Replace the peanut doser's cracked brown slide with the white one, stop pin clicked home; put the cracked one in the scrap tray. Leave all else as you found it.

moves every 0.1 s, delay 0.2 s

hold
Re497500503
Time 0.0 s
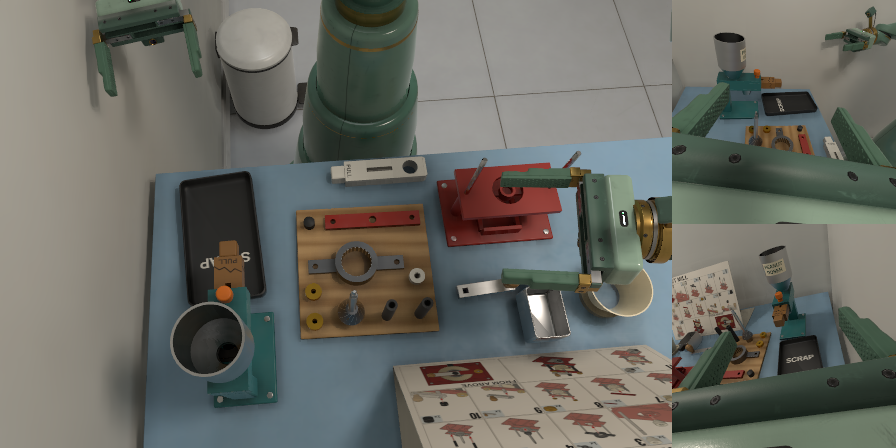C568 R436648358525515404403505476110e462594451 L547633302403520509511507599110e586579354

Re492500507
Re490499509
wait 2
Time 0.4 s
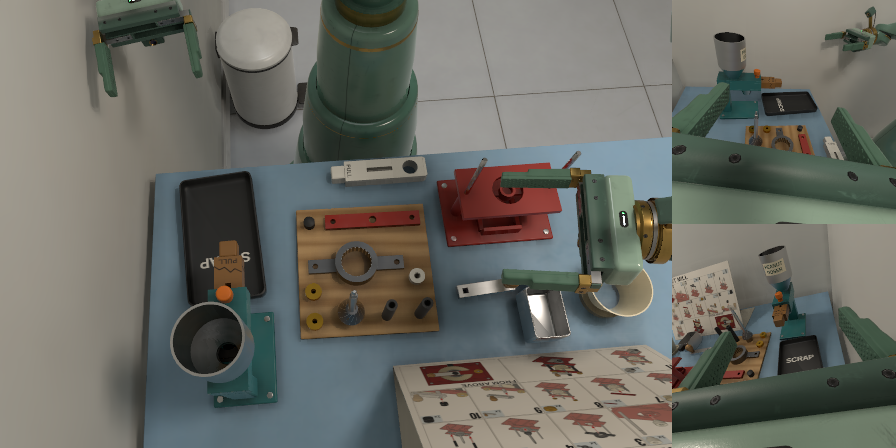C568 R436648358525515404403505476110e461594453 L547633302403520509511507599110e586579354

hold
hold
B498503497
B495507493
B491512489
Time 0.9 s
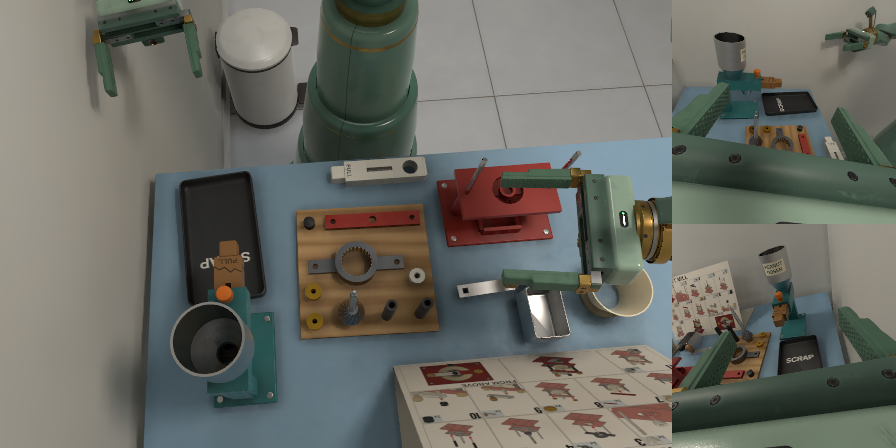C568 R436648358525515404403505476110e459593454 L547633302403520510511507599110e586579354

B488517484
B485521480
B482525477
B480528474
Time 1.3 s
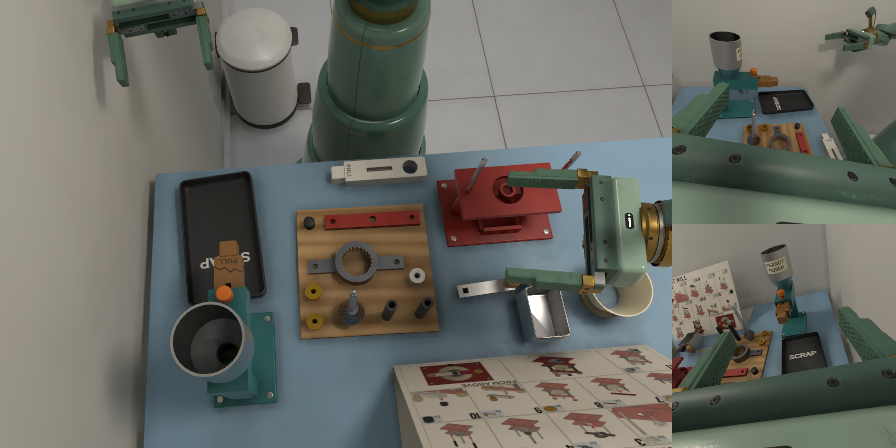C568 R441648363521515403402505480110e466593457 L549633302403520513515507599110e590579353

B479530471
B478532470
B477533470
B477532470
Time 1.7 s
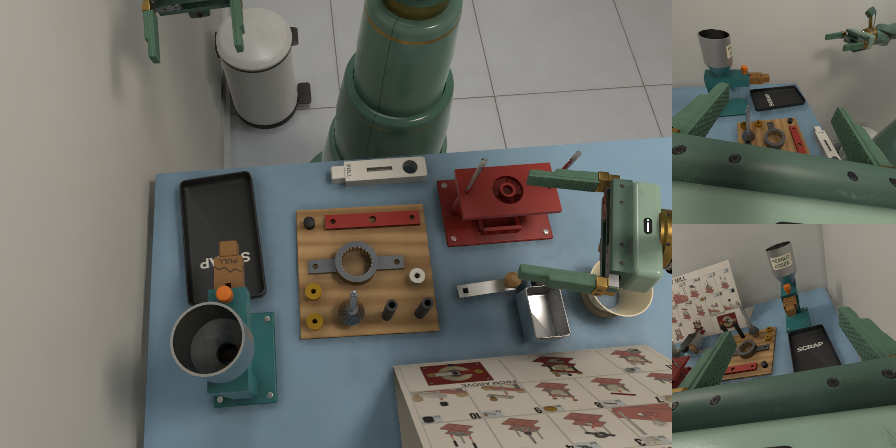C568 R451648372513515402401505488110e483593464 L554633303404520521523507597110e598579350

B478531470
B480530472
B481528474
B483524477
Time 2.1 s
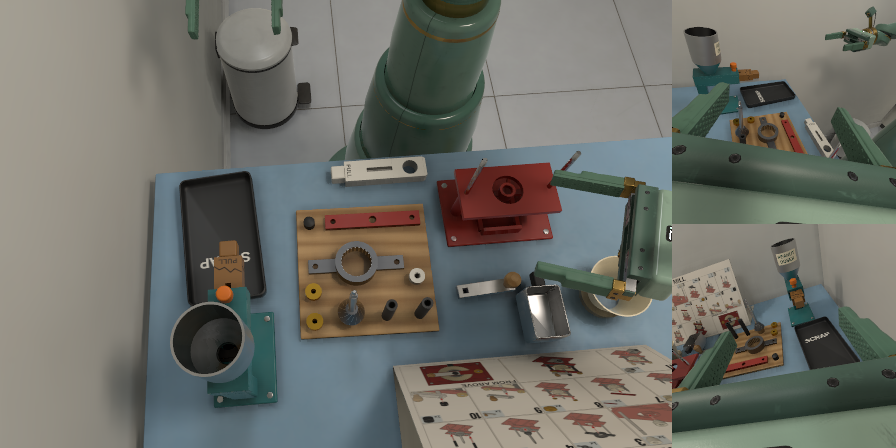C568 R463648381504515401400505497110e503593470 L560633303407520530532507595110e608579346

B486520481
L499499501 B489516485
B492511490
B495506494
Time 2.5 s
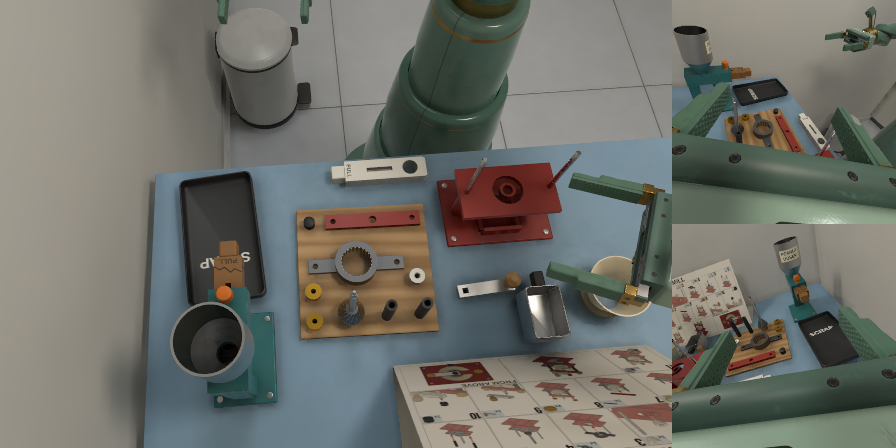C568 R473647387498515401400505503110e519593473 L564633303409520536538507592110e615579342

hold
hold
hold
hold
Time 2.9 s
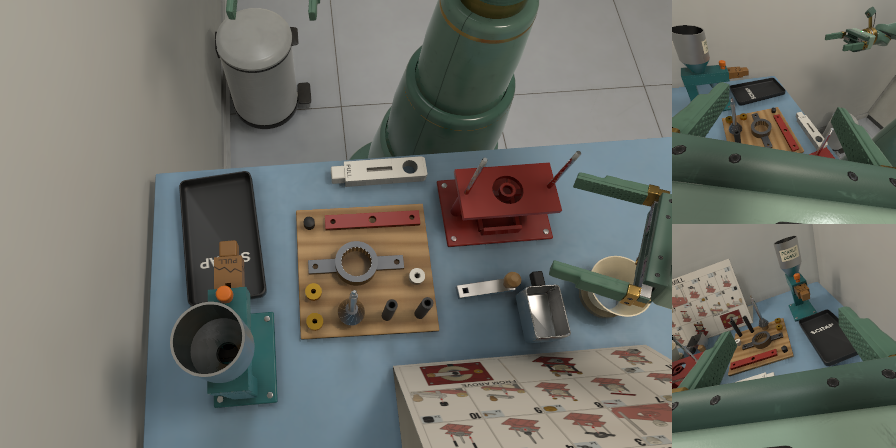C568 R475648389496515401400505505110e524593474 L564633303409520537539507592110e617579341

hold
hold
hold
Le502504503
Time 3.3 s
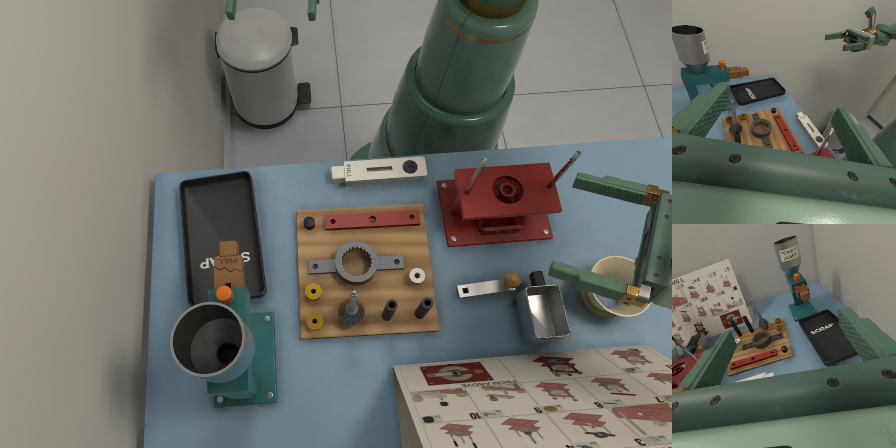C568 R475648388496515401400505505110e524593474 L564633303409520537539507592110e617579341

R500499500 Le504508505
Le505510507
Re503506504 Le505511507
Re503507505 Le505513508
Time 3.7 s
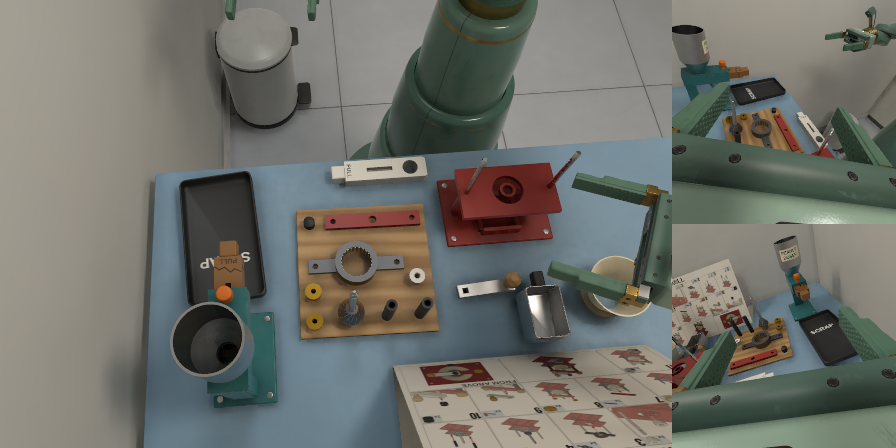C568 R474648388496515401400505504110e524594474 L564633303409520537539507592110e618581343

Re504509506 L500499501e506514508
Re504510506 Le507515508
Re504511507 Le507517507
Re504513508 Le508518507
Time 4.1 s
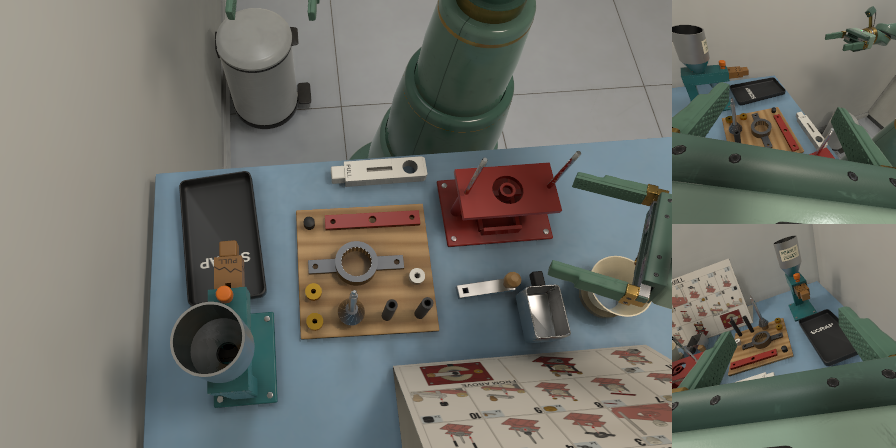C568 R474648389496515401400505505110e526597476 L564633303409520537539507592110e620587346

Re504514509 Le508519507
Re504514509 Le508519506
Re503515509 L500499500e508519505
Re503516509 Le509520505
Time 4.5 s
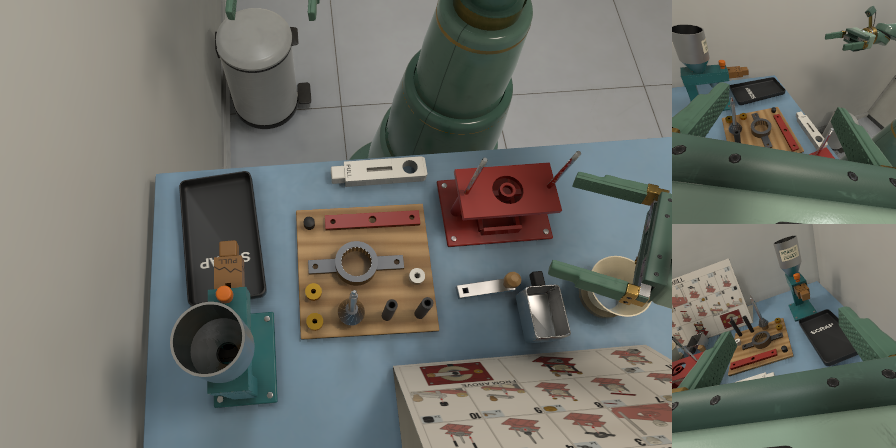C568 R475647388496515401400505505110e527603480 L564633303409521537539507592110e623594349

R500499500e503517510 Le509521504
Re502518510 Le509521503
Re501518510 Le509520503
Re500518510 L500499500e508520502
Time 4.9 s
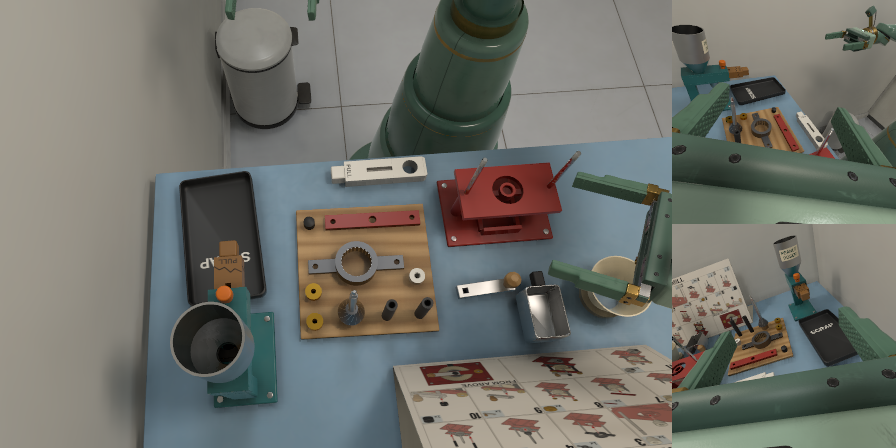C568 R474647389496515401400505505110e529610484 L564633303409521537539507592110e627603351

Re500518509 Le508520501
Re500518509 Le508519500
Re499518509 Le507519500
Re498518508 Le507519500
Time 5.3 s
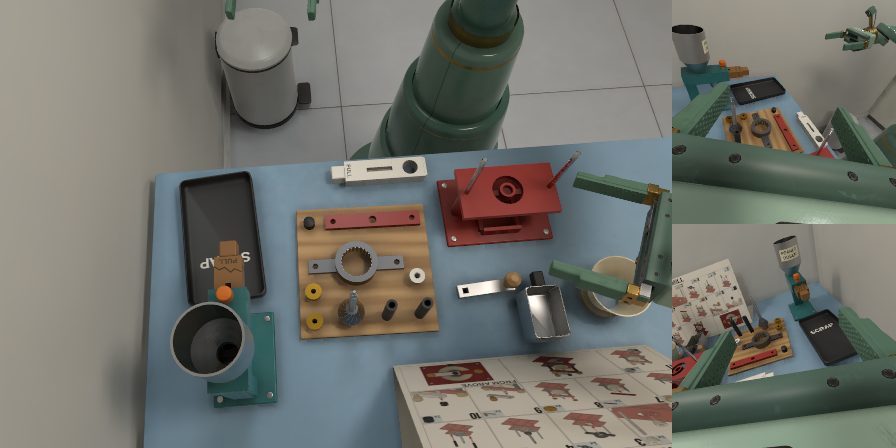C568 R474647389496515401400505505110e529617489 L564632303409521537539507592110e631612352

Re497518508 Le507518499
Re497518508 Le507517498
Re496518507 Le507517498
Re496518507 Le506517498
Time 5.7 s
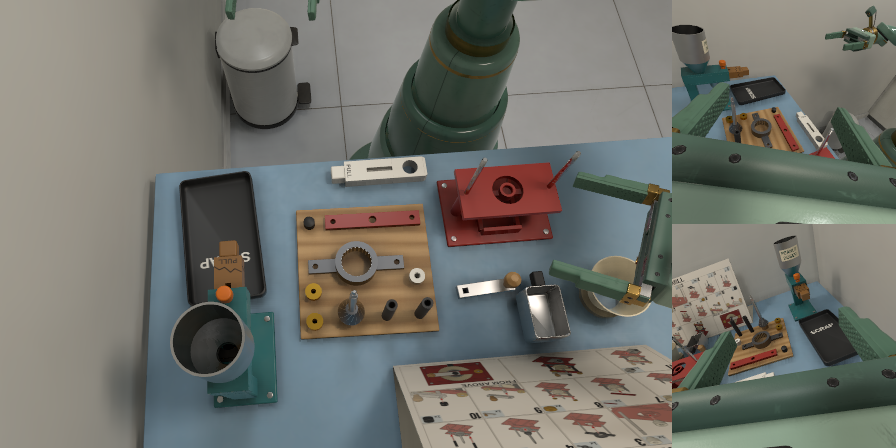C568 R474647389496515401400505505110e528625492 L564632303409520537539507592110e634620352

Re496518506 Le506517497
R500500499e496518505 Le506517497
Re495518505 L501500500e506517497
Re495518505 Le505516496
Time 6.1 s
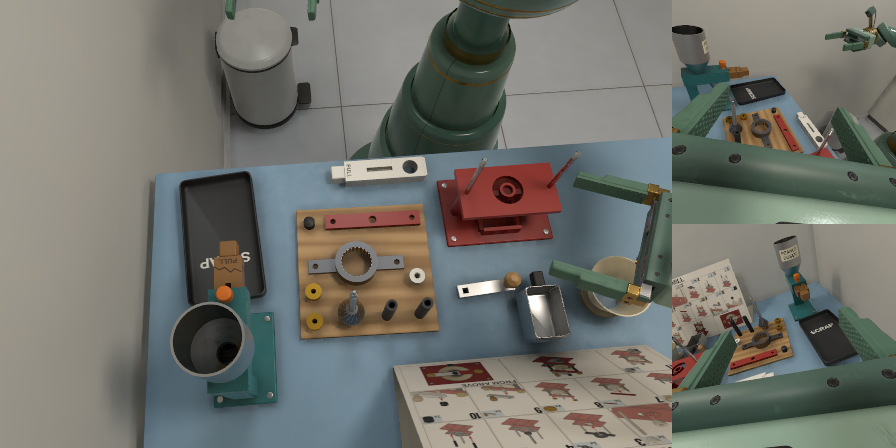C568 R474647389496515401400505505110e526633496 L564632303409520537539507592110e637627351

Re495518504 Le505516496
Re496518503 Le505516495
Re495519503 Le505516495
Re495520502 Le505516495
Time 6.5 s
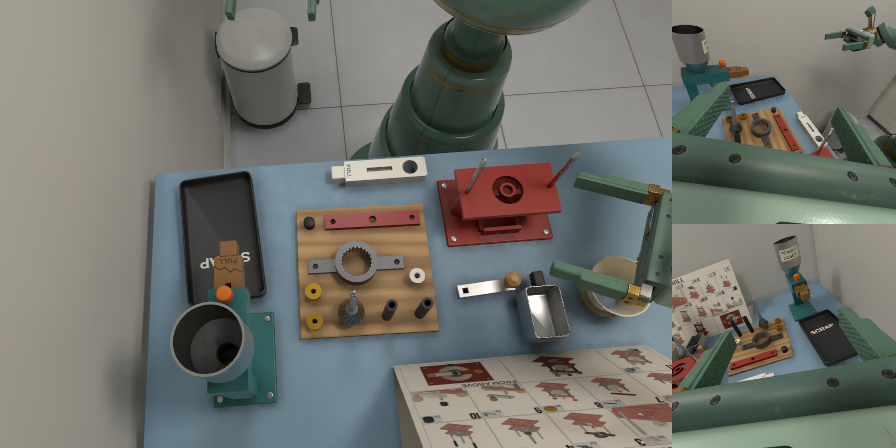C568 R474647388496515401400505505110e524641498 L564632303409520537539507592110e639634349

Re495519502 L500500501e504515495
Re495515501 Le503512496
R500500500e496512501 Le503509496
Re497511500 Le502508496
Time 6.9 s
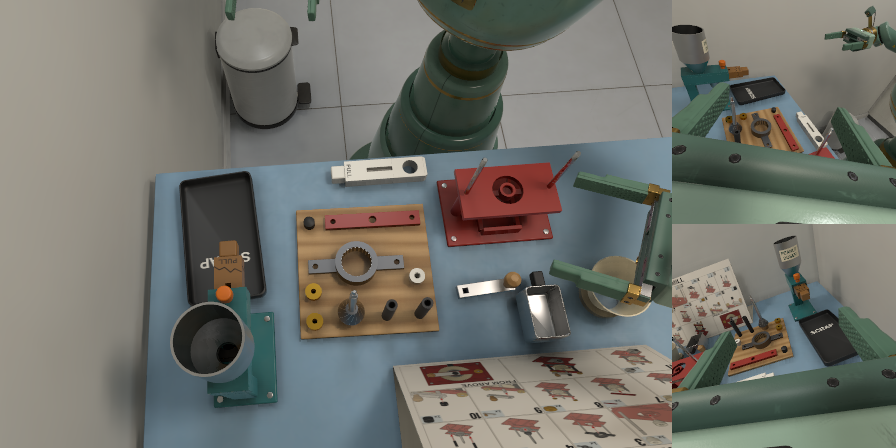C568 R474647389496515401400505505110e522649499 L564633303409520537539507592110e641641347

Re497510500 Le501508497
Re497508500 Le501507497
L500500500
Re498505500 Le501504498
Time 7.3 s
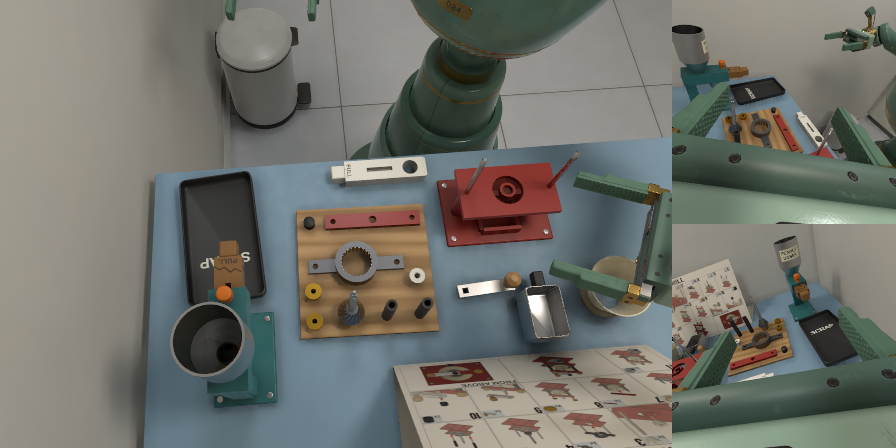C568 R474647389496515401400505505110e521654499 L564632303409520537539507592110e642645345

hold
R500501500 L500501500
hold
hold
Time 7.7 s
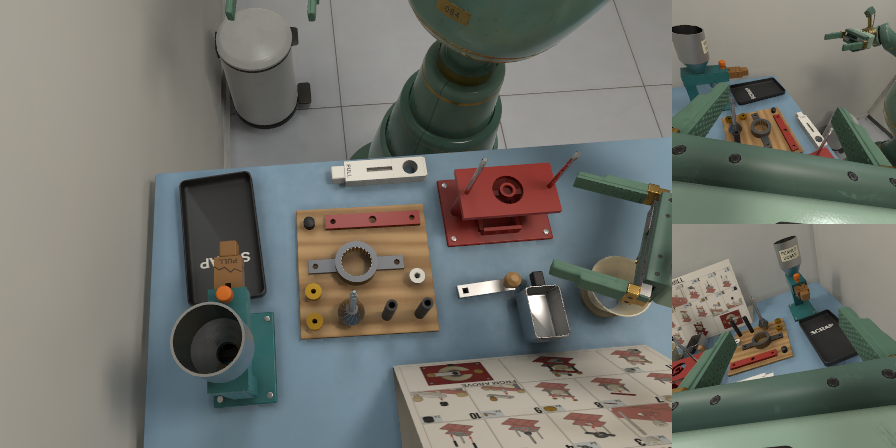C568 R474647389496515401400505505110e520656499 L564632303409520537539507592110e643646344

hold
R499504495501500500500 L490504489500498500500
R498509488502500501500 L480509478499495499500
R496512483502499501500 L471512469498493499500e470505486
R496514480503499502500 L467514464498492499500e463506485
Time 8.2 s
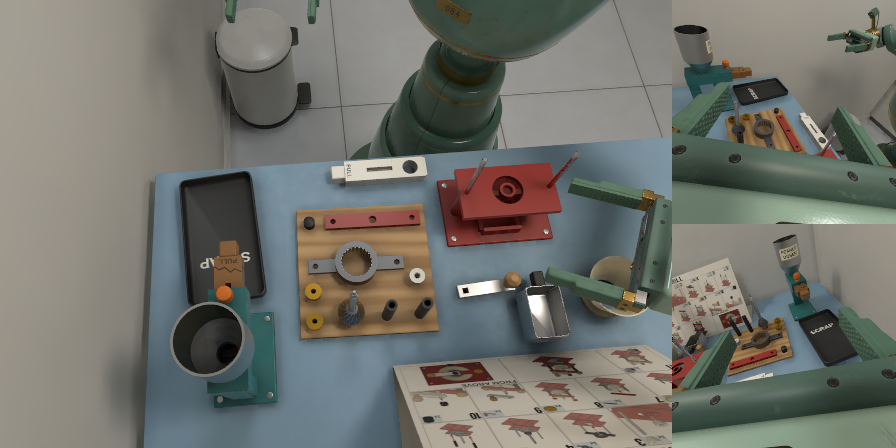C568 R474649387496516401400505505110e519657498 L562634300409520535537507592110e641646343

R496515478504499502500 L465515462497491499500e461503485
R496515477504500502500 L464516462497490498500e462501488
R495515477504500502500 L464517462497489498500e461500490
R495515476504499502460 L464517463497488499500e462498492
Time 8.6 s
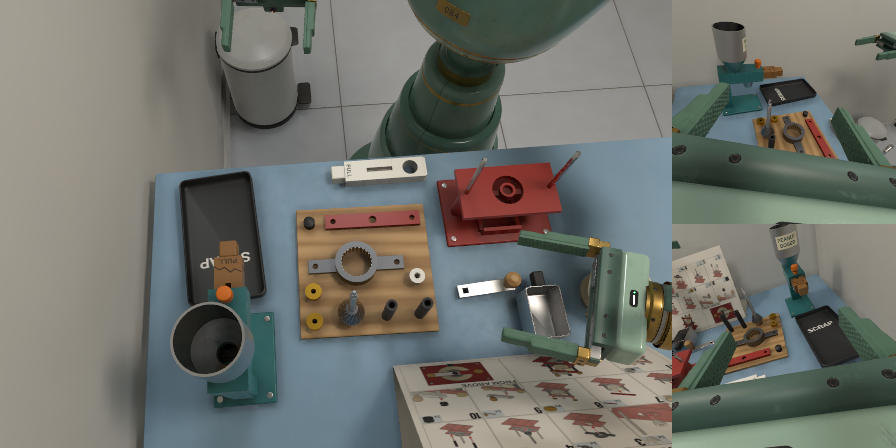C568 R473654379497519402400502503110e516661490 L550639287406522526529510595110e627648337

R494514476505499502500 L464517464496487499500e463497494
R494514476505500501500 L463518464496486498460e463496495
R495513475505500501500 L463520465496485498460e464495497
R494512475505500502500 L463520467496485498460e466494499
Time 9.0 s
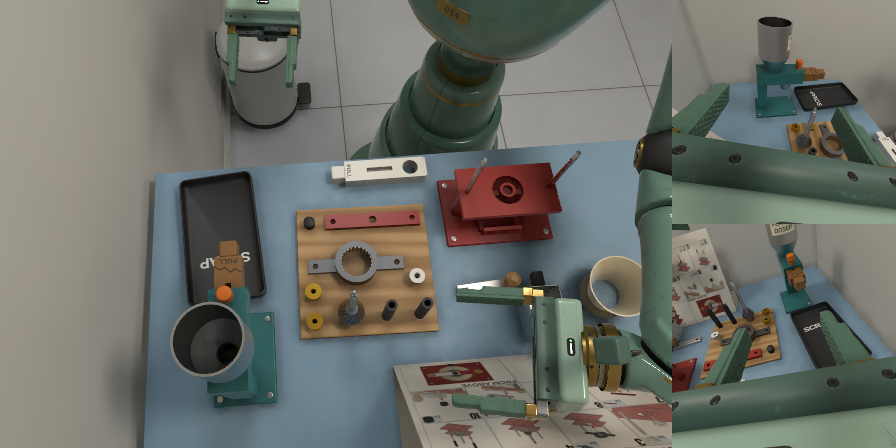C568 R470661367497526404400499503070e513664479 L532648269403525508511514598110e610646332

R494512475506499502500 L462521471495483497473
R493511475506499501500 L461522475495482496500
R493510475506500501500 L462521482496482496500
R492509475506500501500 L463521489497482495500
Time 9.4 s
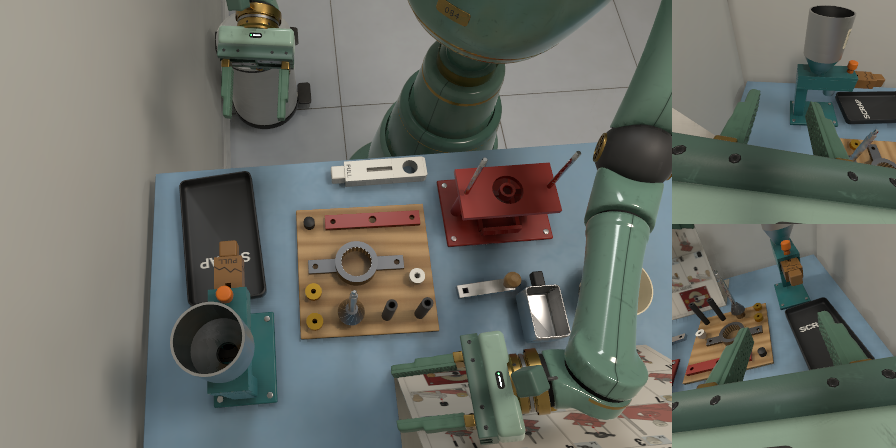C568 R468667356498534406400497501070e509666467 L516657255405528485490519598050e595644331

R493509475506499501500 L462519500499482494500
R492508475507499500500 L462517510501483493500
R492507475507500500500 L463513522503486493500
R492505474507499500500 L465509530505489493500
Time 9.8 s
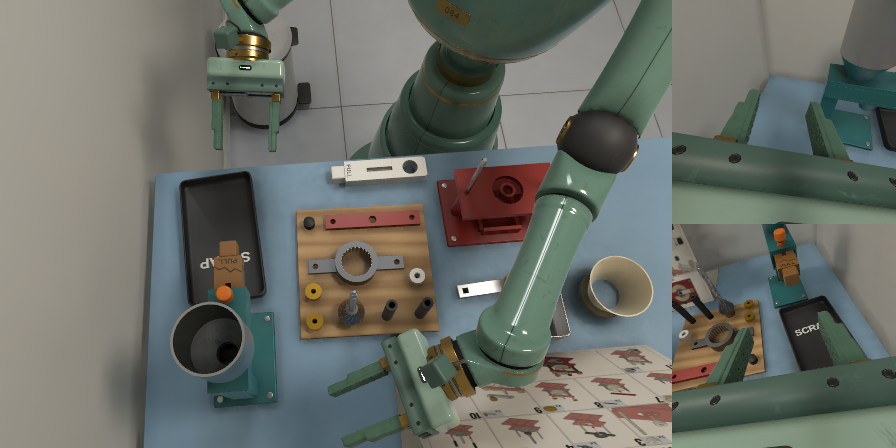C568 R465671344498542409400495500070e505666455 L500666252414534462468523592050e584643335

R491504475507499500500e491491467 L468505537507493493500
R490504475508499500500e497489462 L470503541509496494500
R491503475508498500500e494487463 L471500544511499494500
R492501476508498499500 L472498544512502494500
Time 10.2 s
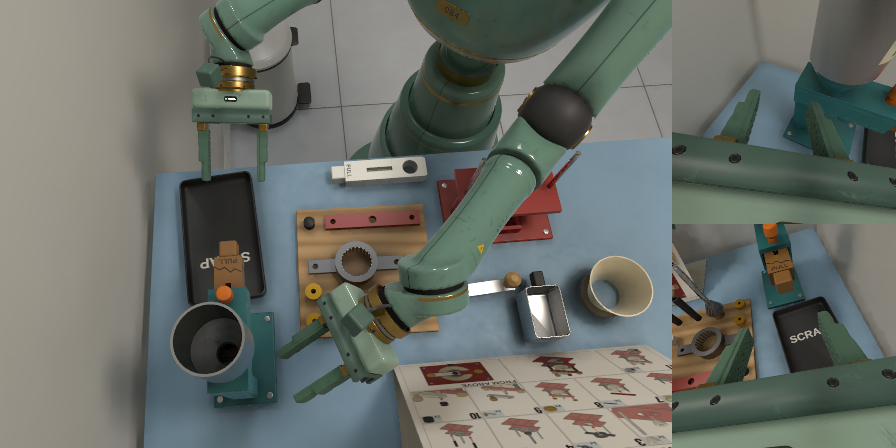C568 R461673333500551414400496498070e500663442 L485670265424546455458519589050e573646346

R492499480507499499500 L473496545512504493500
R493499484505499499500 L475495543512505494500
R495499489504499500500 L481495534510505495500
R497499493503499500500 L487497523507504496500
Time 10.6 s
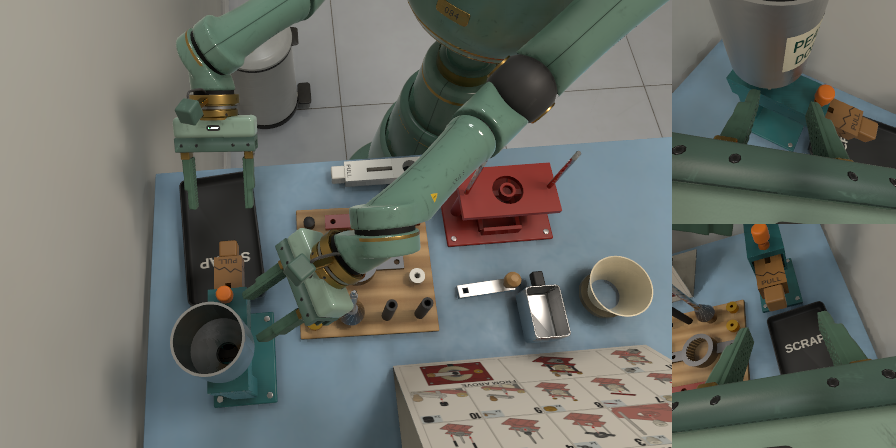C568 R457674323503560420400497495070e495657427 L473669284427560466462507592050e562644356

R499499496 L494498512
hold
hold
hold
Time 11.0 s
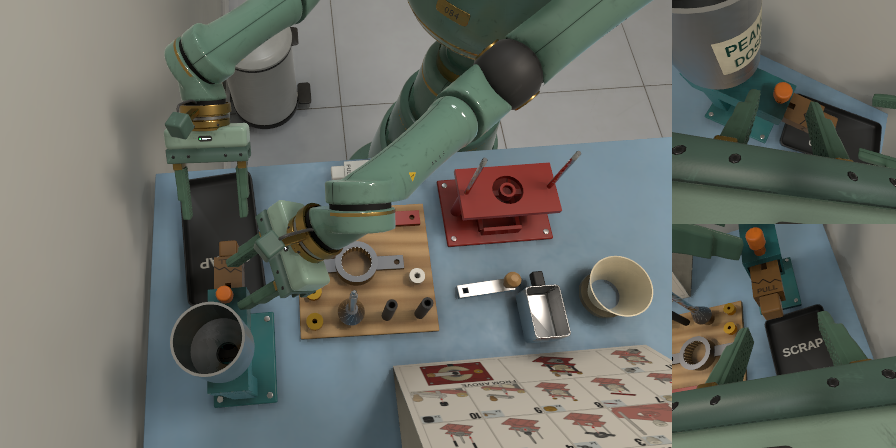C568 R456674320504563422400498493070e492653423 L468668293429566475466500594050e556640359

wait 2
L496504498
L492509496
L490511495
L490510496
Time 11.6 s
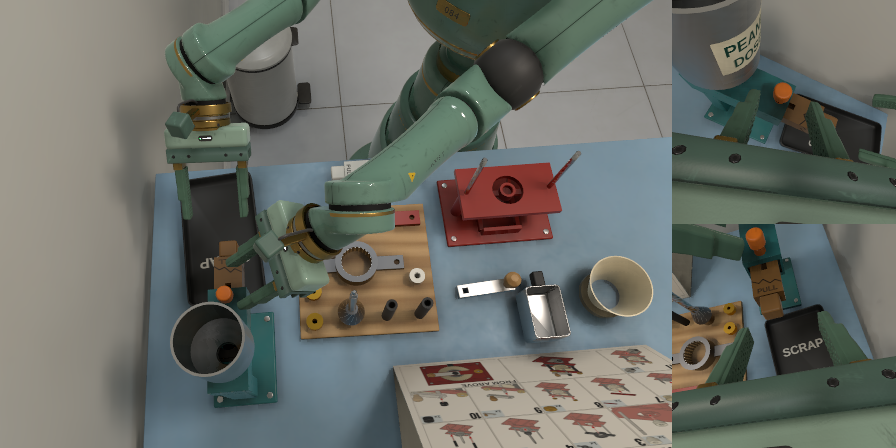C568 R456674320504563422400498493070e492653423 L467668292429565475467500594050e556640358

L490508497
L491507498
L494506498
L497503498
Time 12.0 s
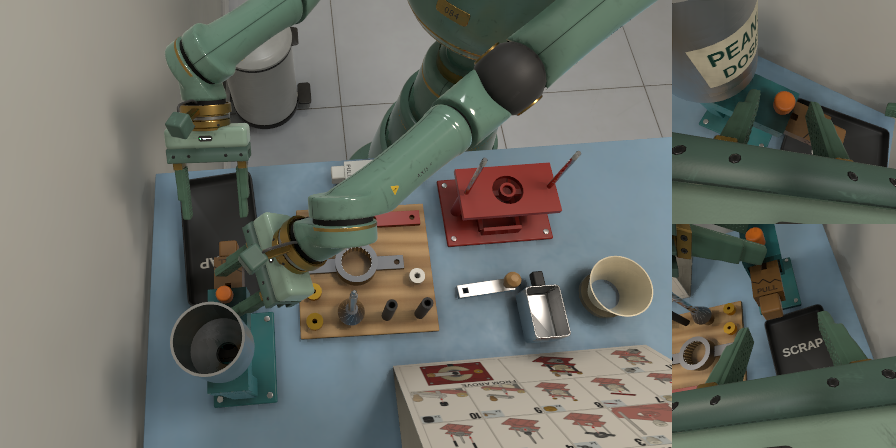C568 R456674320504563422400498493070e492653423 L463673290429566475467500594050e555635353

L499501499
hold
hold
L500500501500500500460
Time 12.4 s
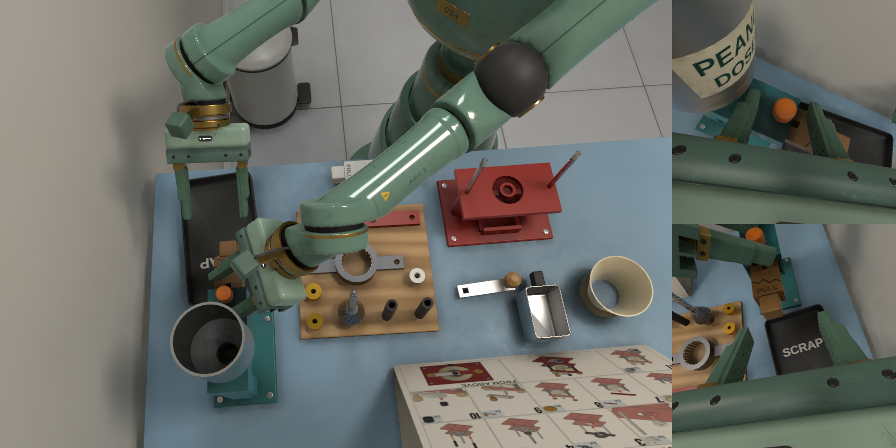C568 R456674320504563422400498493070e492653423 L461675289429565475467500594050e554633351

L500500501500500500460
L500499501500500500460
L501499501500500500479
R501499500 L501497501
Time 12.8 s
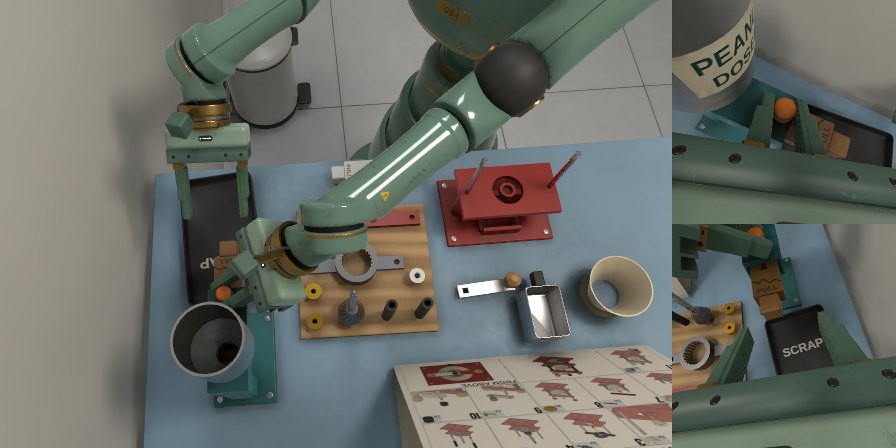C568 R456674320504563422400498493070e492653423 L461675290429565475467500594020e554633351

R503499497500499500500 L501489501
R505498493 L502479500
R506497491500499500500 L510473497500500502500
R506497489 L521478492
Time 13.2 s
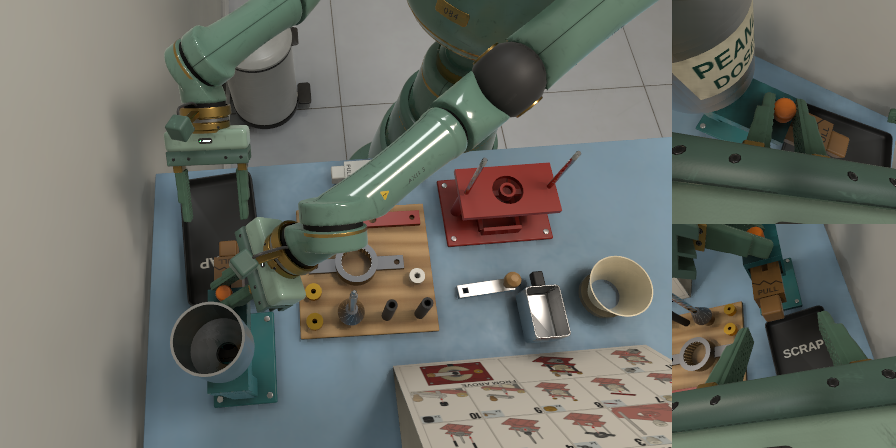C568 R456674319504563422400498493070e492653422 L461675290429566475467500594020e554633352

R506500486501499500500 L534492487500499502500
R505501485 L544502481500497502500
R505500486501499499500 L549507479500496503500e525525503
R504500488502499499500 L549506479499495503500
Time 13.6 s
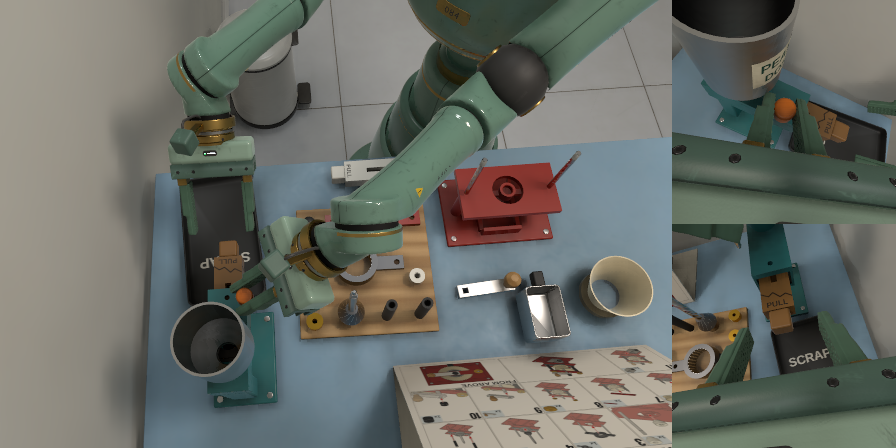C568 R459674313506563423400498491070e492650418 L472666286428564474465499594020e556638355

R503501491 L543502481498493503500
R502501492501500500500 L535498485497492503500
R501502495501500500500 L523494494497493503500
R500501497501500500500 L512492502497495503500
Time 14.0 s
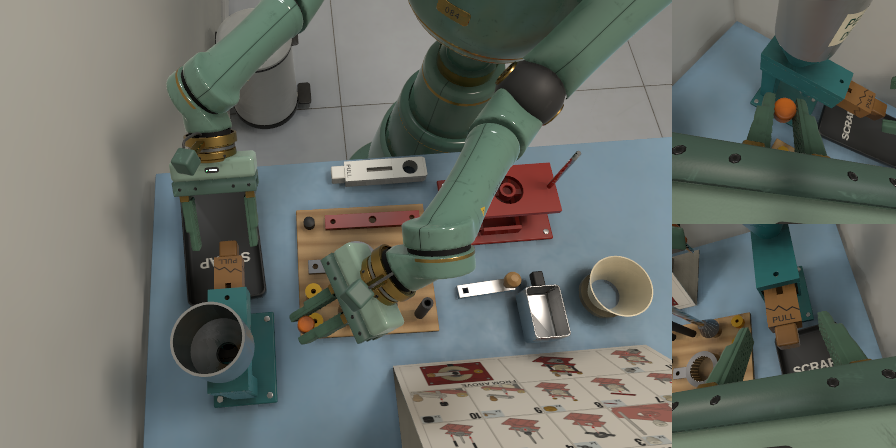C568 R461674308507565424400500490070e491646413 L491668277427560466457499590020e566647357

L504494503498498502500
hold
L500499500
hold
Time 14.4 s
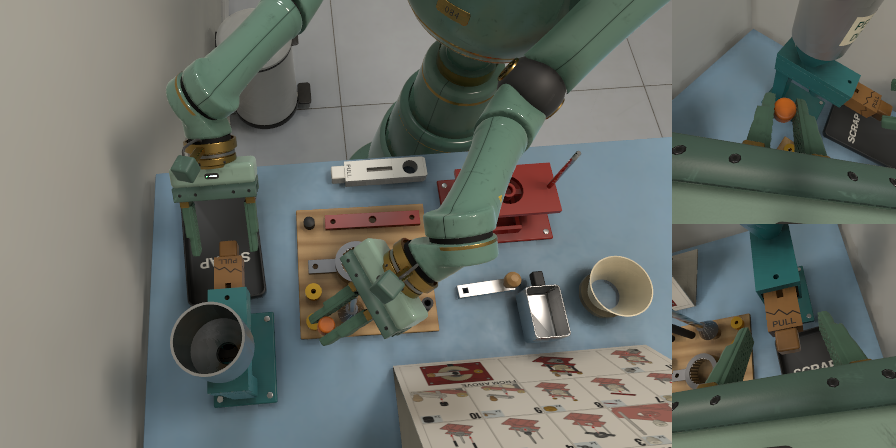C568 R461675307507566425401500490070e491644412 L496665277428556460452501588020e568651361

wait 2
L500499501
R501499501
L500499501
hold
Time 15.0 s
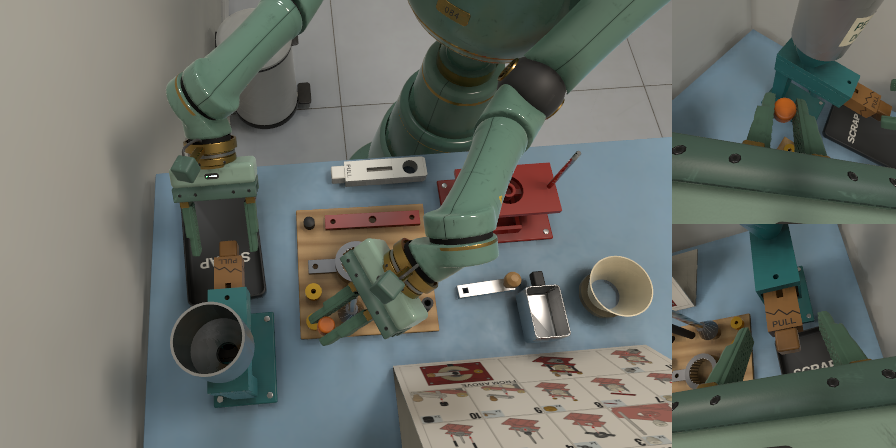C568 R461675307507566425400500490070e491644412 L495665277428556460452501588020e568651361

L501499501
hold
R500502497
R501506492
R501510488500501500500
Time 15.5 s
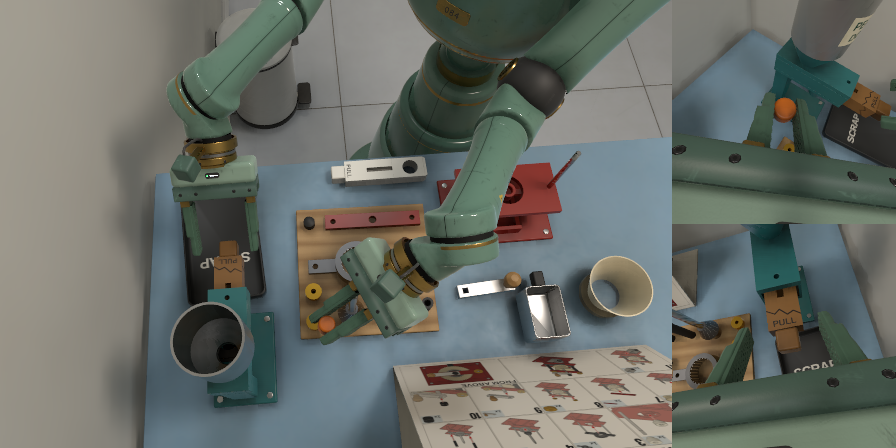C568 R461675307507566425400500490070e491645412 L496665277427556460452501588020e568651361

R501512486
R501511487
R501507491
R501504496500500500500
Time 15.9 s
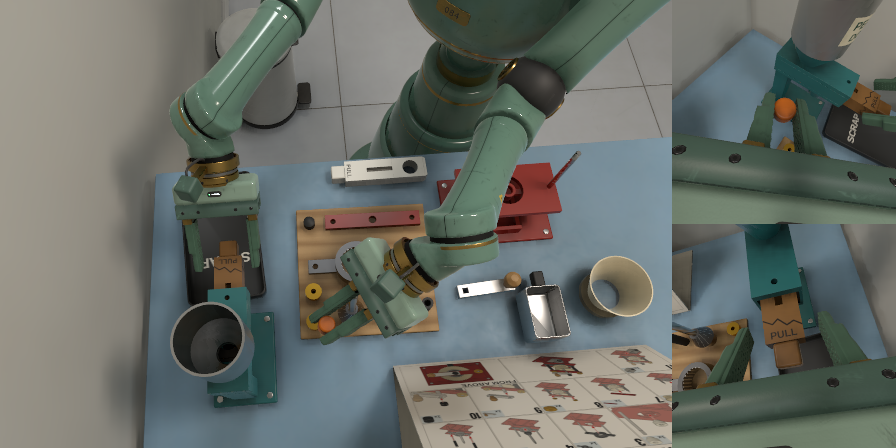C568 R461680301507566425400500491070e490641408 L496665277428556460452501588020e568651361

hold
R500500500
R500499500500500500460
R500499500500500500460
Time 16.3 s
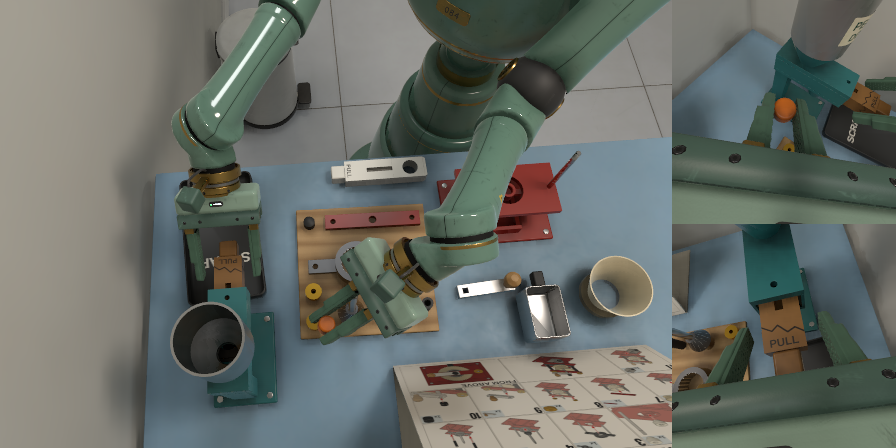C568 R461681299507566425400500491070e489638406 L496665277427556460452501588020e568651361

R501500501500500500460
R500500500500500500490
R500500502500500500490
R499500511500500500490
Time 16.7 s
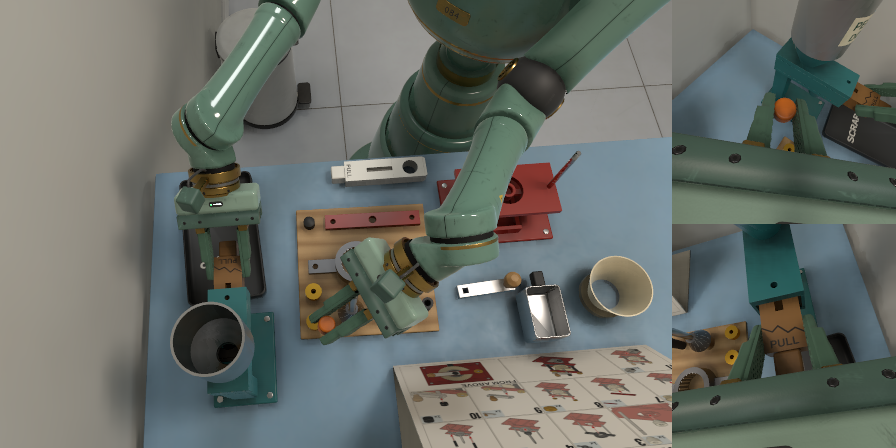C568 R461681299507566425400500490040e489637405 L496665277427556460452501588020e568651361

R498500522
R498499533 L500499501
R498499539
R497499539
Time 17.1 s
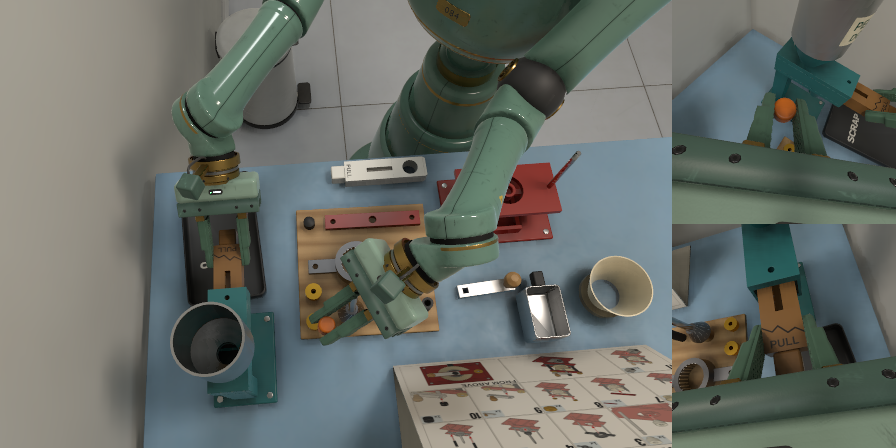C568 R461681306507566425400500491040e490642410 L496665277427556460452501588020e568651361

R497500537e503520530
R496502534500499499500
R494506530501498499500
R488515524501496499500
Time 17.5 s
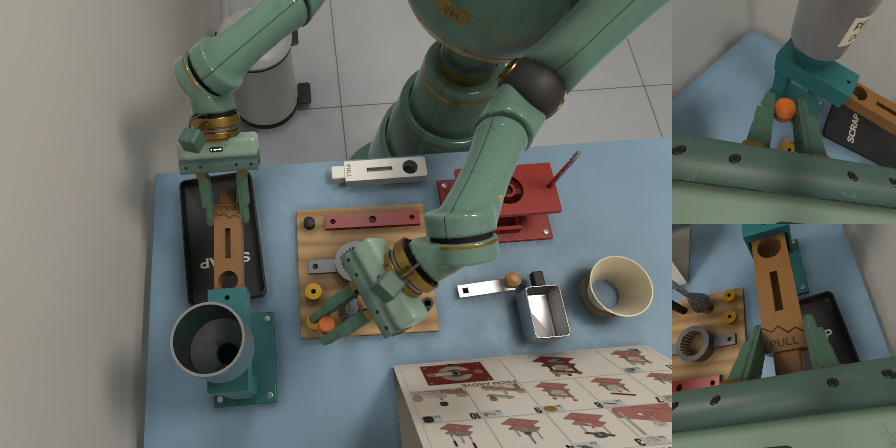C568 R459681322507566425400500491040e494653423 L496665277427556460452501588020e568651361

R483525519501494499500
R481533515500495499500
R483536511499497500500
R488529508499499501500
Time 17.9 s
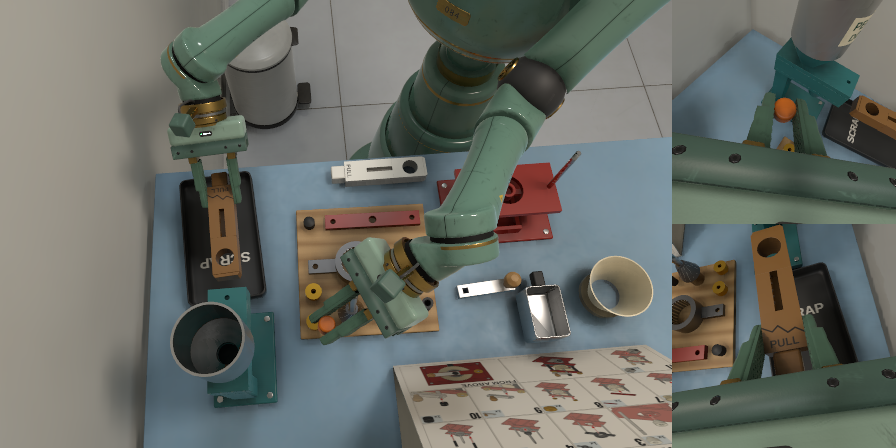C568 R454688331512567427401501485040e490656430 L496665277427556460452501588020e568651361

R493519505499500502500
R497509503
hold
hold
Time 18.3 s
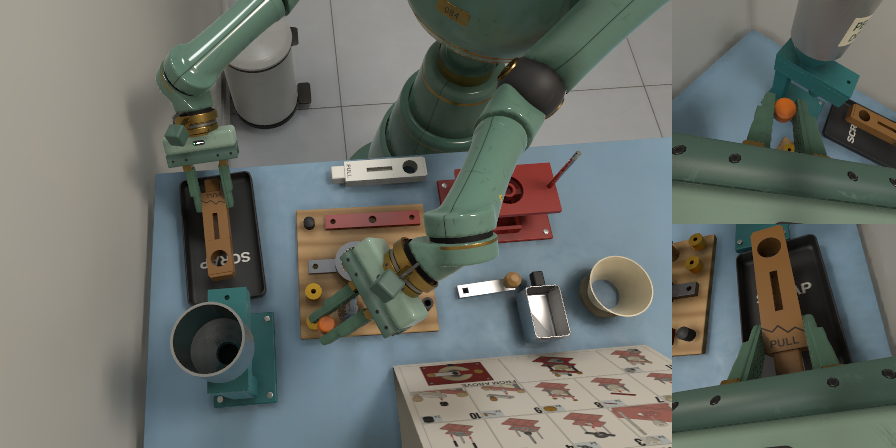C568 R449701334514566426402501482040e487655431 L495665277428556460452501588020e568651361

hold
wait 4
R501508500
R500517500
R500521500
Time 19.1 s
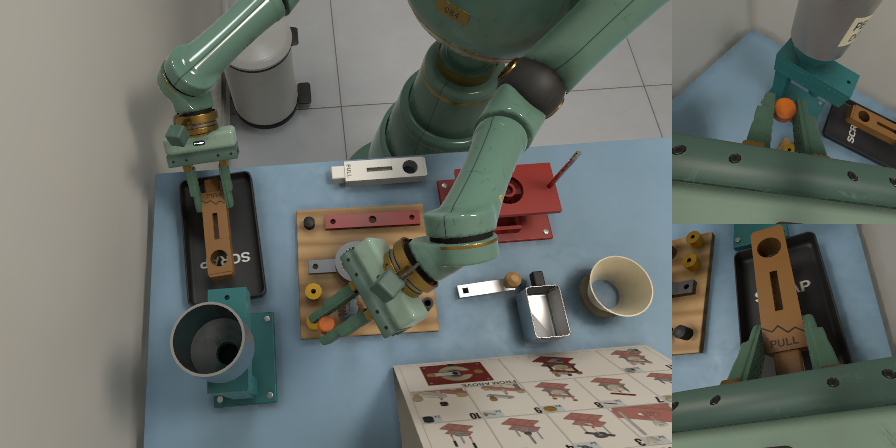C568 R448702334513566426402500482040e487655431 L495665277428556460452501588020e568651361

R500520501
R500514501
R500506500499500500523
R501502500
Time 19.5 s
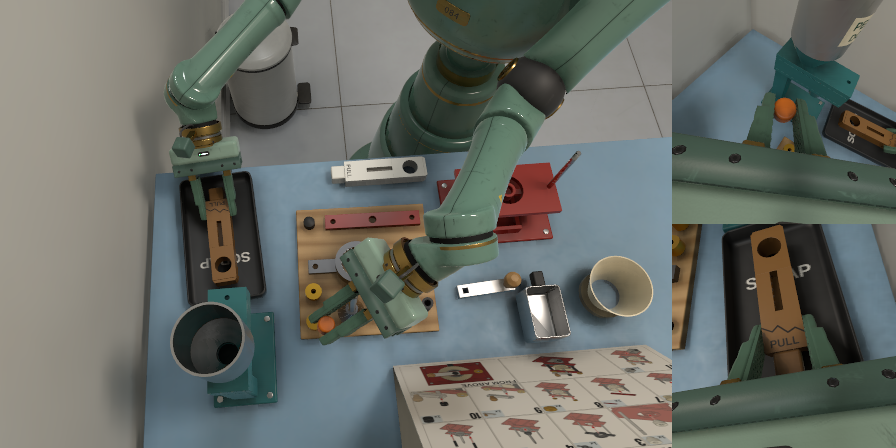C568 R448711334513566426402500482040e486654429 L495665277428556460452501588020e568651361

R501500501500500500500
hold
R500499501
R499491504
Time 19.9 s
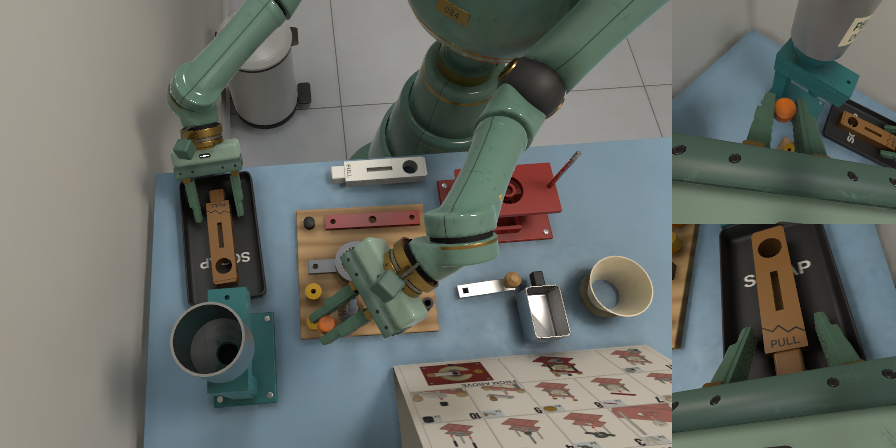C568 R449712334514566426402500482063e486653428 L496665277427556460452501588020e568651361

R499482508
R500475511500498500500
R502473511500495500500
R509474505501488499500
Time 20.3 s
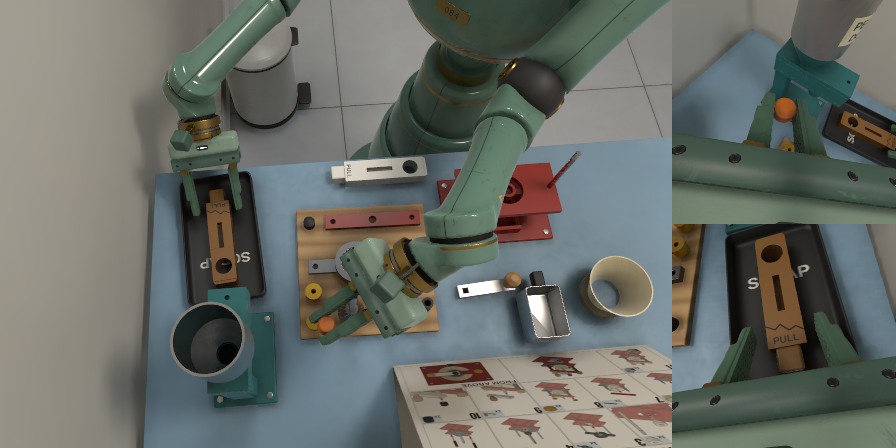C568 R448707337514566426402500482063e486655431 L495665277427556460452501588020e568651361

R516477500502481498500
R521481498502476498500
R525484498502473499500
R528487501501472499500
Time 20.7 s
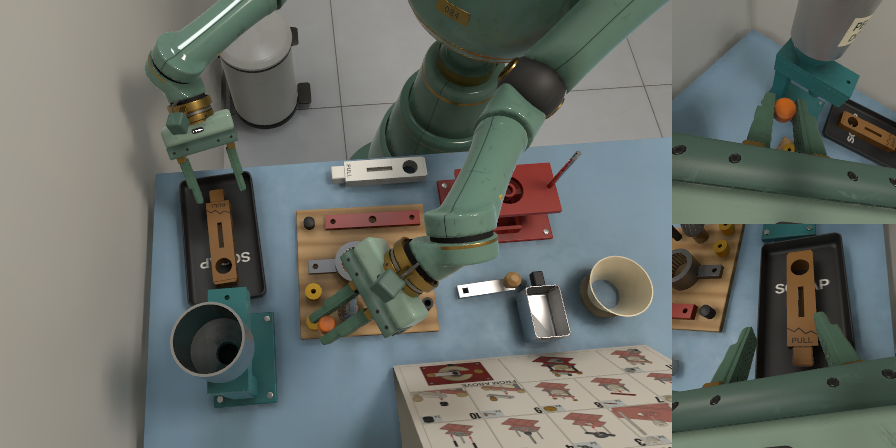C568 R453696339529567432407502463063e484655433 L496665277428556460452501588020e568651361

R531490504501472499500
R533494508501472500500
R535498510500472500500
R537503513499472499500
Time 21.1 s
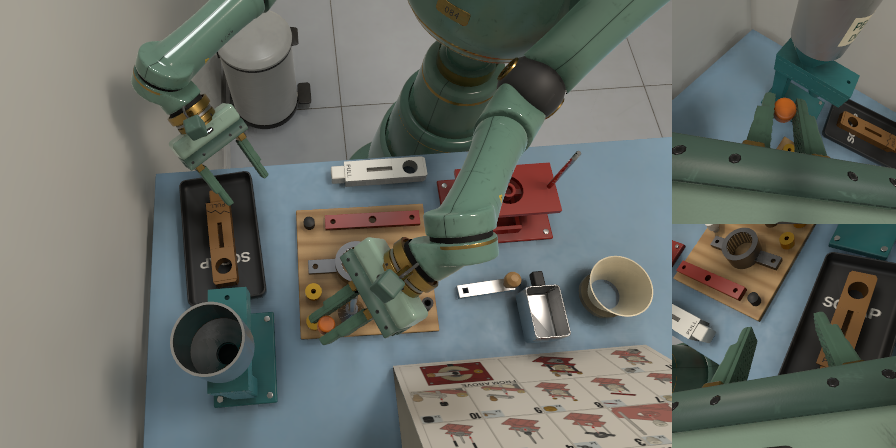C568 R465692340553568450429503429063e479649426 L495665277428556460452501588020e568651361

R539506516499472499500
R541511518499472499500
R542516520499472499500
R541520521499473499500
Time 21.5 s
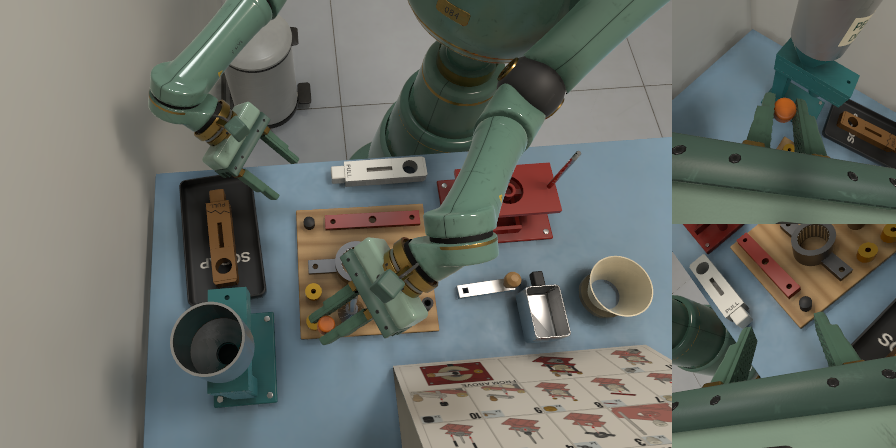C568 R481694346569568474463502407063e480647422 L495665277428556460452501588020e568651361

R539521521499475498500
R530518517499481498500
R519512511499488499500
R510506506500494500500
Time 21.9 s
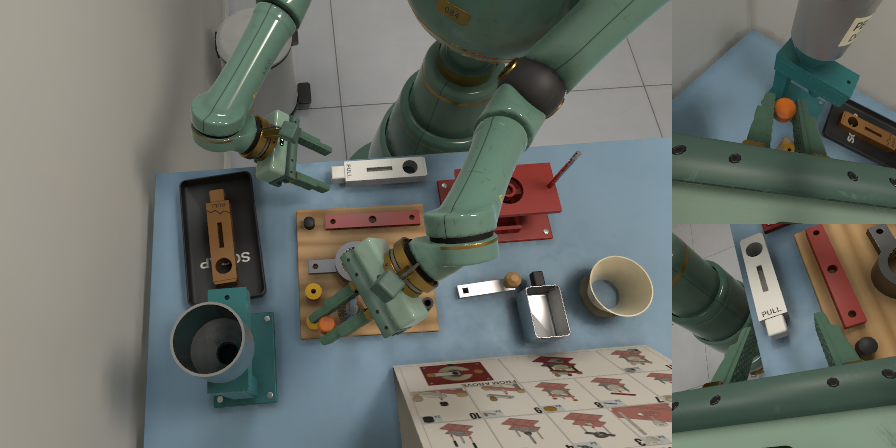C568 R498703354575566500500500400063e486647418 L496665277428556460452501588020e568651361

hold
hold
hold
R507506501500499500500
R514512502
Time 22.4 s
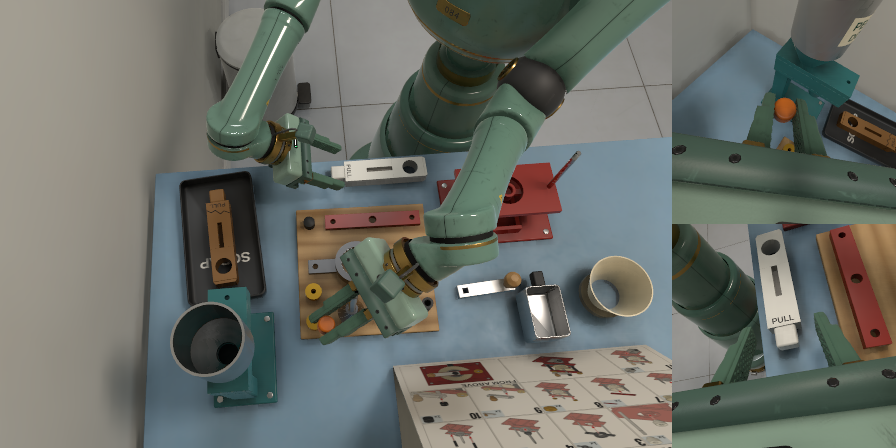C568 R501705357575566506508500400063e488647417 L496665277427556460452501588020e568651361

R517515502
R517514502
R513511502
R508507501
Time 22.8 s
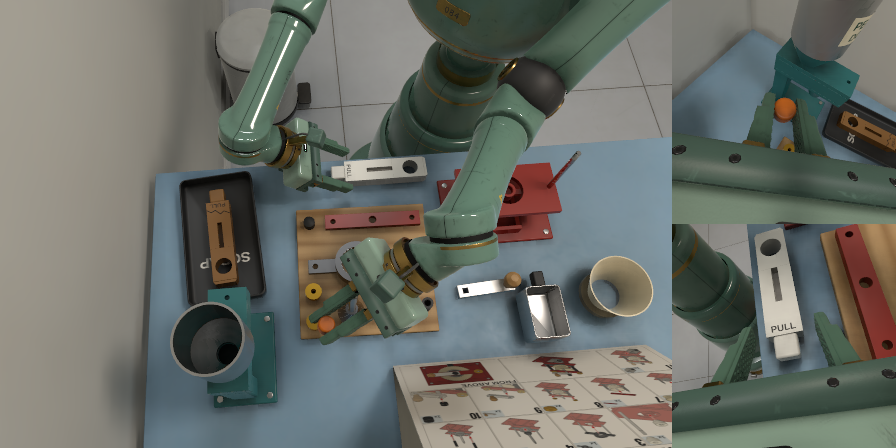C568 R506709357575566507509500400063e491648416 L496665277428556460452501588020e568651361

R504503500
hold
hold
R500499500500500500460
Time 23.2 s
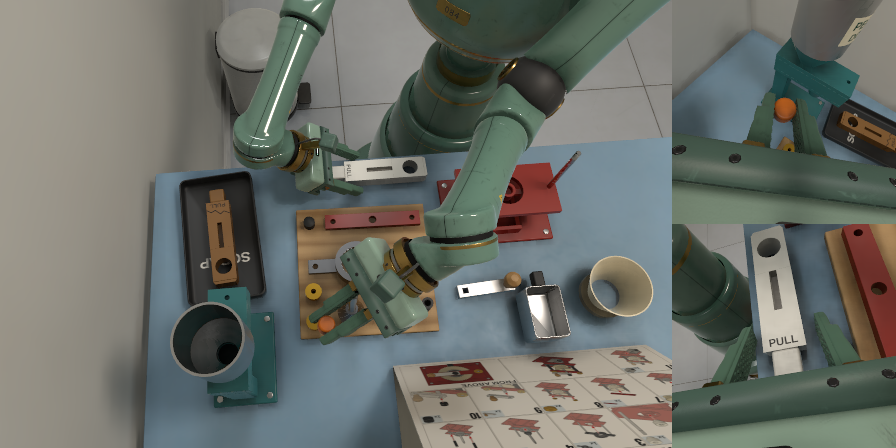C568 R510713358575566507509500400063e493649417 L496665277428556460452501588020e568651361

R500499500500500500460
R500500500500500500460
R500500500500500500490
R500498500500500500490
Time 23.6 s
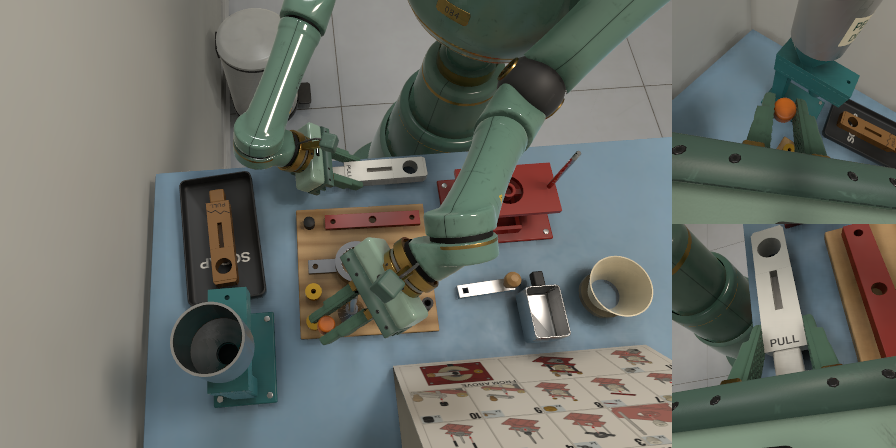C568 R510713357575566507509500400040e493649417 L496665277428556460452501588020e568651361

R500489500500500500490
R500478499499501499500
R499471496497504497500
R496469492496507495500
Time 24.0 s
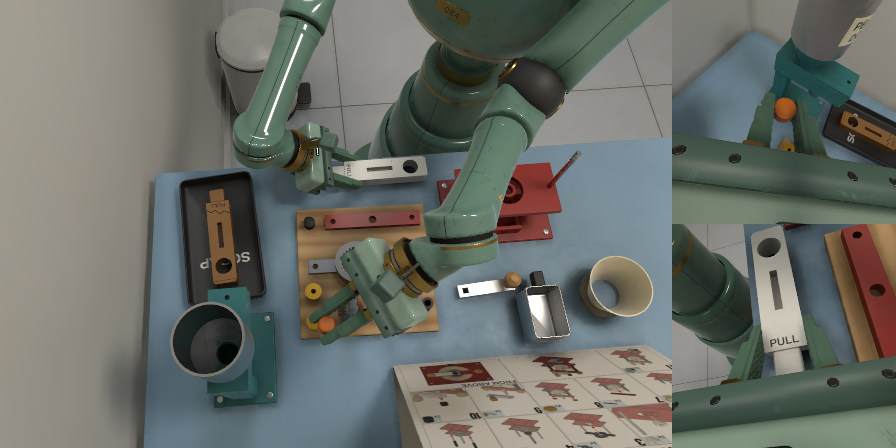C568 R510711357574566507509500400040e493650417 L495665277427556460452501588020e568651361

R493470486494511493500
R490471482492514493500
R487474482491515493500e502506509
R485475482490516494500
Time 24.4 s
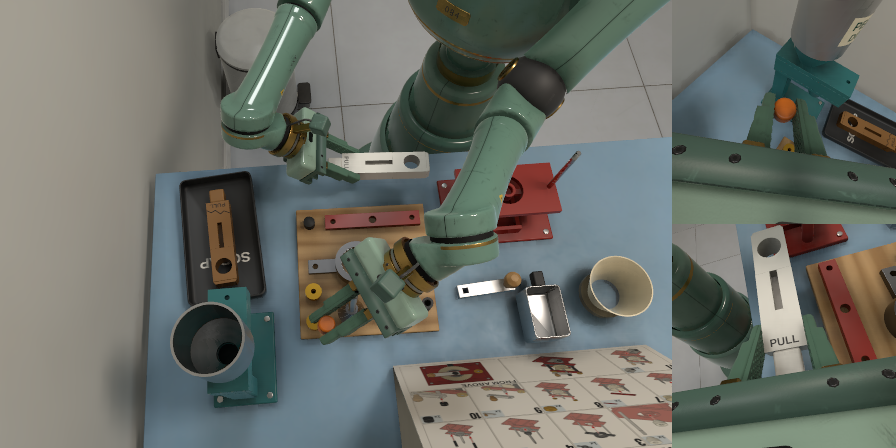C568 R509700355577563498501495400040e492653423 L496665277427556460452501588020e568651361

R483477482491516495500
R480479483492517497500
R478481483492517498500
R476482484493518499500
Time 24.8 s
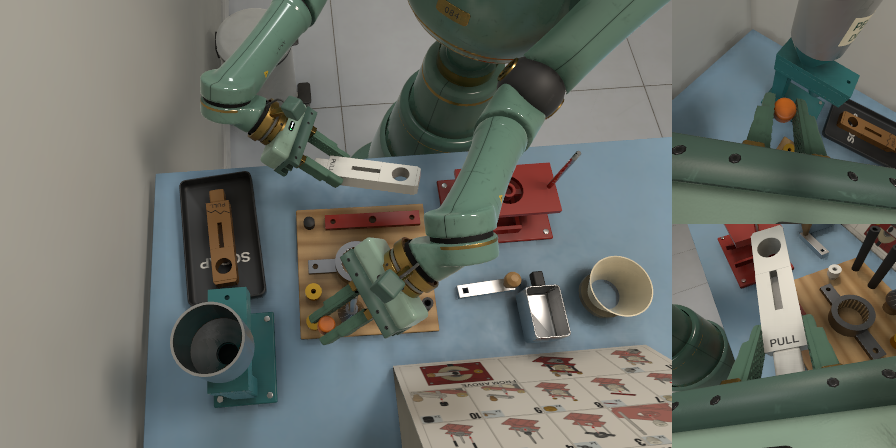C568 R502688346579553468474482405040e493655427 L496665277427556460452501588020e568651361

R474483484494518500500e507503503
R473485485495518500500e508503501
R472487486496519501500e507503502
R470488487497519502500e507503502
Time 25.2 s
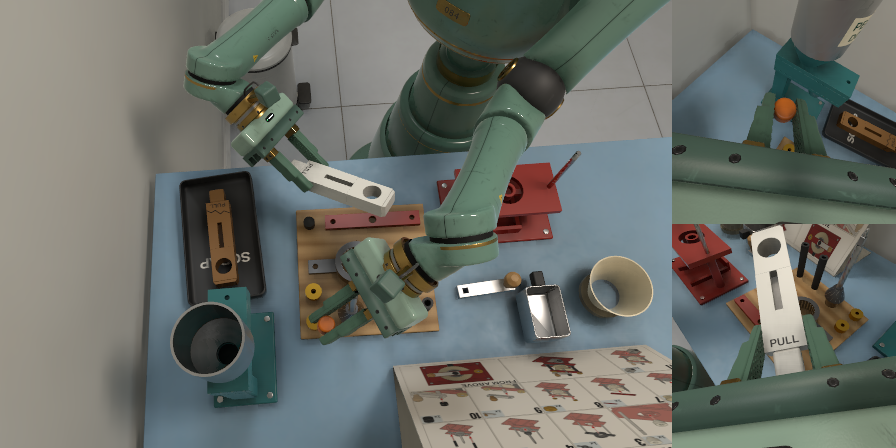C568 R491680338568547444450473418040e495657429 L495665277427556460452501588020e568651361

R469488489498519502500e506501500
R469490490499519502500
R469491490501519502500
R469493491502519502500
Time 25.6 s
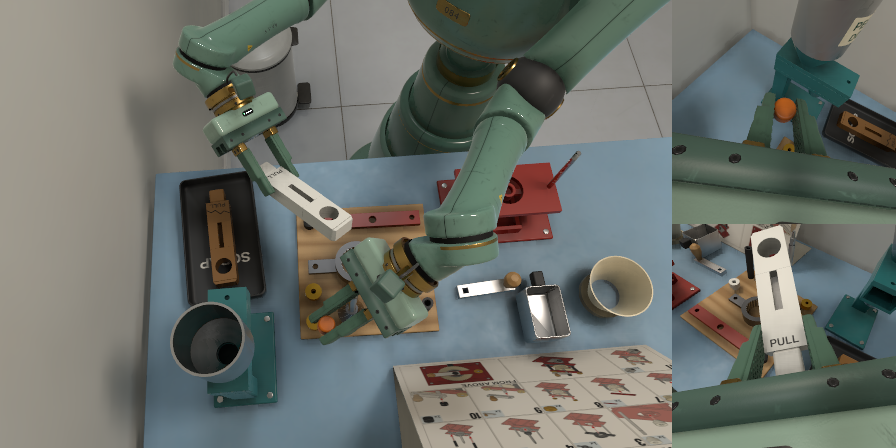C568 R478675332549545425430469436040e497658429 L496665277428556460452501588020e568651361

R469494492503519501500
R470495493504519501500
R472495494505519500500
R474496495507519499500
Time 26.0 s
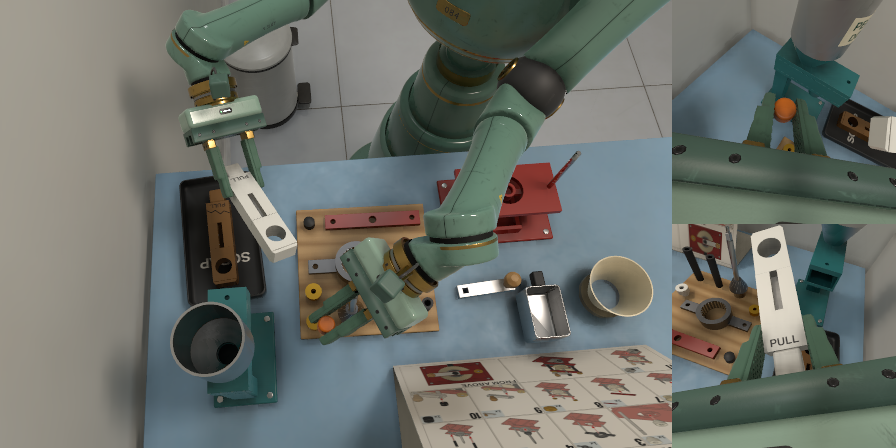C568 R464672328525548416415469457040e498657428 L495665277428556460452501588020e568651361

R476498496508518499500
R479499497509516498500
R484500498511515496500
R490501499512513494500
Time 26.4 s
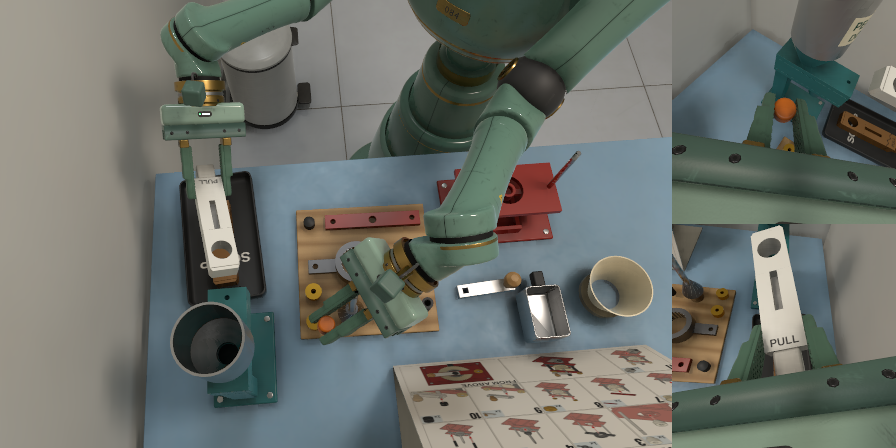C568 R452671326502556417406473479040e499656424 L496665277428556460452501588020e568651361

R499501500513510492500
R508502502514507491500
R518502502515503491500
R524502502515499491500e503488483
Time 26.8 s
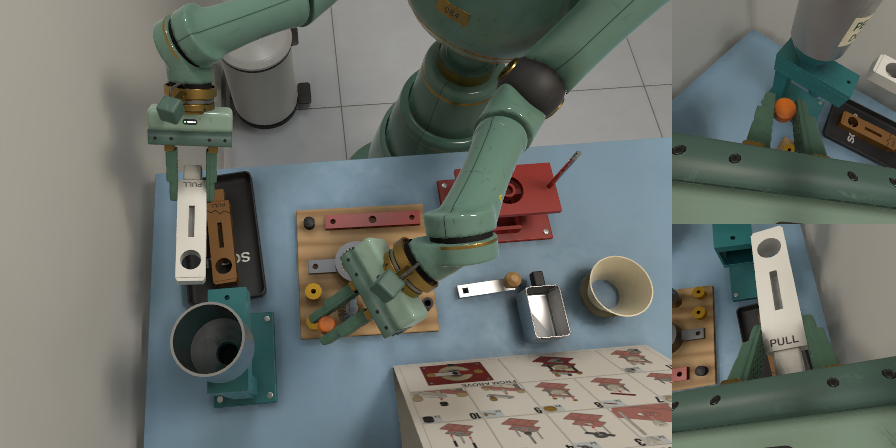C568 R448671325493570429402484493040e499651417 L495665277428556460452501588020e568651361

R523500503512497492500e500491489
R518499503508496495500e499495495
R510499502
R503499501501499499500
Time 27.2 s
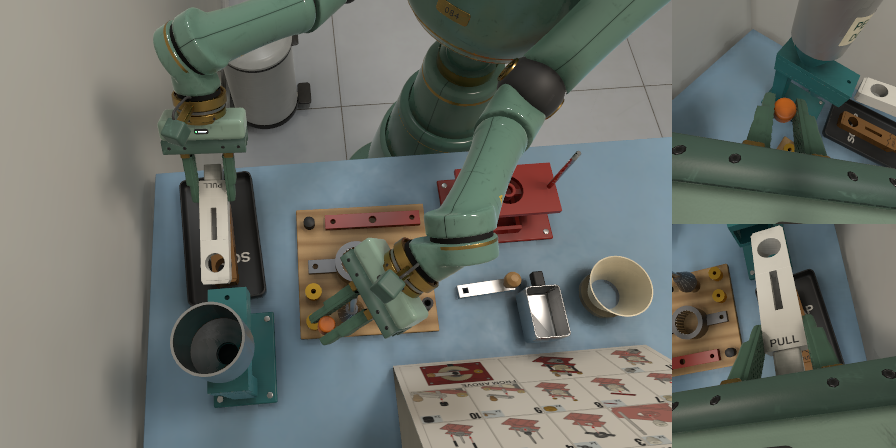C568 R456672326502584445400497492040e500646410 L496665277428556460452501588020e568651361

hold
hold
R500499500499500500500
hold
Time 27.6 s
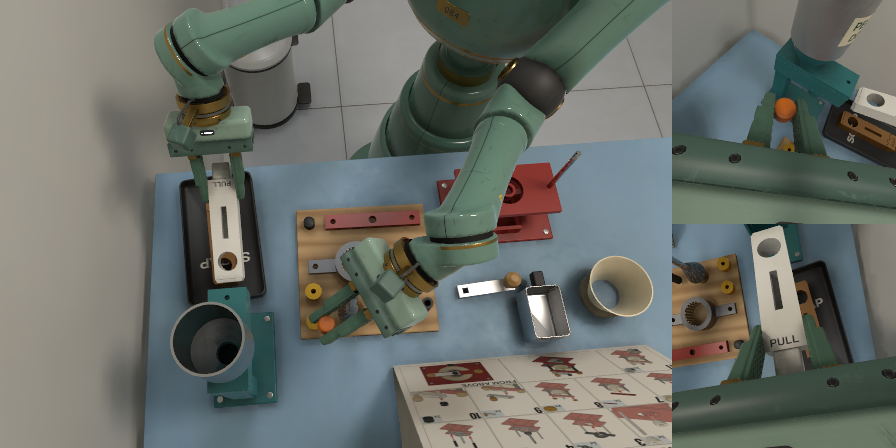C568 R459672327505586448400500490040e500646409 L495665277427556460452501588020e568651361

R501500497499501500500
R502502491498501500500
R503502488498501500500
R502500491
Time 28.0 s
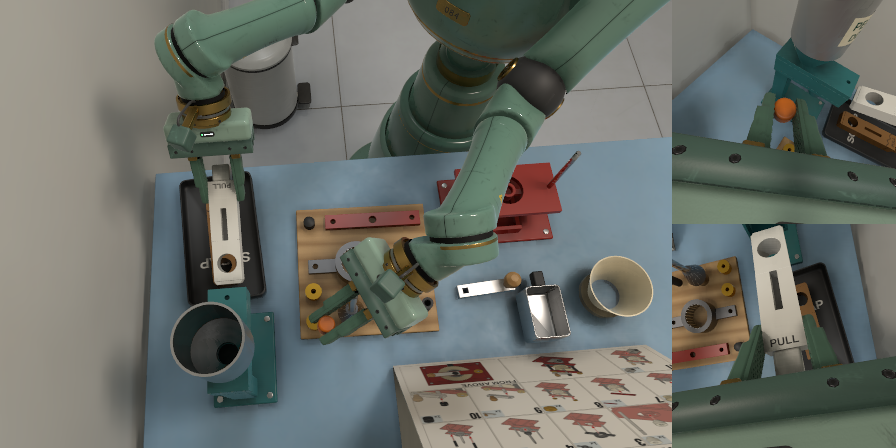C568 R459673326505585447400500491040e500646409 L496665277428556460452501588020e568651361

R501497495
R501495497498500500500
R501499497494500499500
R501508498488500499500
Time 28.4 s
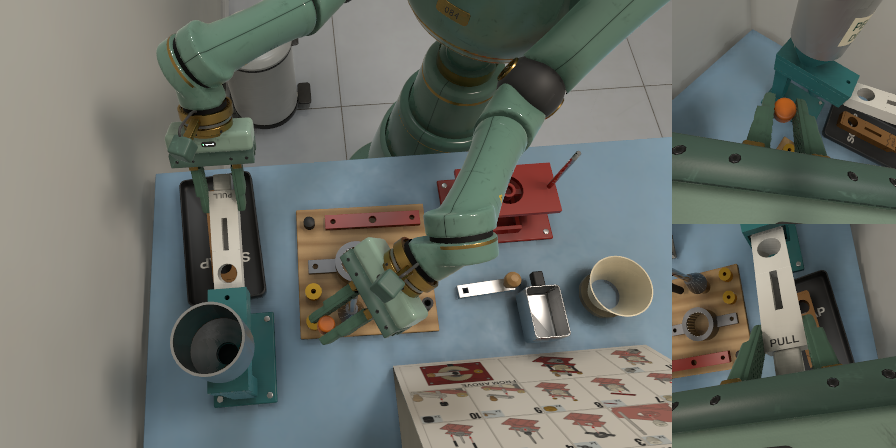C568 R459673323505584447400500491040e499644408 L495665277427556460452501588020e568651361

R501513498484500499500
R501515497484500499500
R501514494487500499500
R501512491491500499500
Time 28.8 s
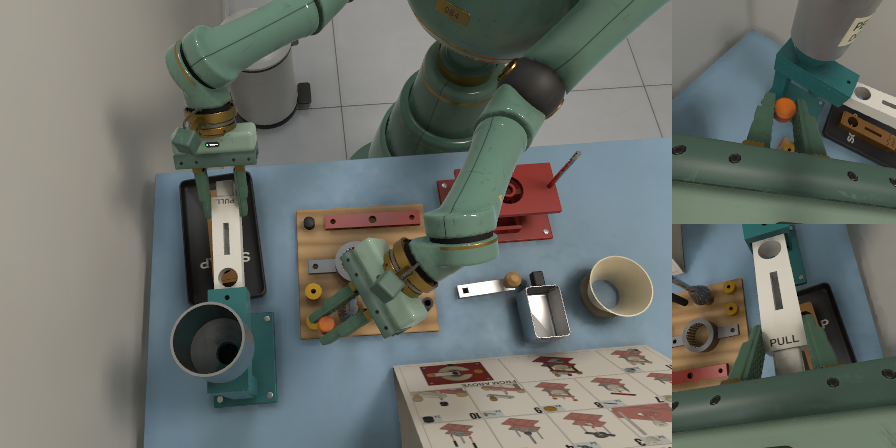C568 R459677321506574433400500492040e501649413 L495665277427556460452501588020e568651361

R502508485495500500500
R503504477
R503501471
R503501468501500500500
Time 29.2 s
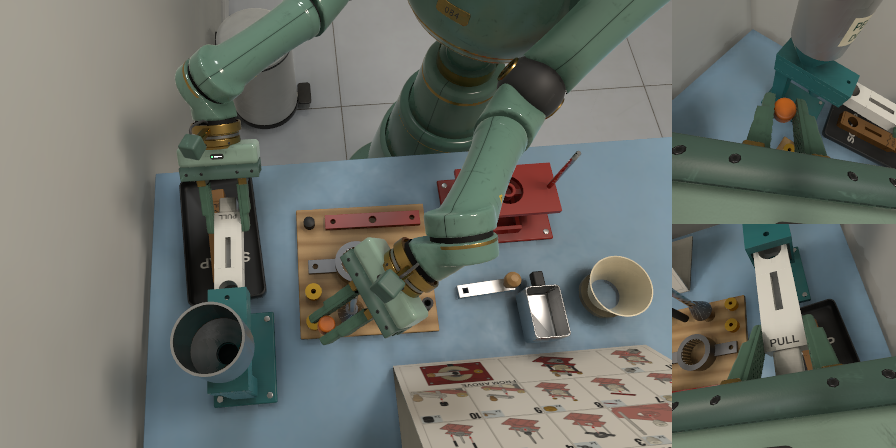C568 R460681316507564424400500492040e501651416 L496665277428556460452501588020e568651361

R503501470
R503501475
R502500483
hold
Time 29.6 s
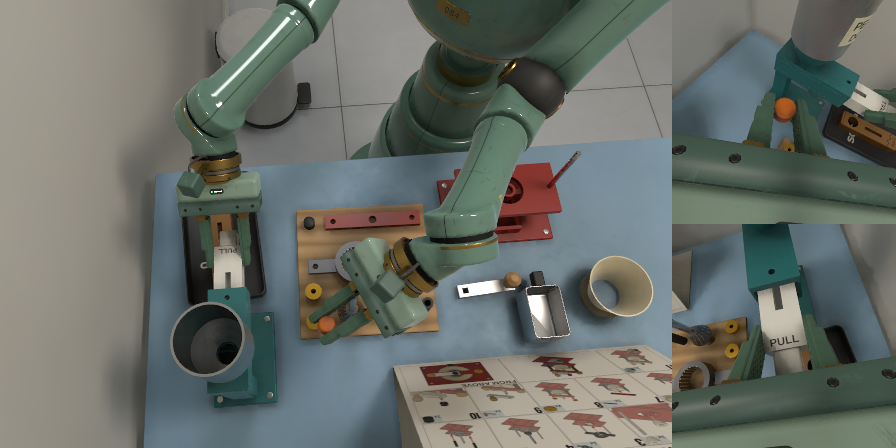C568 R461681302507564423400500492040e496642407 L496665277428556460452501588020e568651361

R501501499
hold
hold
R500500500500500500526
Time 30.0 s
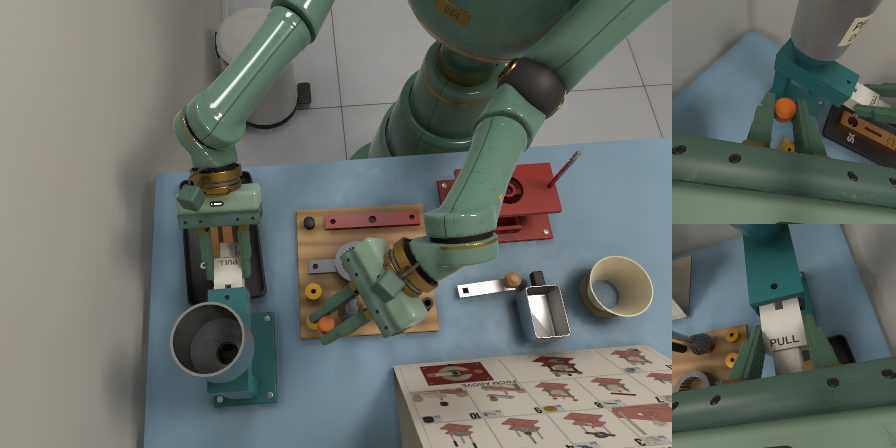C568 R461681299507564424400500492040e494638404 L496665277427556460452501588020e568651361

R500498501 L499500501
R500493506500500500500 L490501504500504500500
R499488514 L480503509501509500500
R495486522499499500500 L472504514501513499500
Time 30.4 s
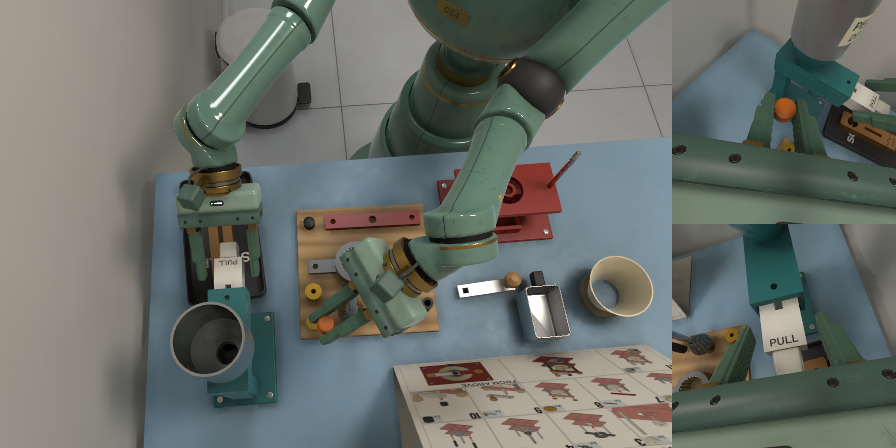C568 R461680299507564423400500492066e494638404 L495665278427556461453501588020e568651361

R491484528499497500500 L466505518501515497500
R489483533498496499500e499516519 L461504519501514496500
R488482535498496499500 L458502518502510496500
R491482536499497500500 L457500514501505496500
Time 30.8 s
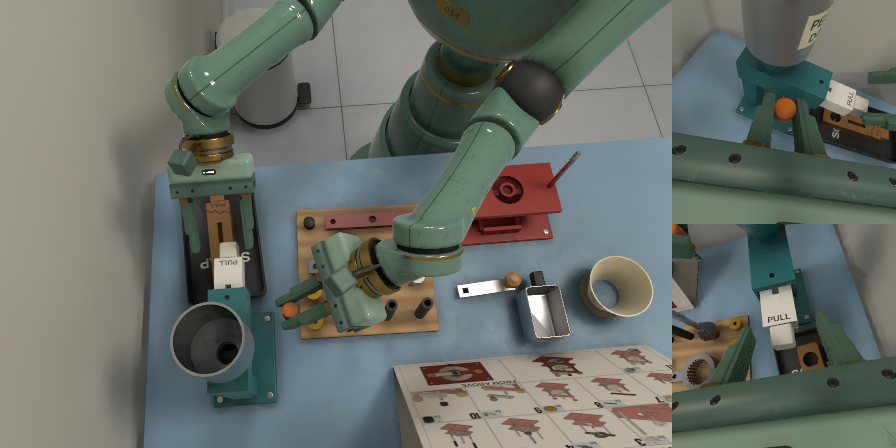C568 R459674309508563423401500489066e497645409 L481668283423559476471500596020e565647357

R495482534500497500500 L458498509501500496500
R498486526 L468497505501497496500
R499491517500498499500 L479497502500497497500
R500495509 L490499500
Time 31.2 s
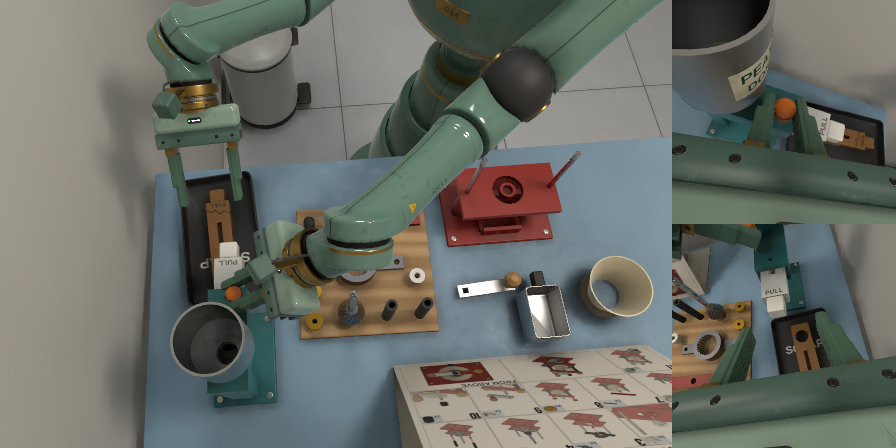C568 R455667324511562422401500485066e498651417 L463668288425564482476499597020e556635350

L497499500
hold
hold
L501502503
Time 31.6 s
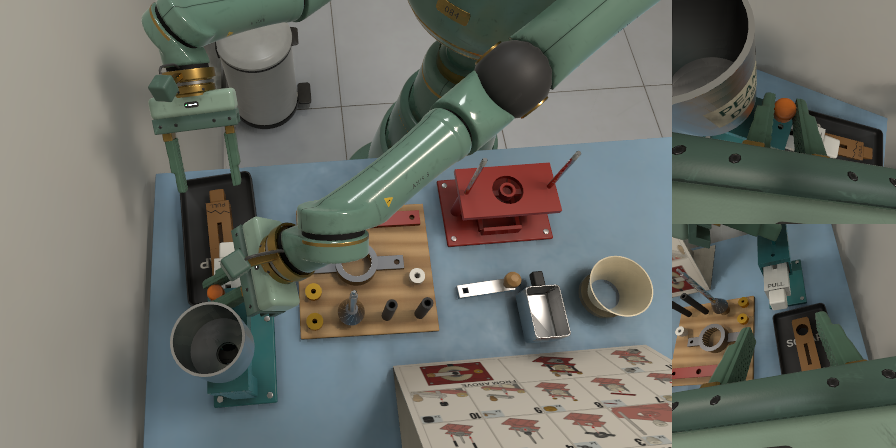C568 R455665327513561422401501484066e498652419 L459667288427565480474500597020e553628348

L503505504
L503506504500499500500
L502506503
L501506502
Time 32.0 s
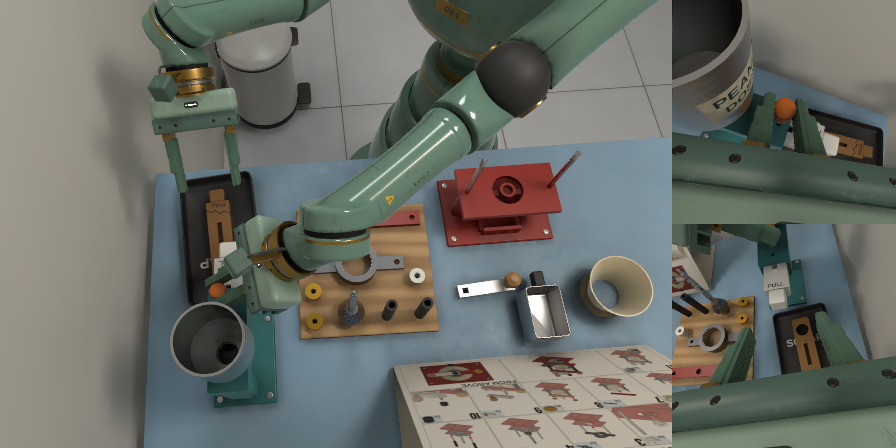C568 R455665327513561422401501484066e498652419 L460669289427565480474500597020e553630349

L501505500
L501504500
L501504500
hold
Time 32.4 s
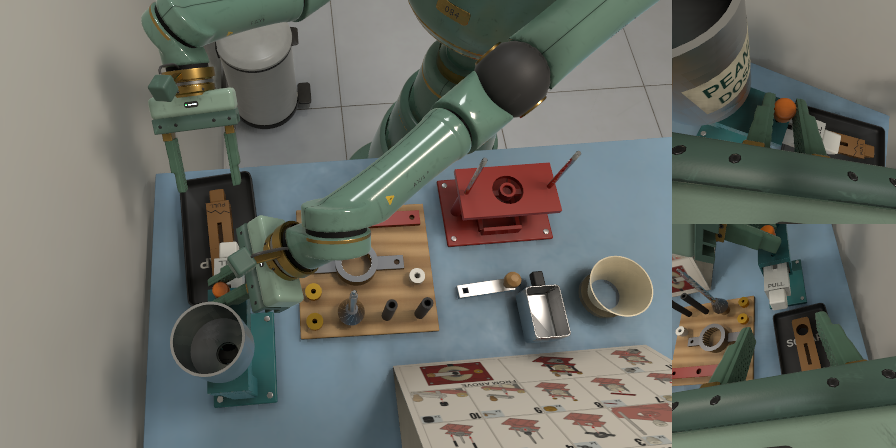C568 R455665327513561422401501484066e498652419 L460671290427565480474500596020e554631350

hold
L499498499
L498492498
L497489497
L498491497
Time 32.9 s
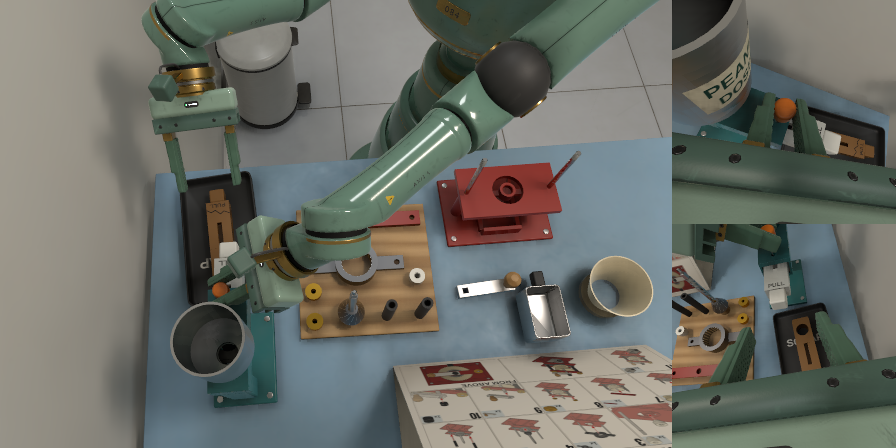C568 R455665327513561422401501484066e498652419 L460670290427565480473500596020e554631350

L499495498
hold
hold
hold
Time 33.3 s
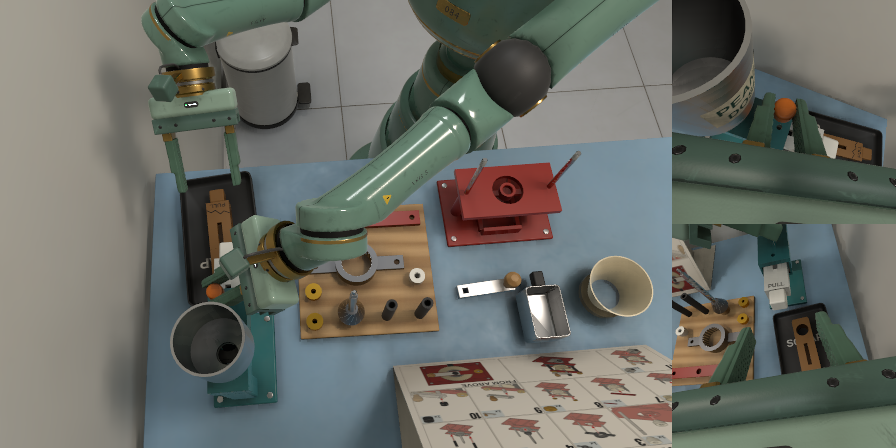C568 R455665327513561422401501484066e498652419 L459667288427565480474500596020e553628348

L502502502
L503505504500501500500
L503506504
L502506502
L502506501
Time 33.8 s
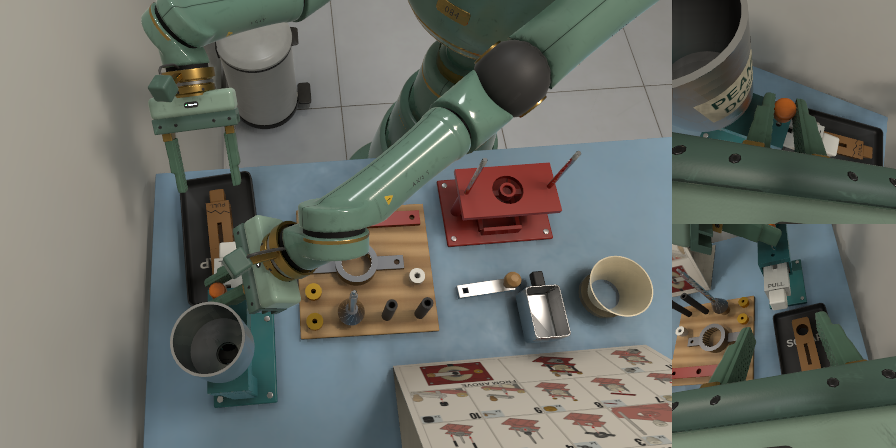C568 R455665327513561422401501484066e498652419 L460669289427565480474500597020e553629349

L501505500
L500504500
hold
hold
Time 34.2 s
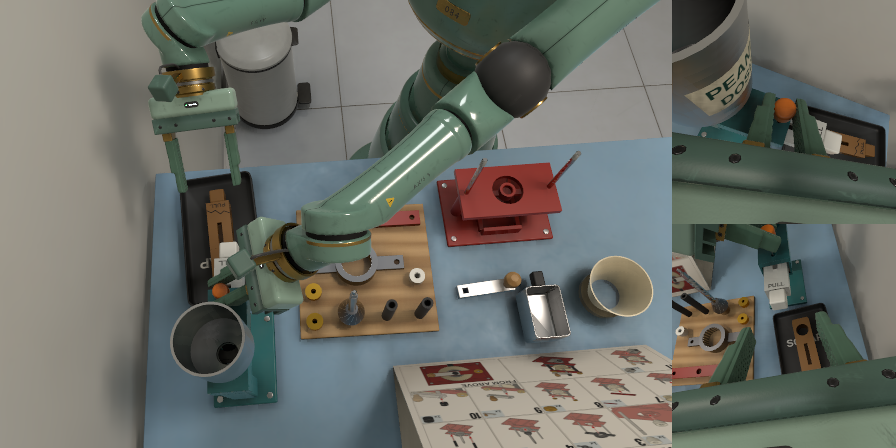C568 R455665327513561422401501484066e498652419 L460671290427565481474500597020e554630349

hold
L499498499
L498492498
L497489497
L497491498
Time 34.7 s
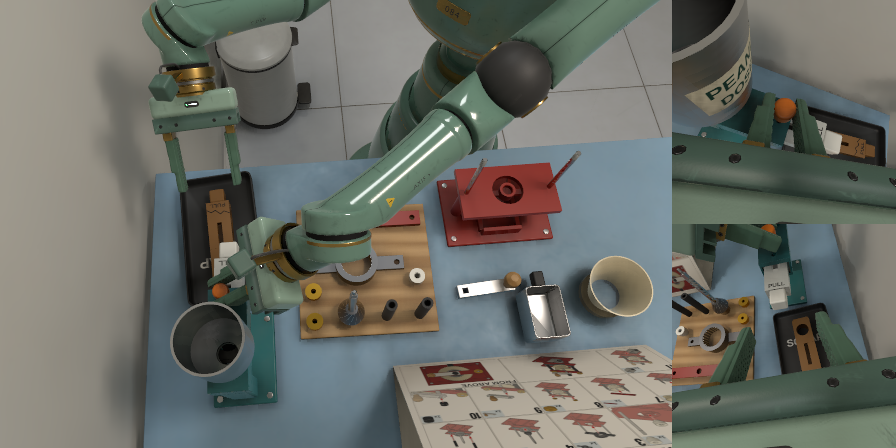C568 R455665327513561422401501484066e498652419 L460671289427565481474500597020e553630349

L499495499
hold
hold
L500499500
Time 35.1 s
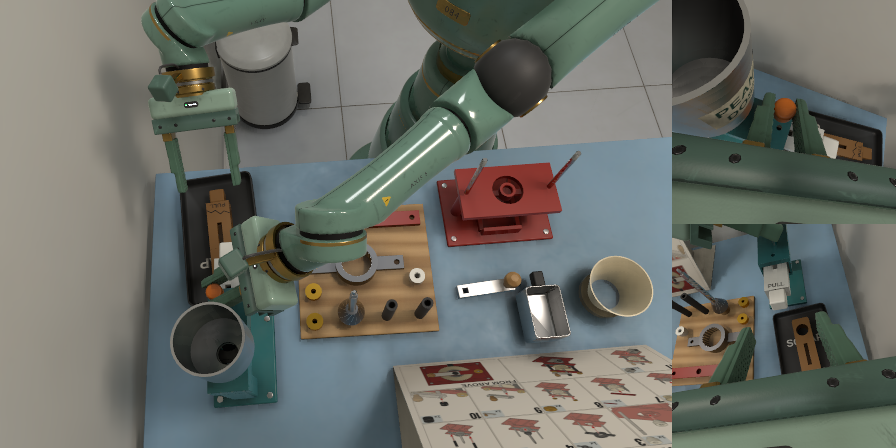C568 R455665327513561422401501484066e498652419 L459668288427565481474500597020e552628348

hold
hold
L503502502
L505504503
L505506504
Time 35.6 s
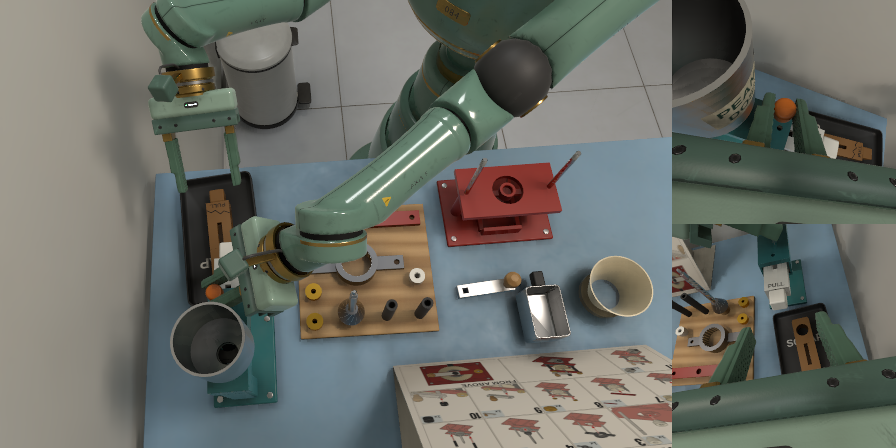C568 R455665327513561422401501484066e498652419 L459668288427565481474500597020e552628348

L503506502
L502506501
L501505500
L501504501
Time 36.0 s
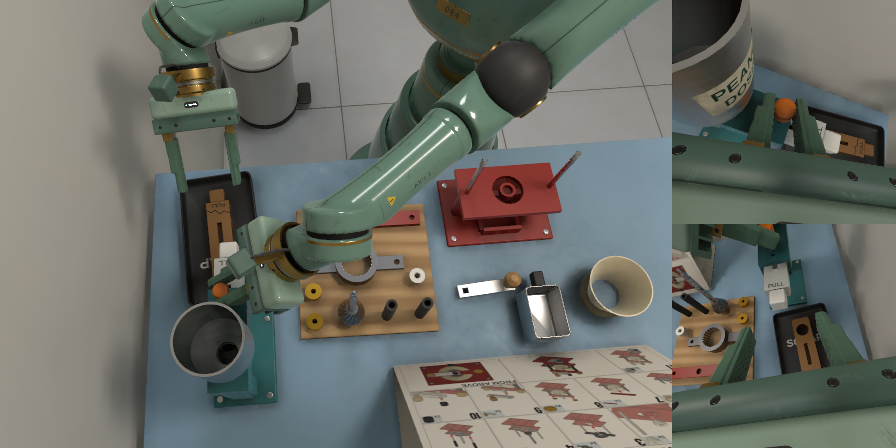C568 R455665327513561422401501484066e498652419 L460670289427565481474500597020e554631349

L501503501
hold
hold
L499497499
L498491498
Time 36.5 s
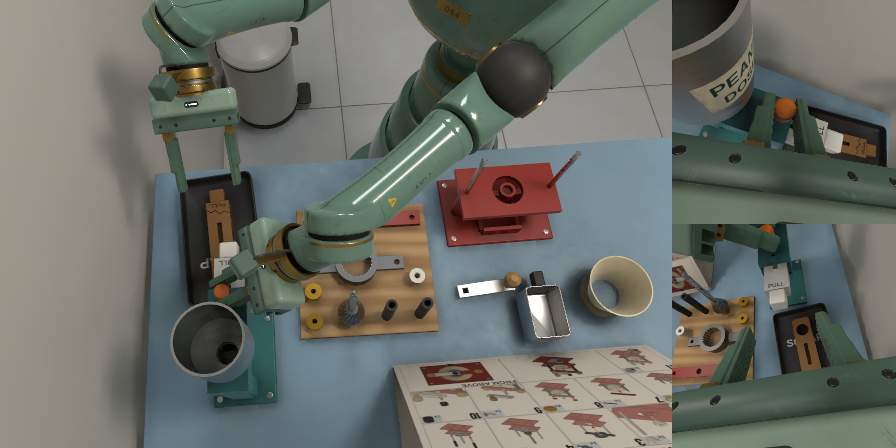C568 R455665327513561422401501484066e498652419 L461671289426565480474500597020e554631350

L497488497
L497492498
L499495499
hold
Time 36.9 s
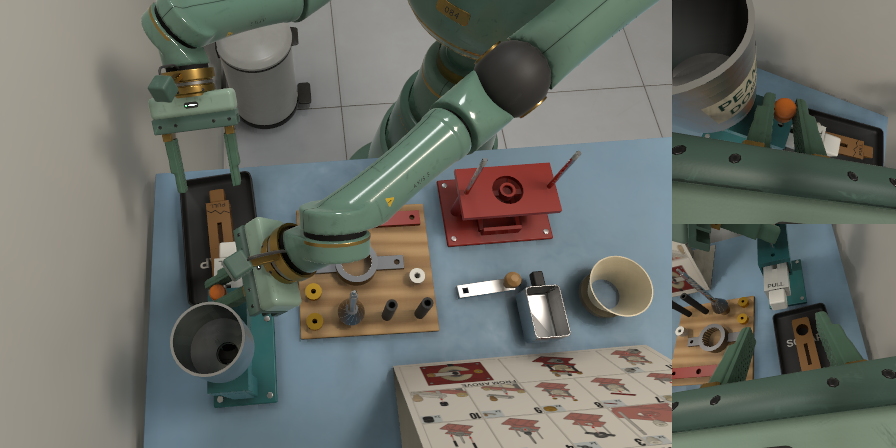C568 R455665327513561422401501484066e498652419 L460668288427565481474500597020e553629349

hold
hold
L501502503
L503505506e504509504
L503507506e505510504
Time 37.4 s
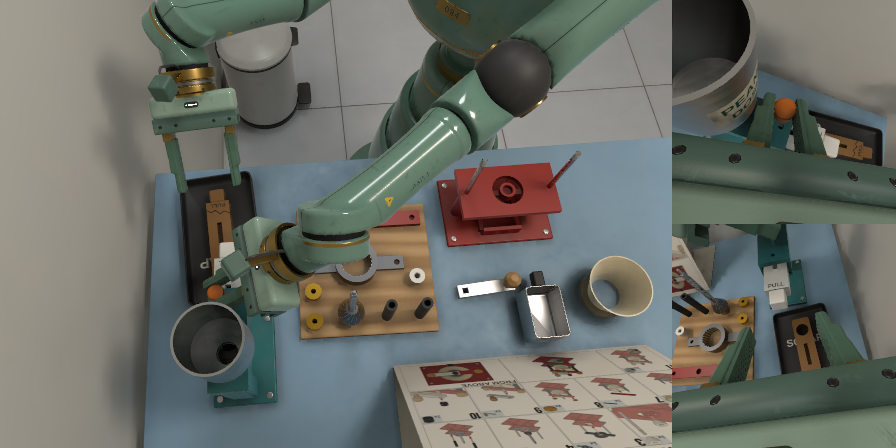C568 R455665327513561422401501484066e498652419 L460667288427565481474500597020e553628348

L502507503
L501506502
L501505501
L500504501
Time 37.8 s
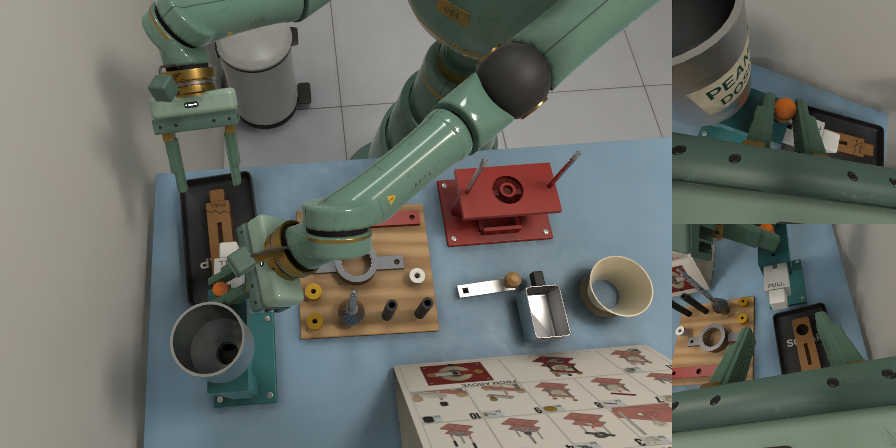C568 R455665327513561422401501484066e498652419 L460670290427565480474500597020e554631349

L500503501
hold
hold
L500506501
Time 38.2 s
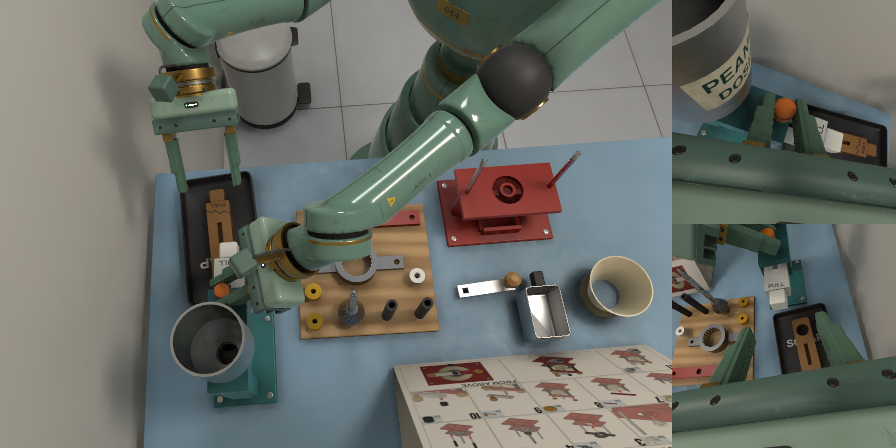C568 R455665327513561422401501484066e498652419 L461672290427565480474500597020e554632349

L500511501
L500513501
L500513501
L500513501
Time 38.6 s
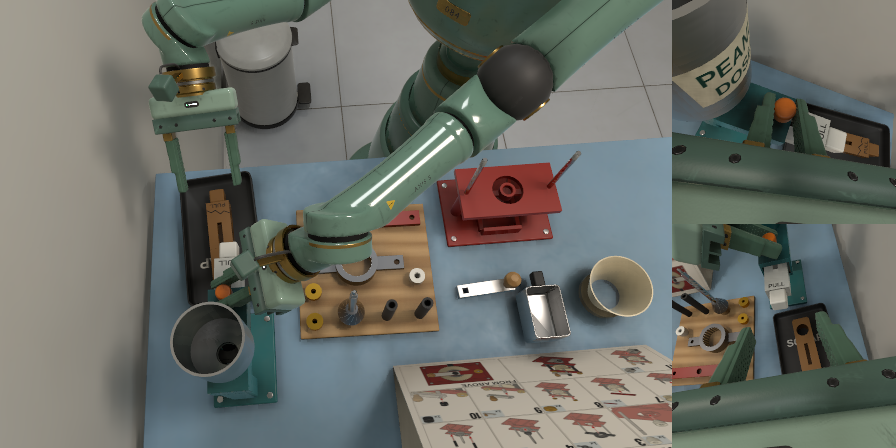C568 R455665327513561422401501484066e498652419 L461674290426565480474500597020e554631349

hold
L500506502
L500502502
L500499502
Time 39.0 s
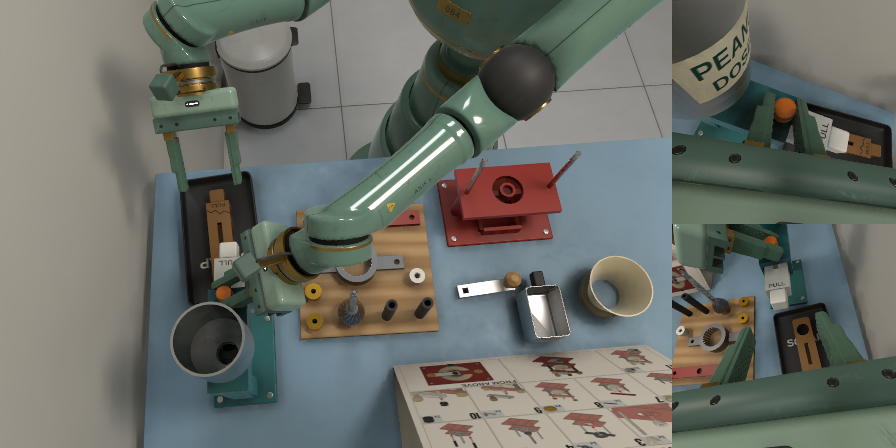C568 R455665328513561422401501484066e498652419 L461675290426564480474500597020e555631348

L500498502
R501499501 L500497502
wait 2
L500498501500500500525
L501498501
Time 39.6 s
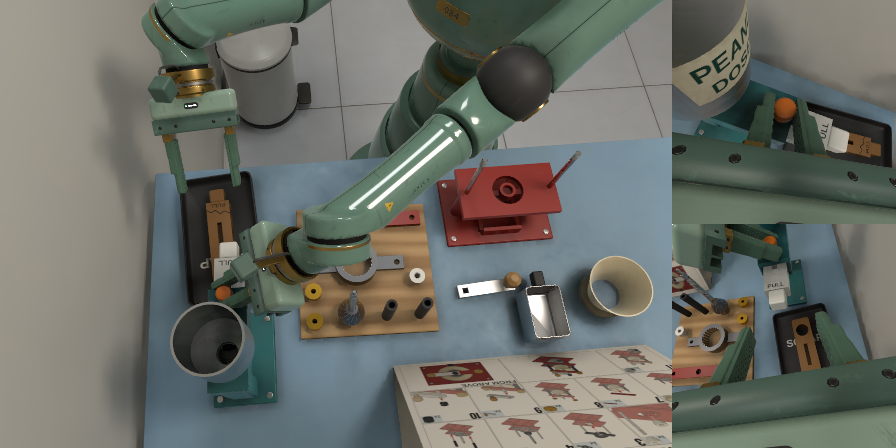C568 R455665327513562422401501484066e498652419 L460675290427565480474500597020e554631349

L507493502
L514487504
L522479506
L528472508
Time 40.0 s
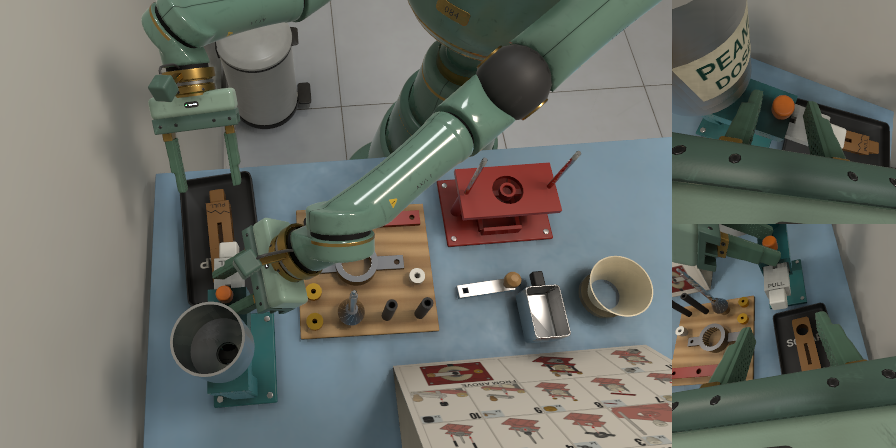C568 R455665327513561422401501484066e498652419 L462673291427565480474500597045e555633350

L532467508500499500500e511519515
L531465508e512516508
L524472506e507509504
L516481504e503504502
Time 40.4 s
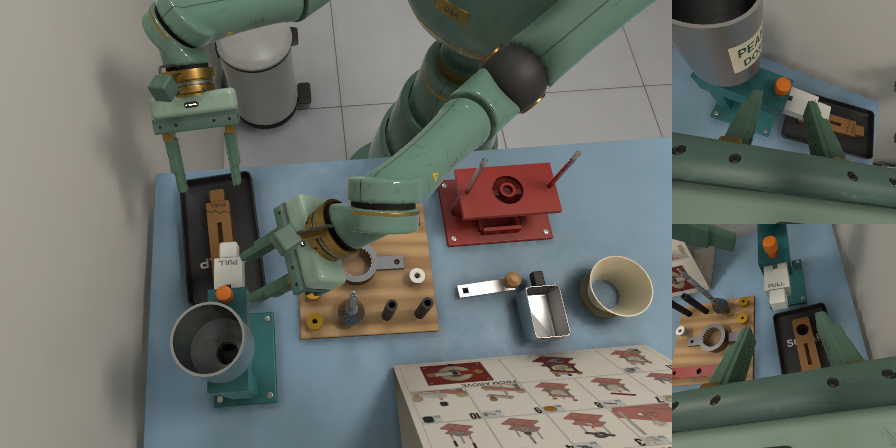C568 R455665327513561422401501484066e498652419 L474660294427565479473501596045e559642358

L508489503
hold
hold
hold
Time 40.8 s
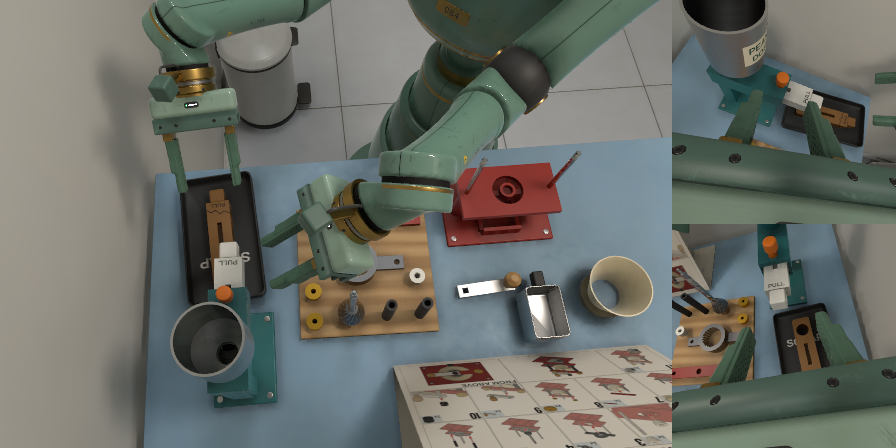C568 R455665327513561422401501484066e498652419 L480653295427565479473501596045e561645360

hold
hold
hold
hold
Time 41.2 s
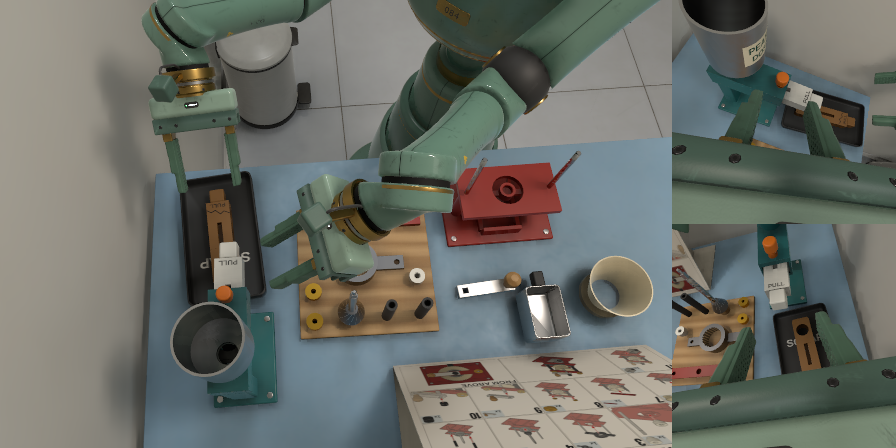C568 R455665327513561422401501484066e498652419 L480653295427565480473500596045e561645360

hold
hold
hold
hold
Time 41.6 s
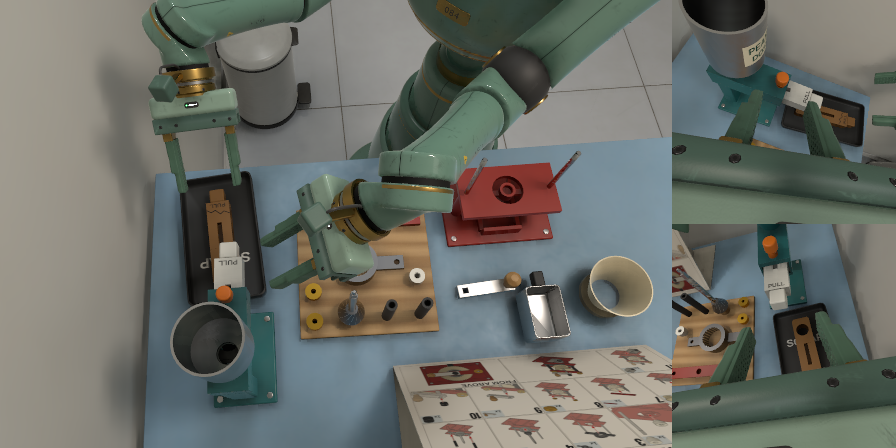C568 R455665327513561422401501484066e498652419 L480653295427565480473500596045e561645360

done
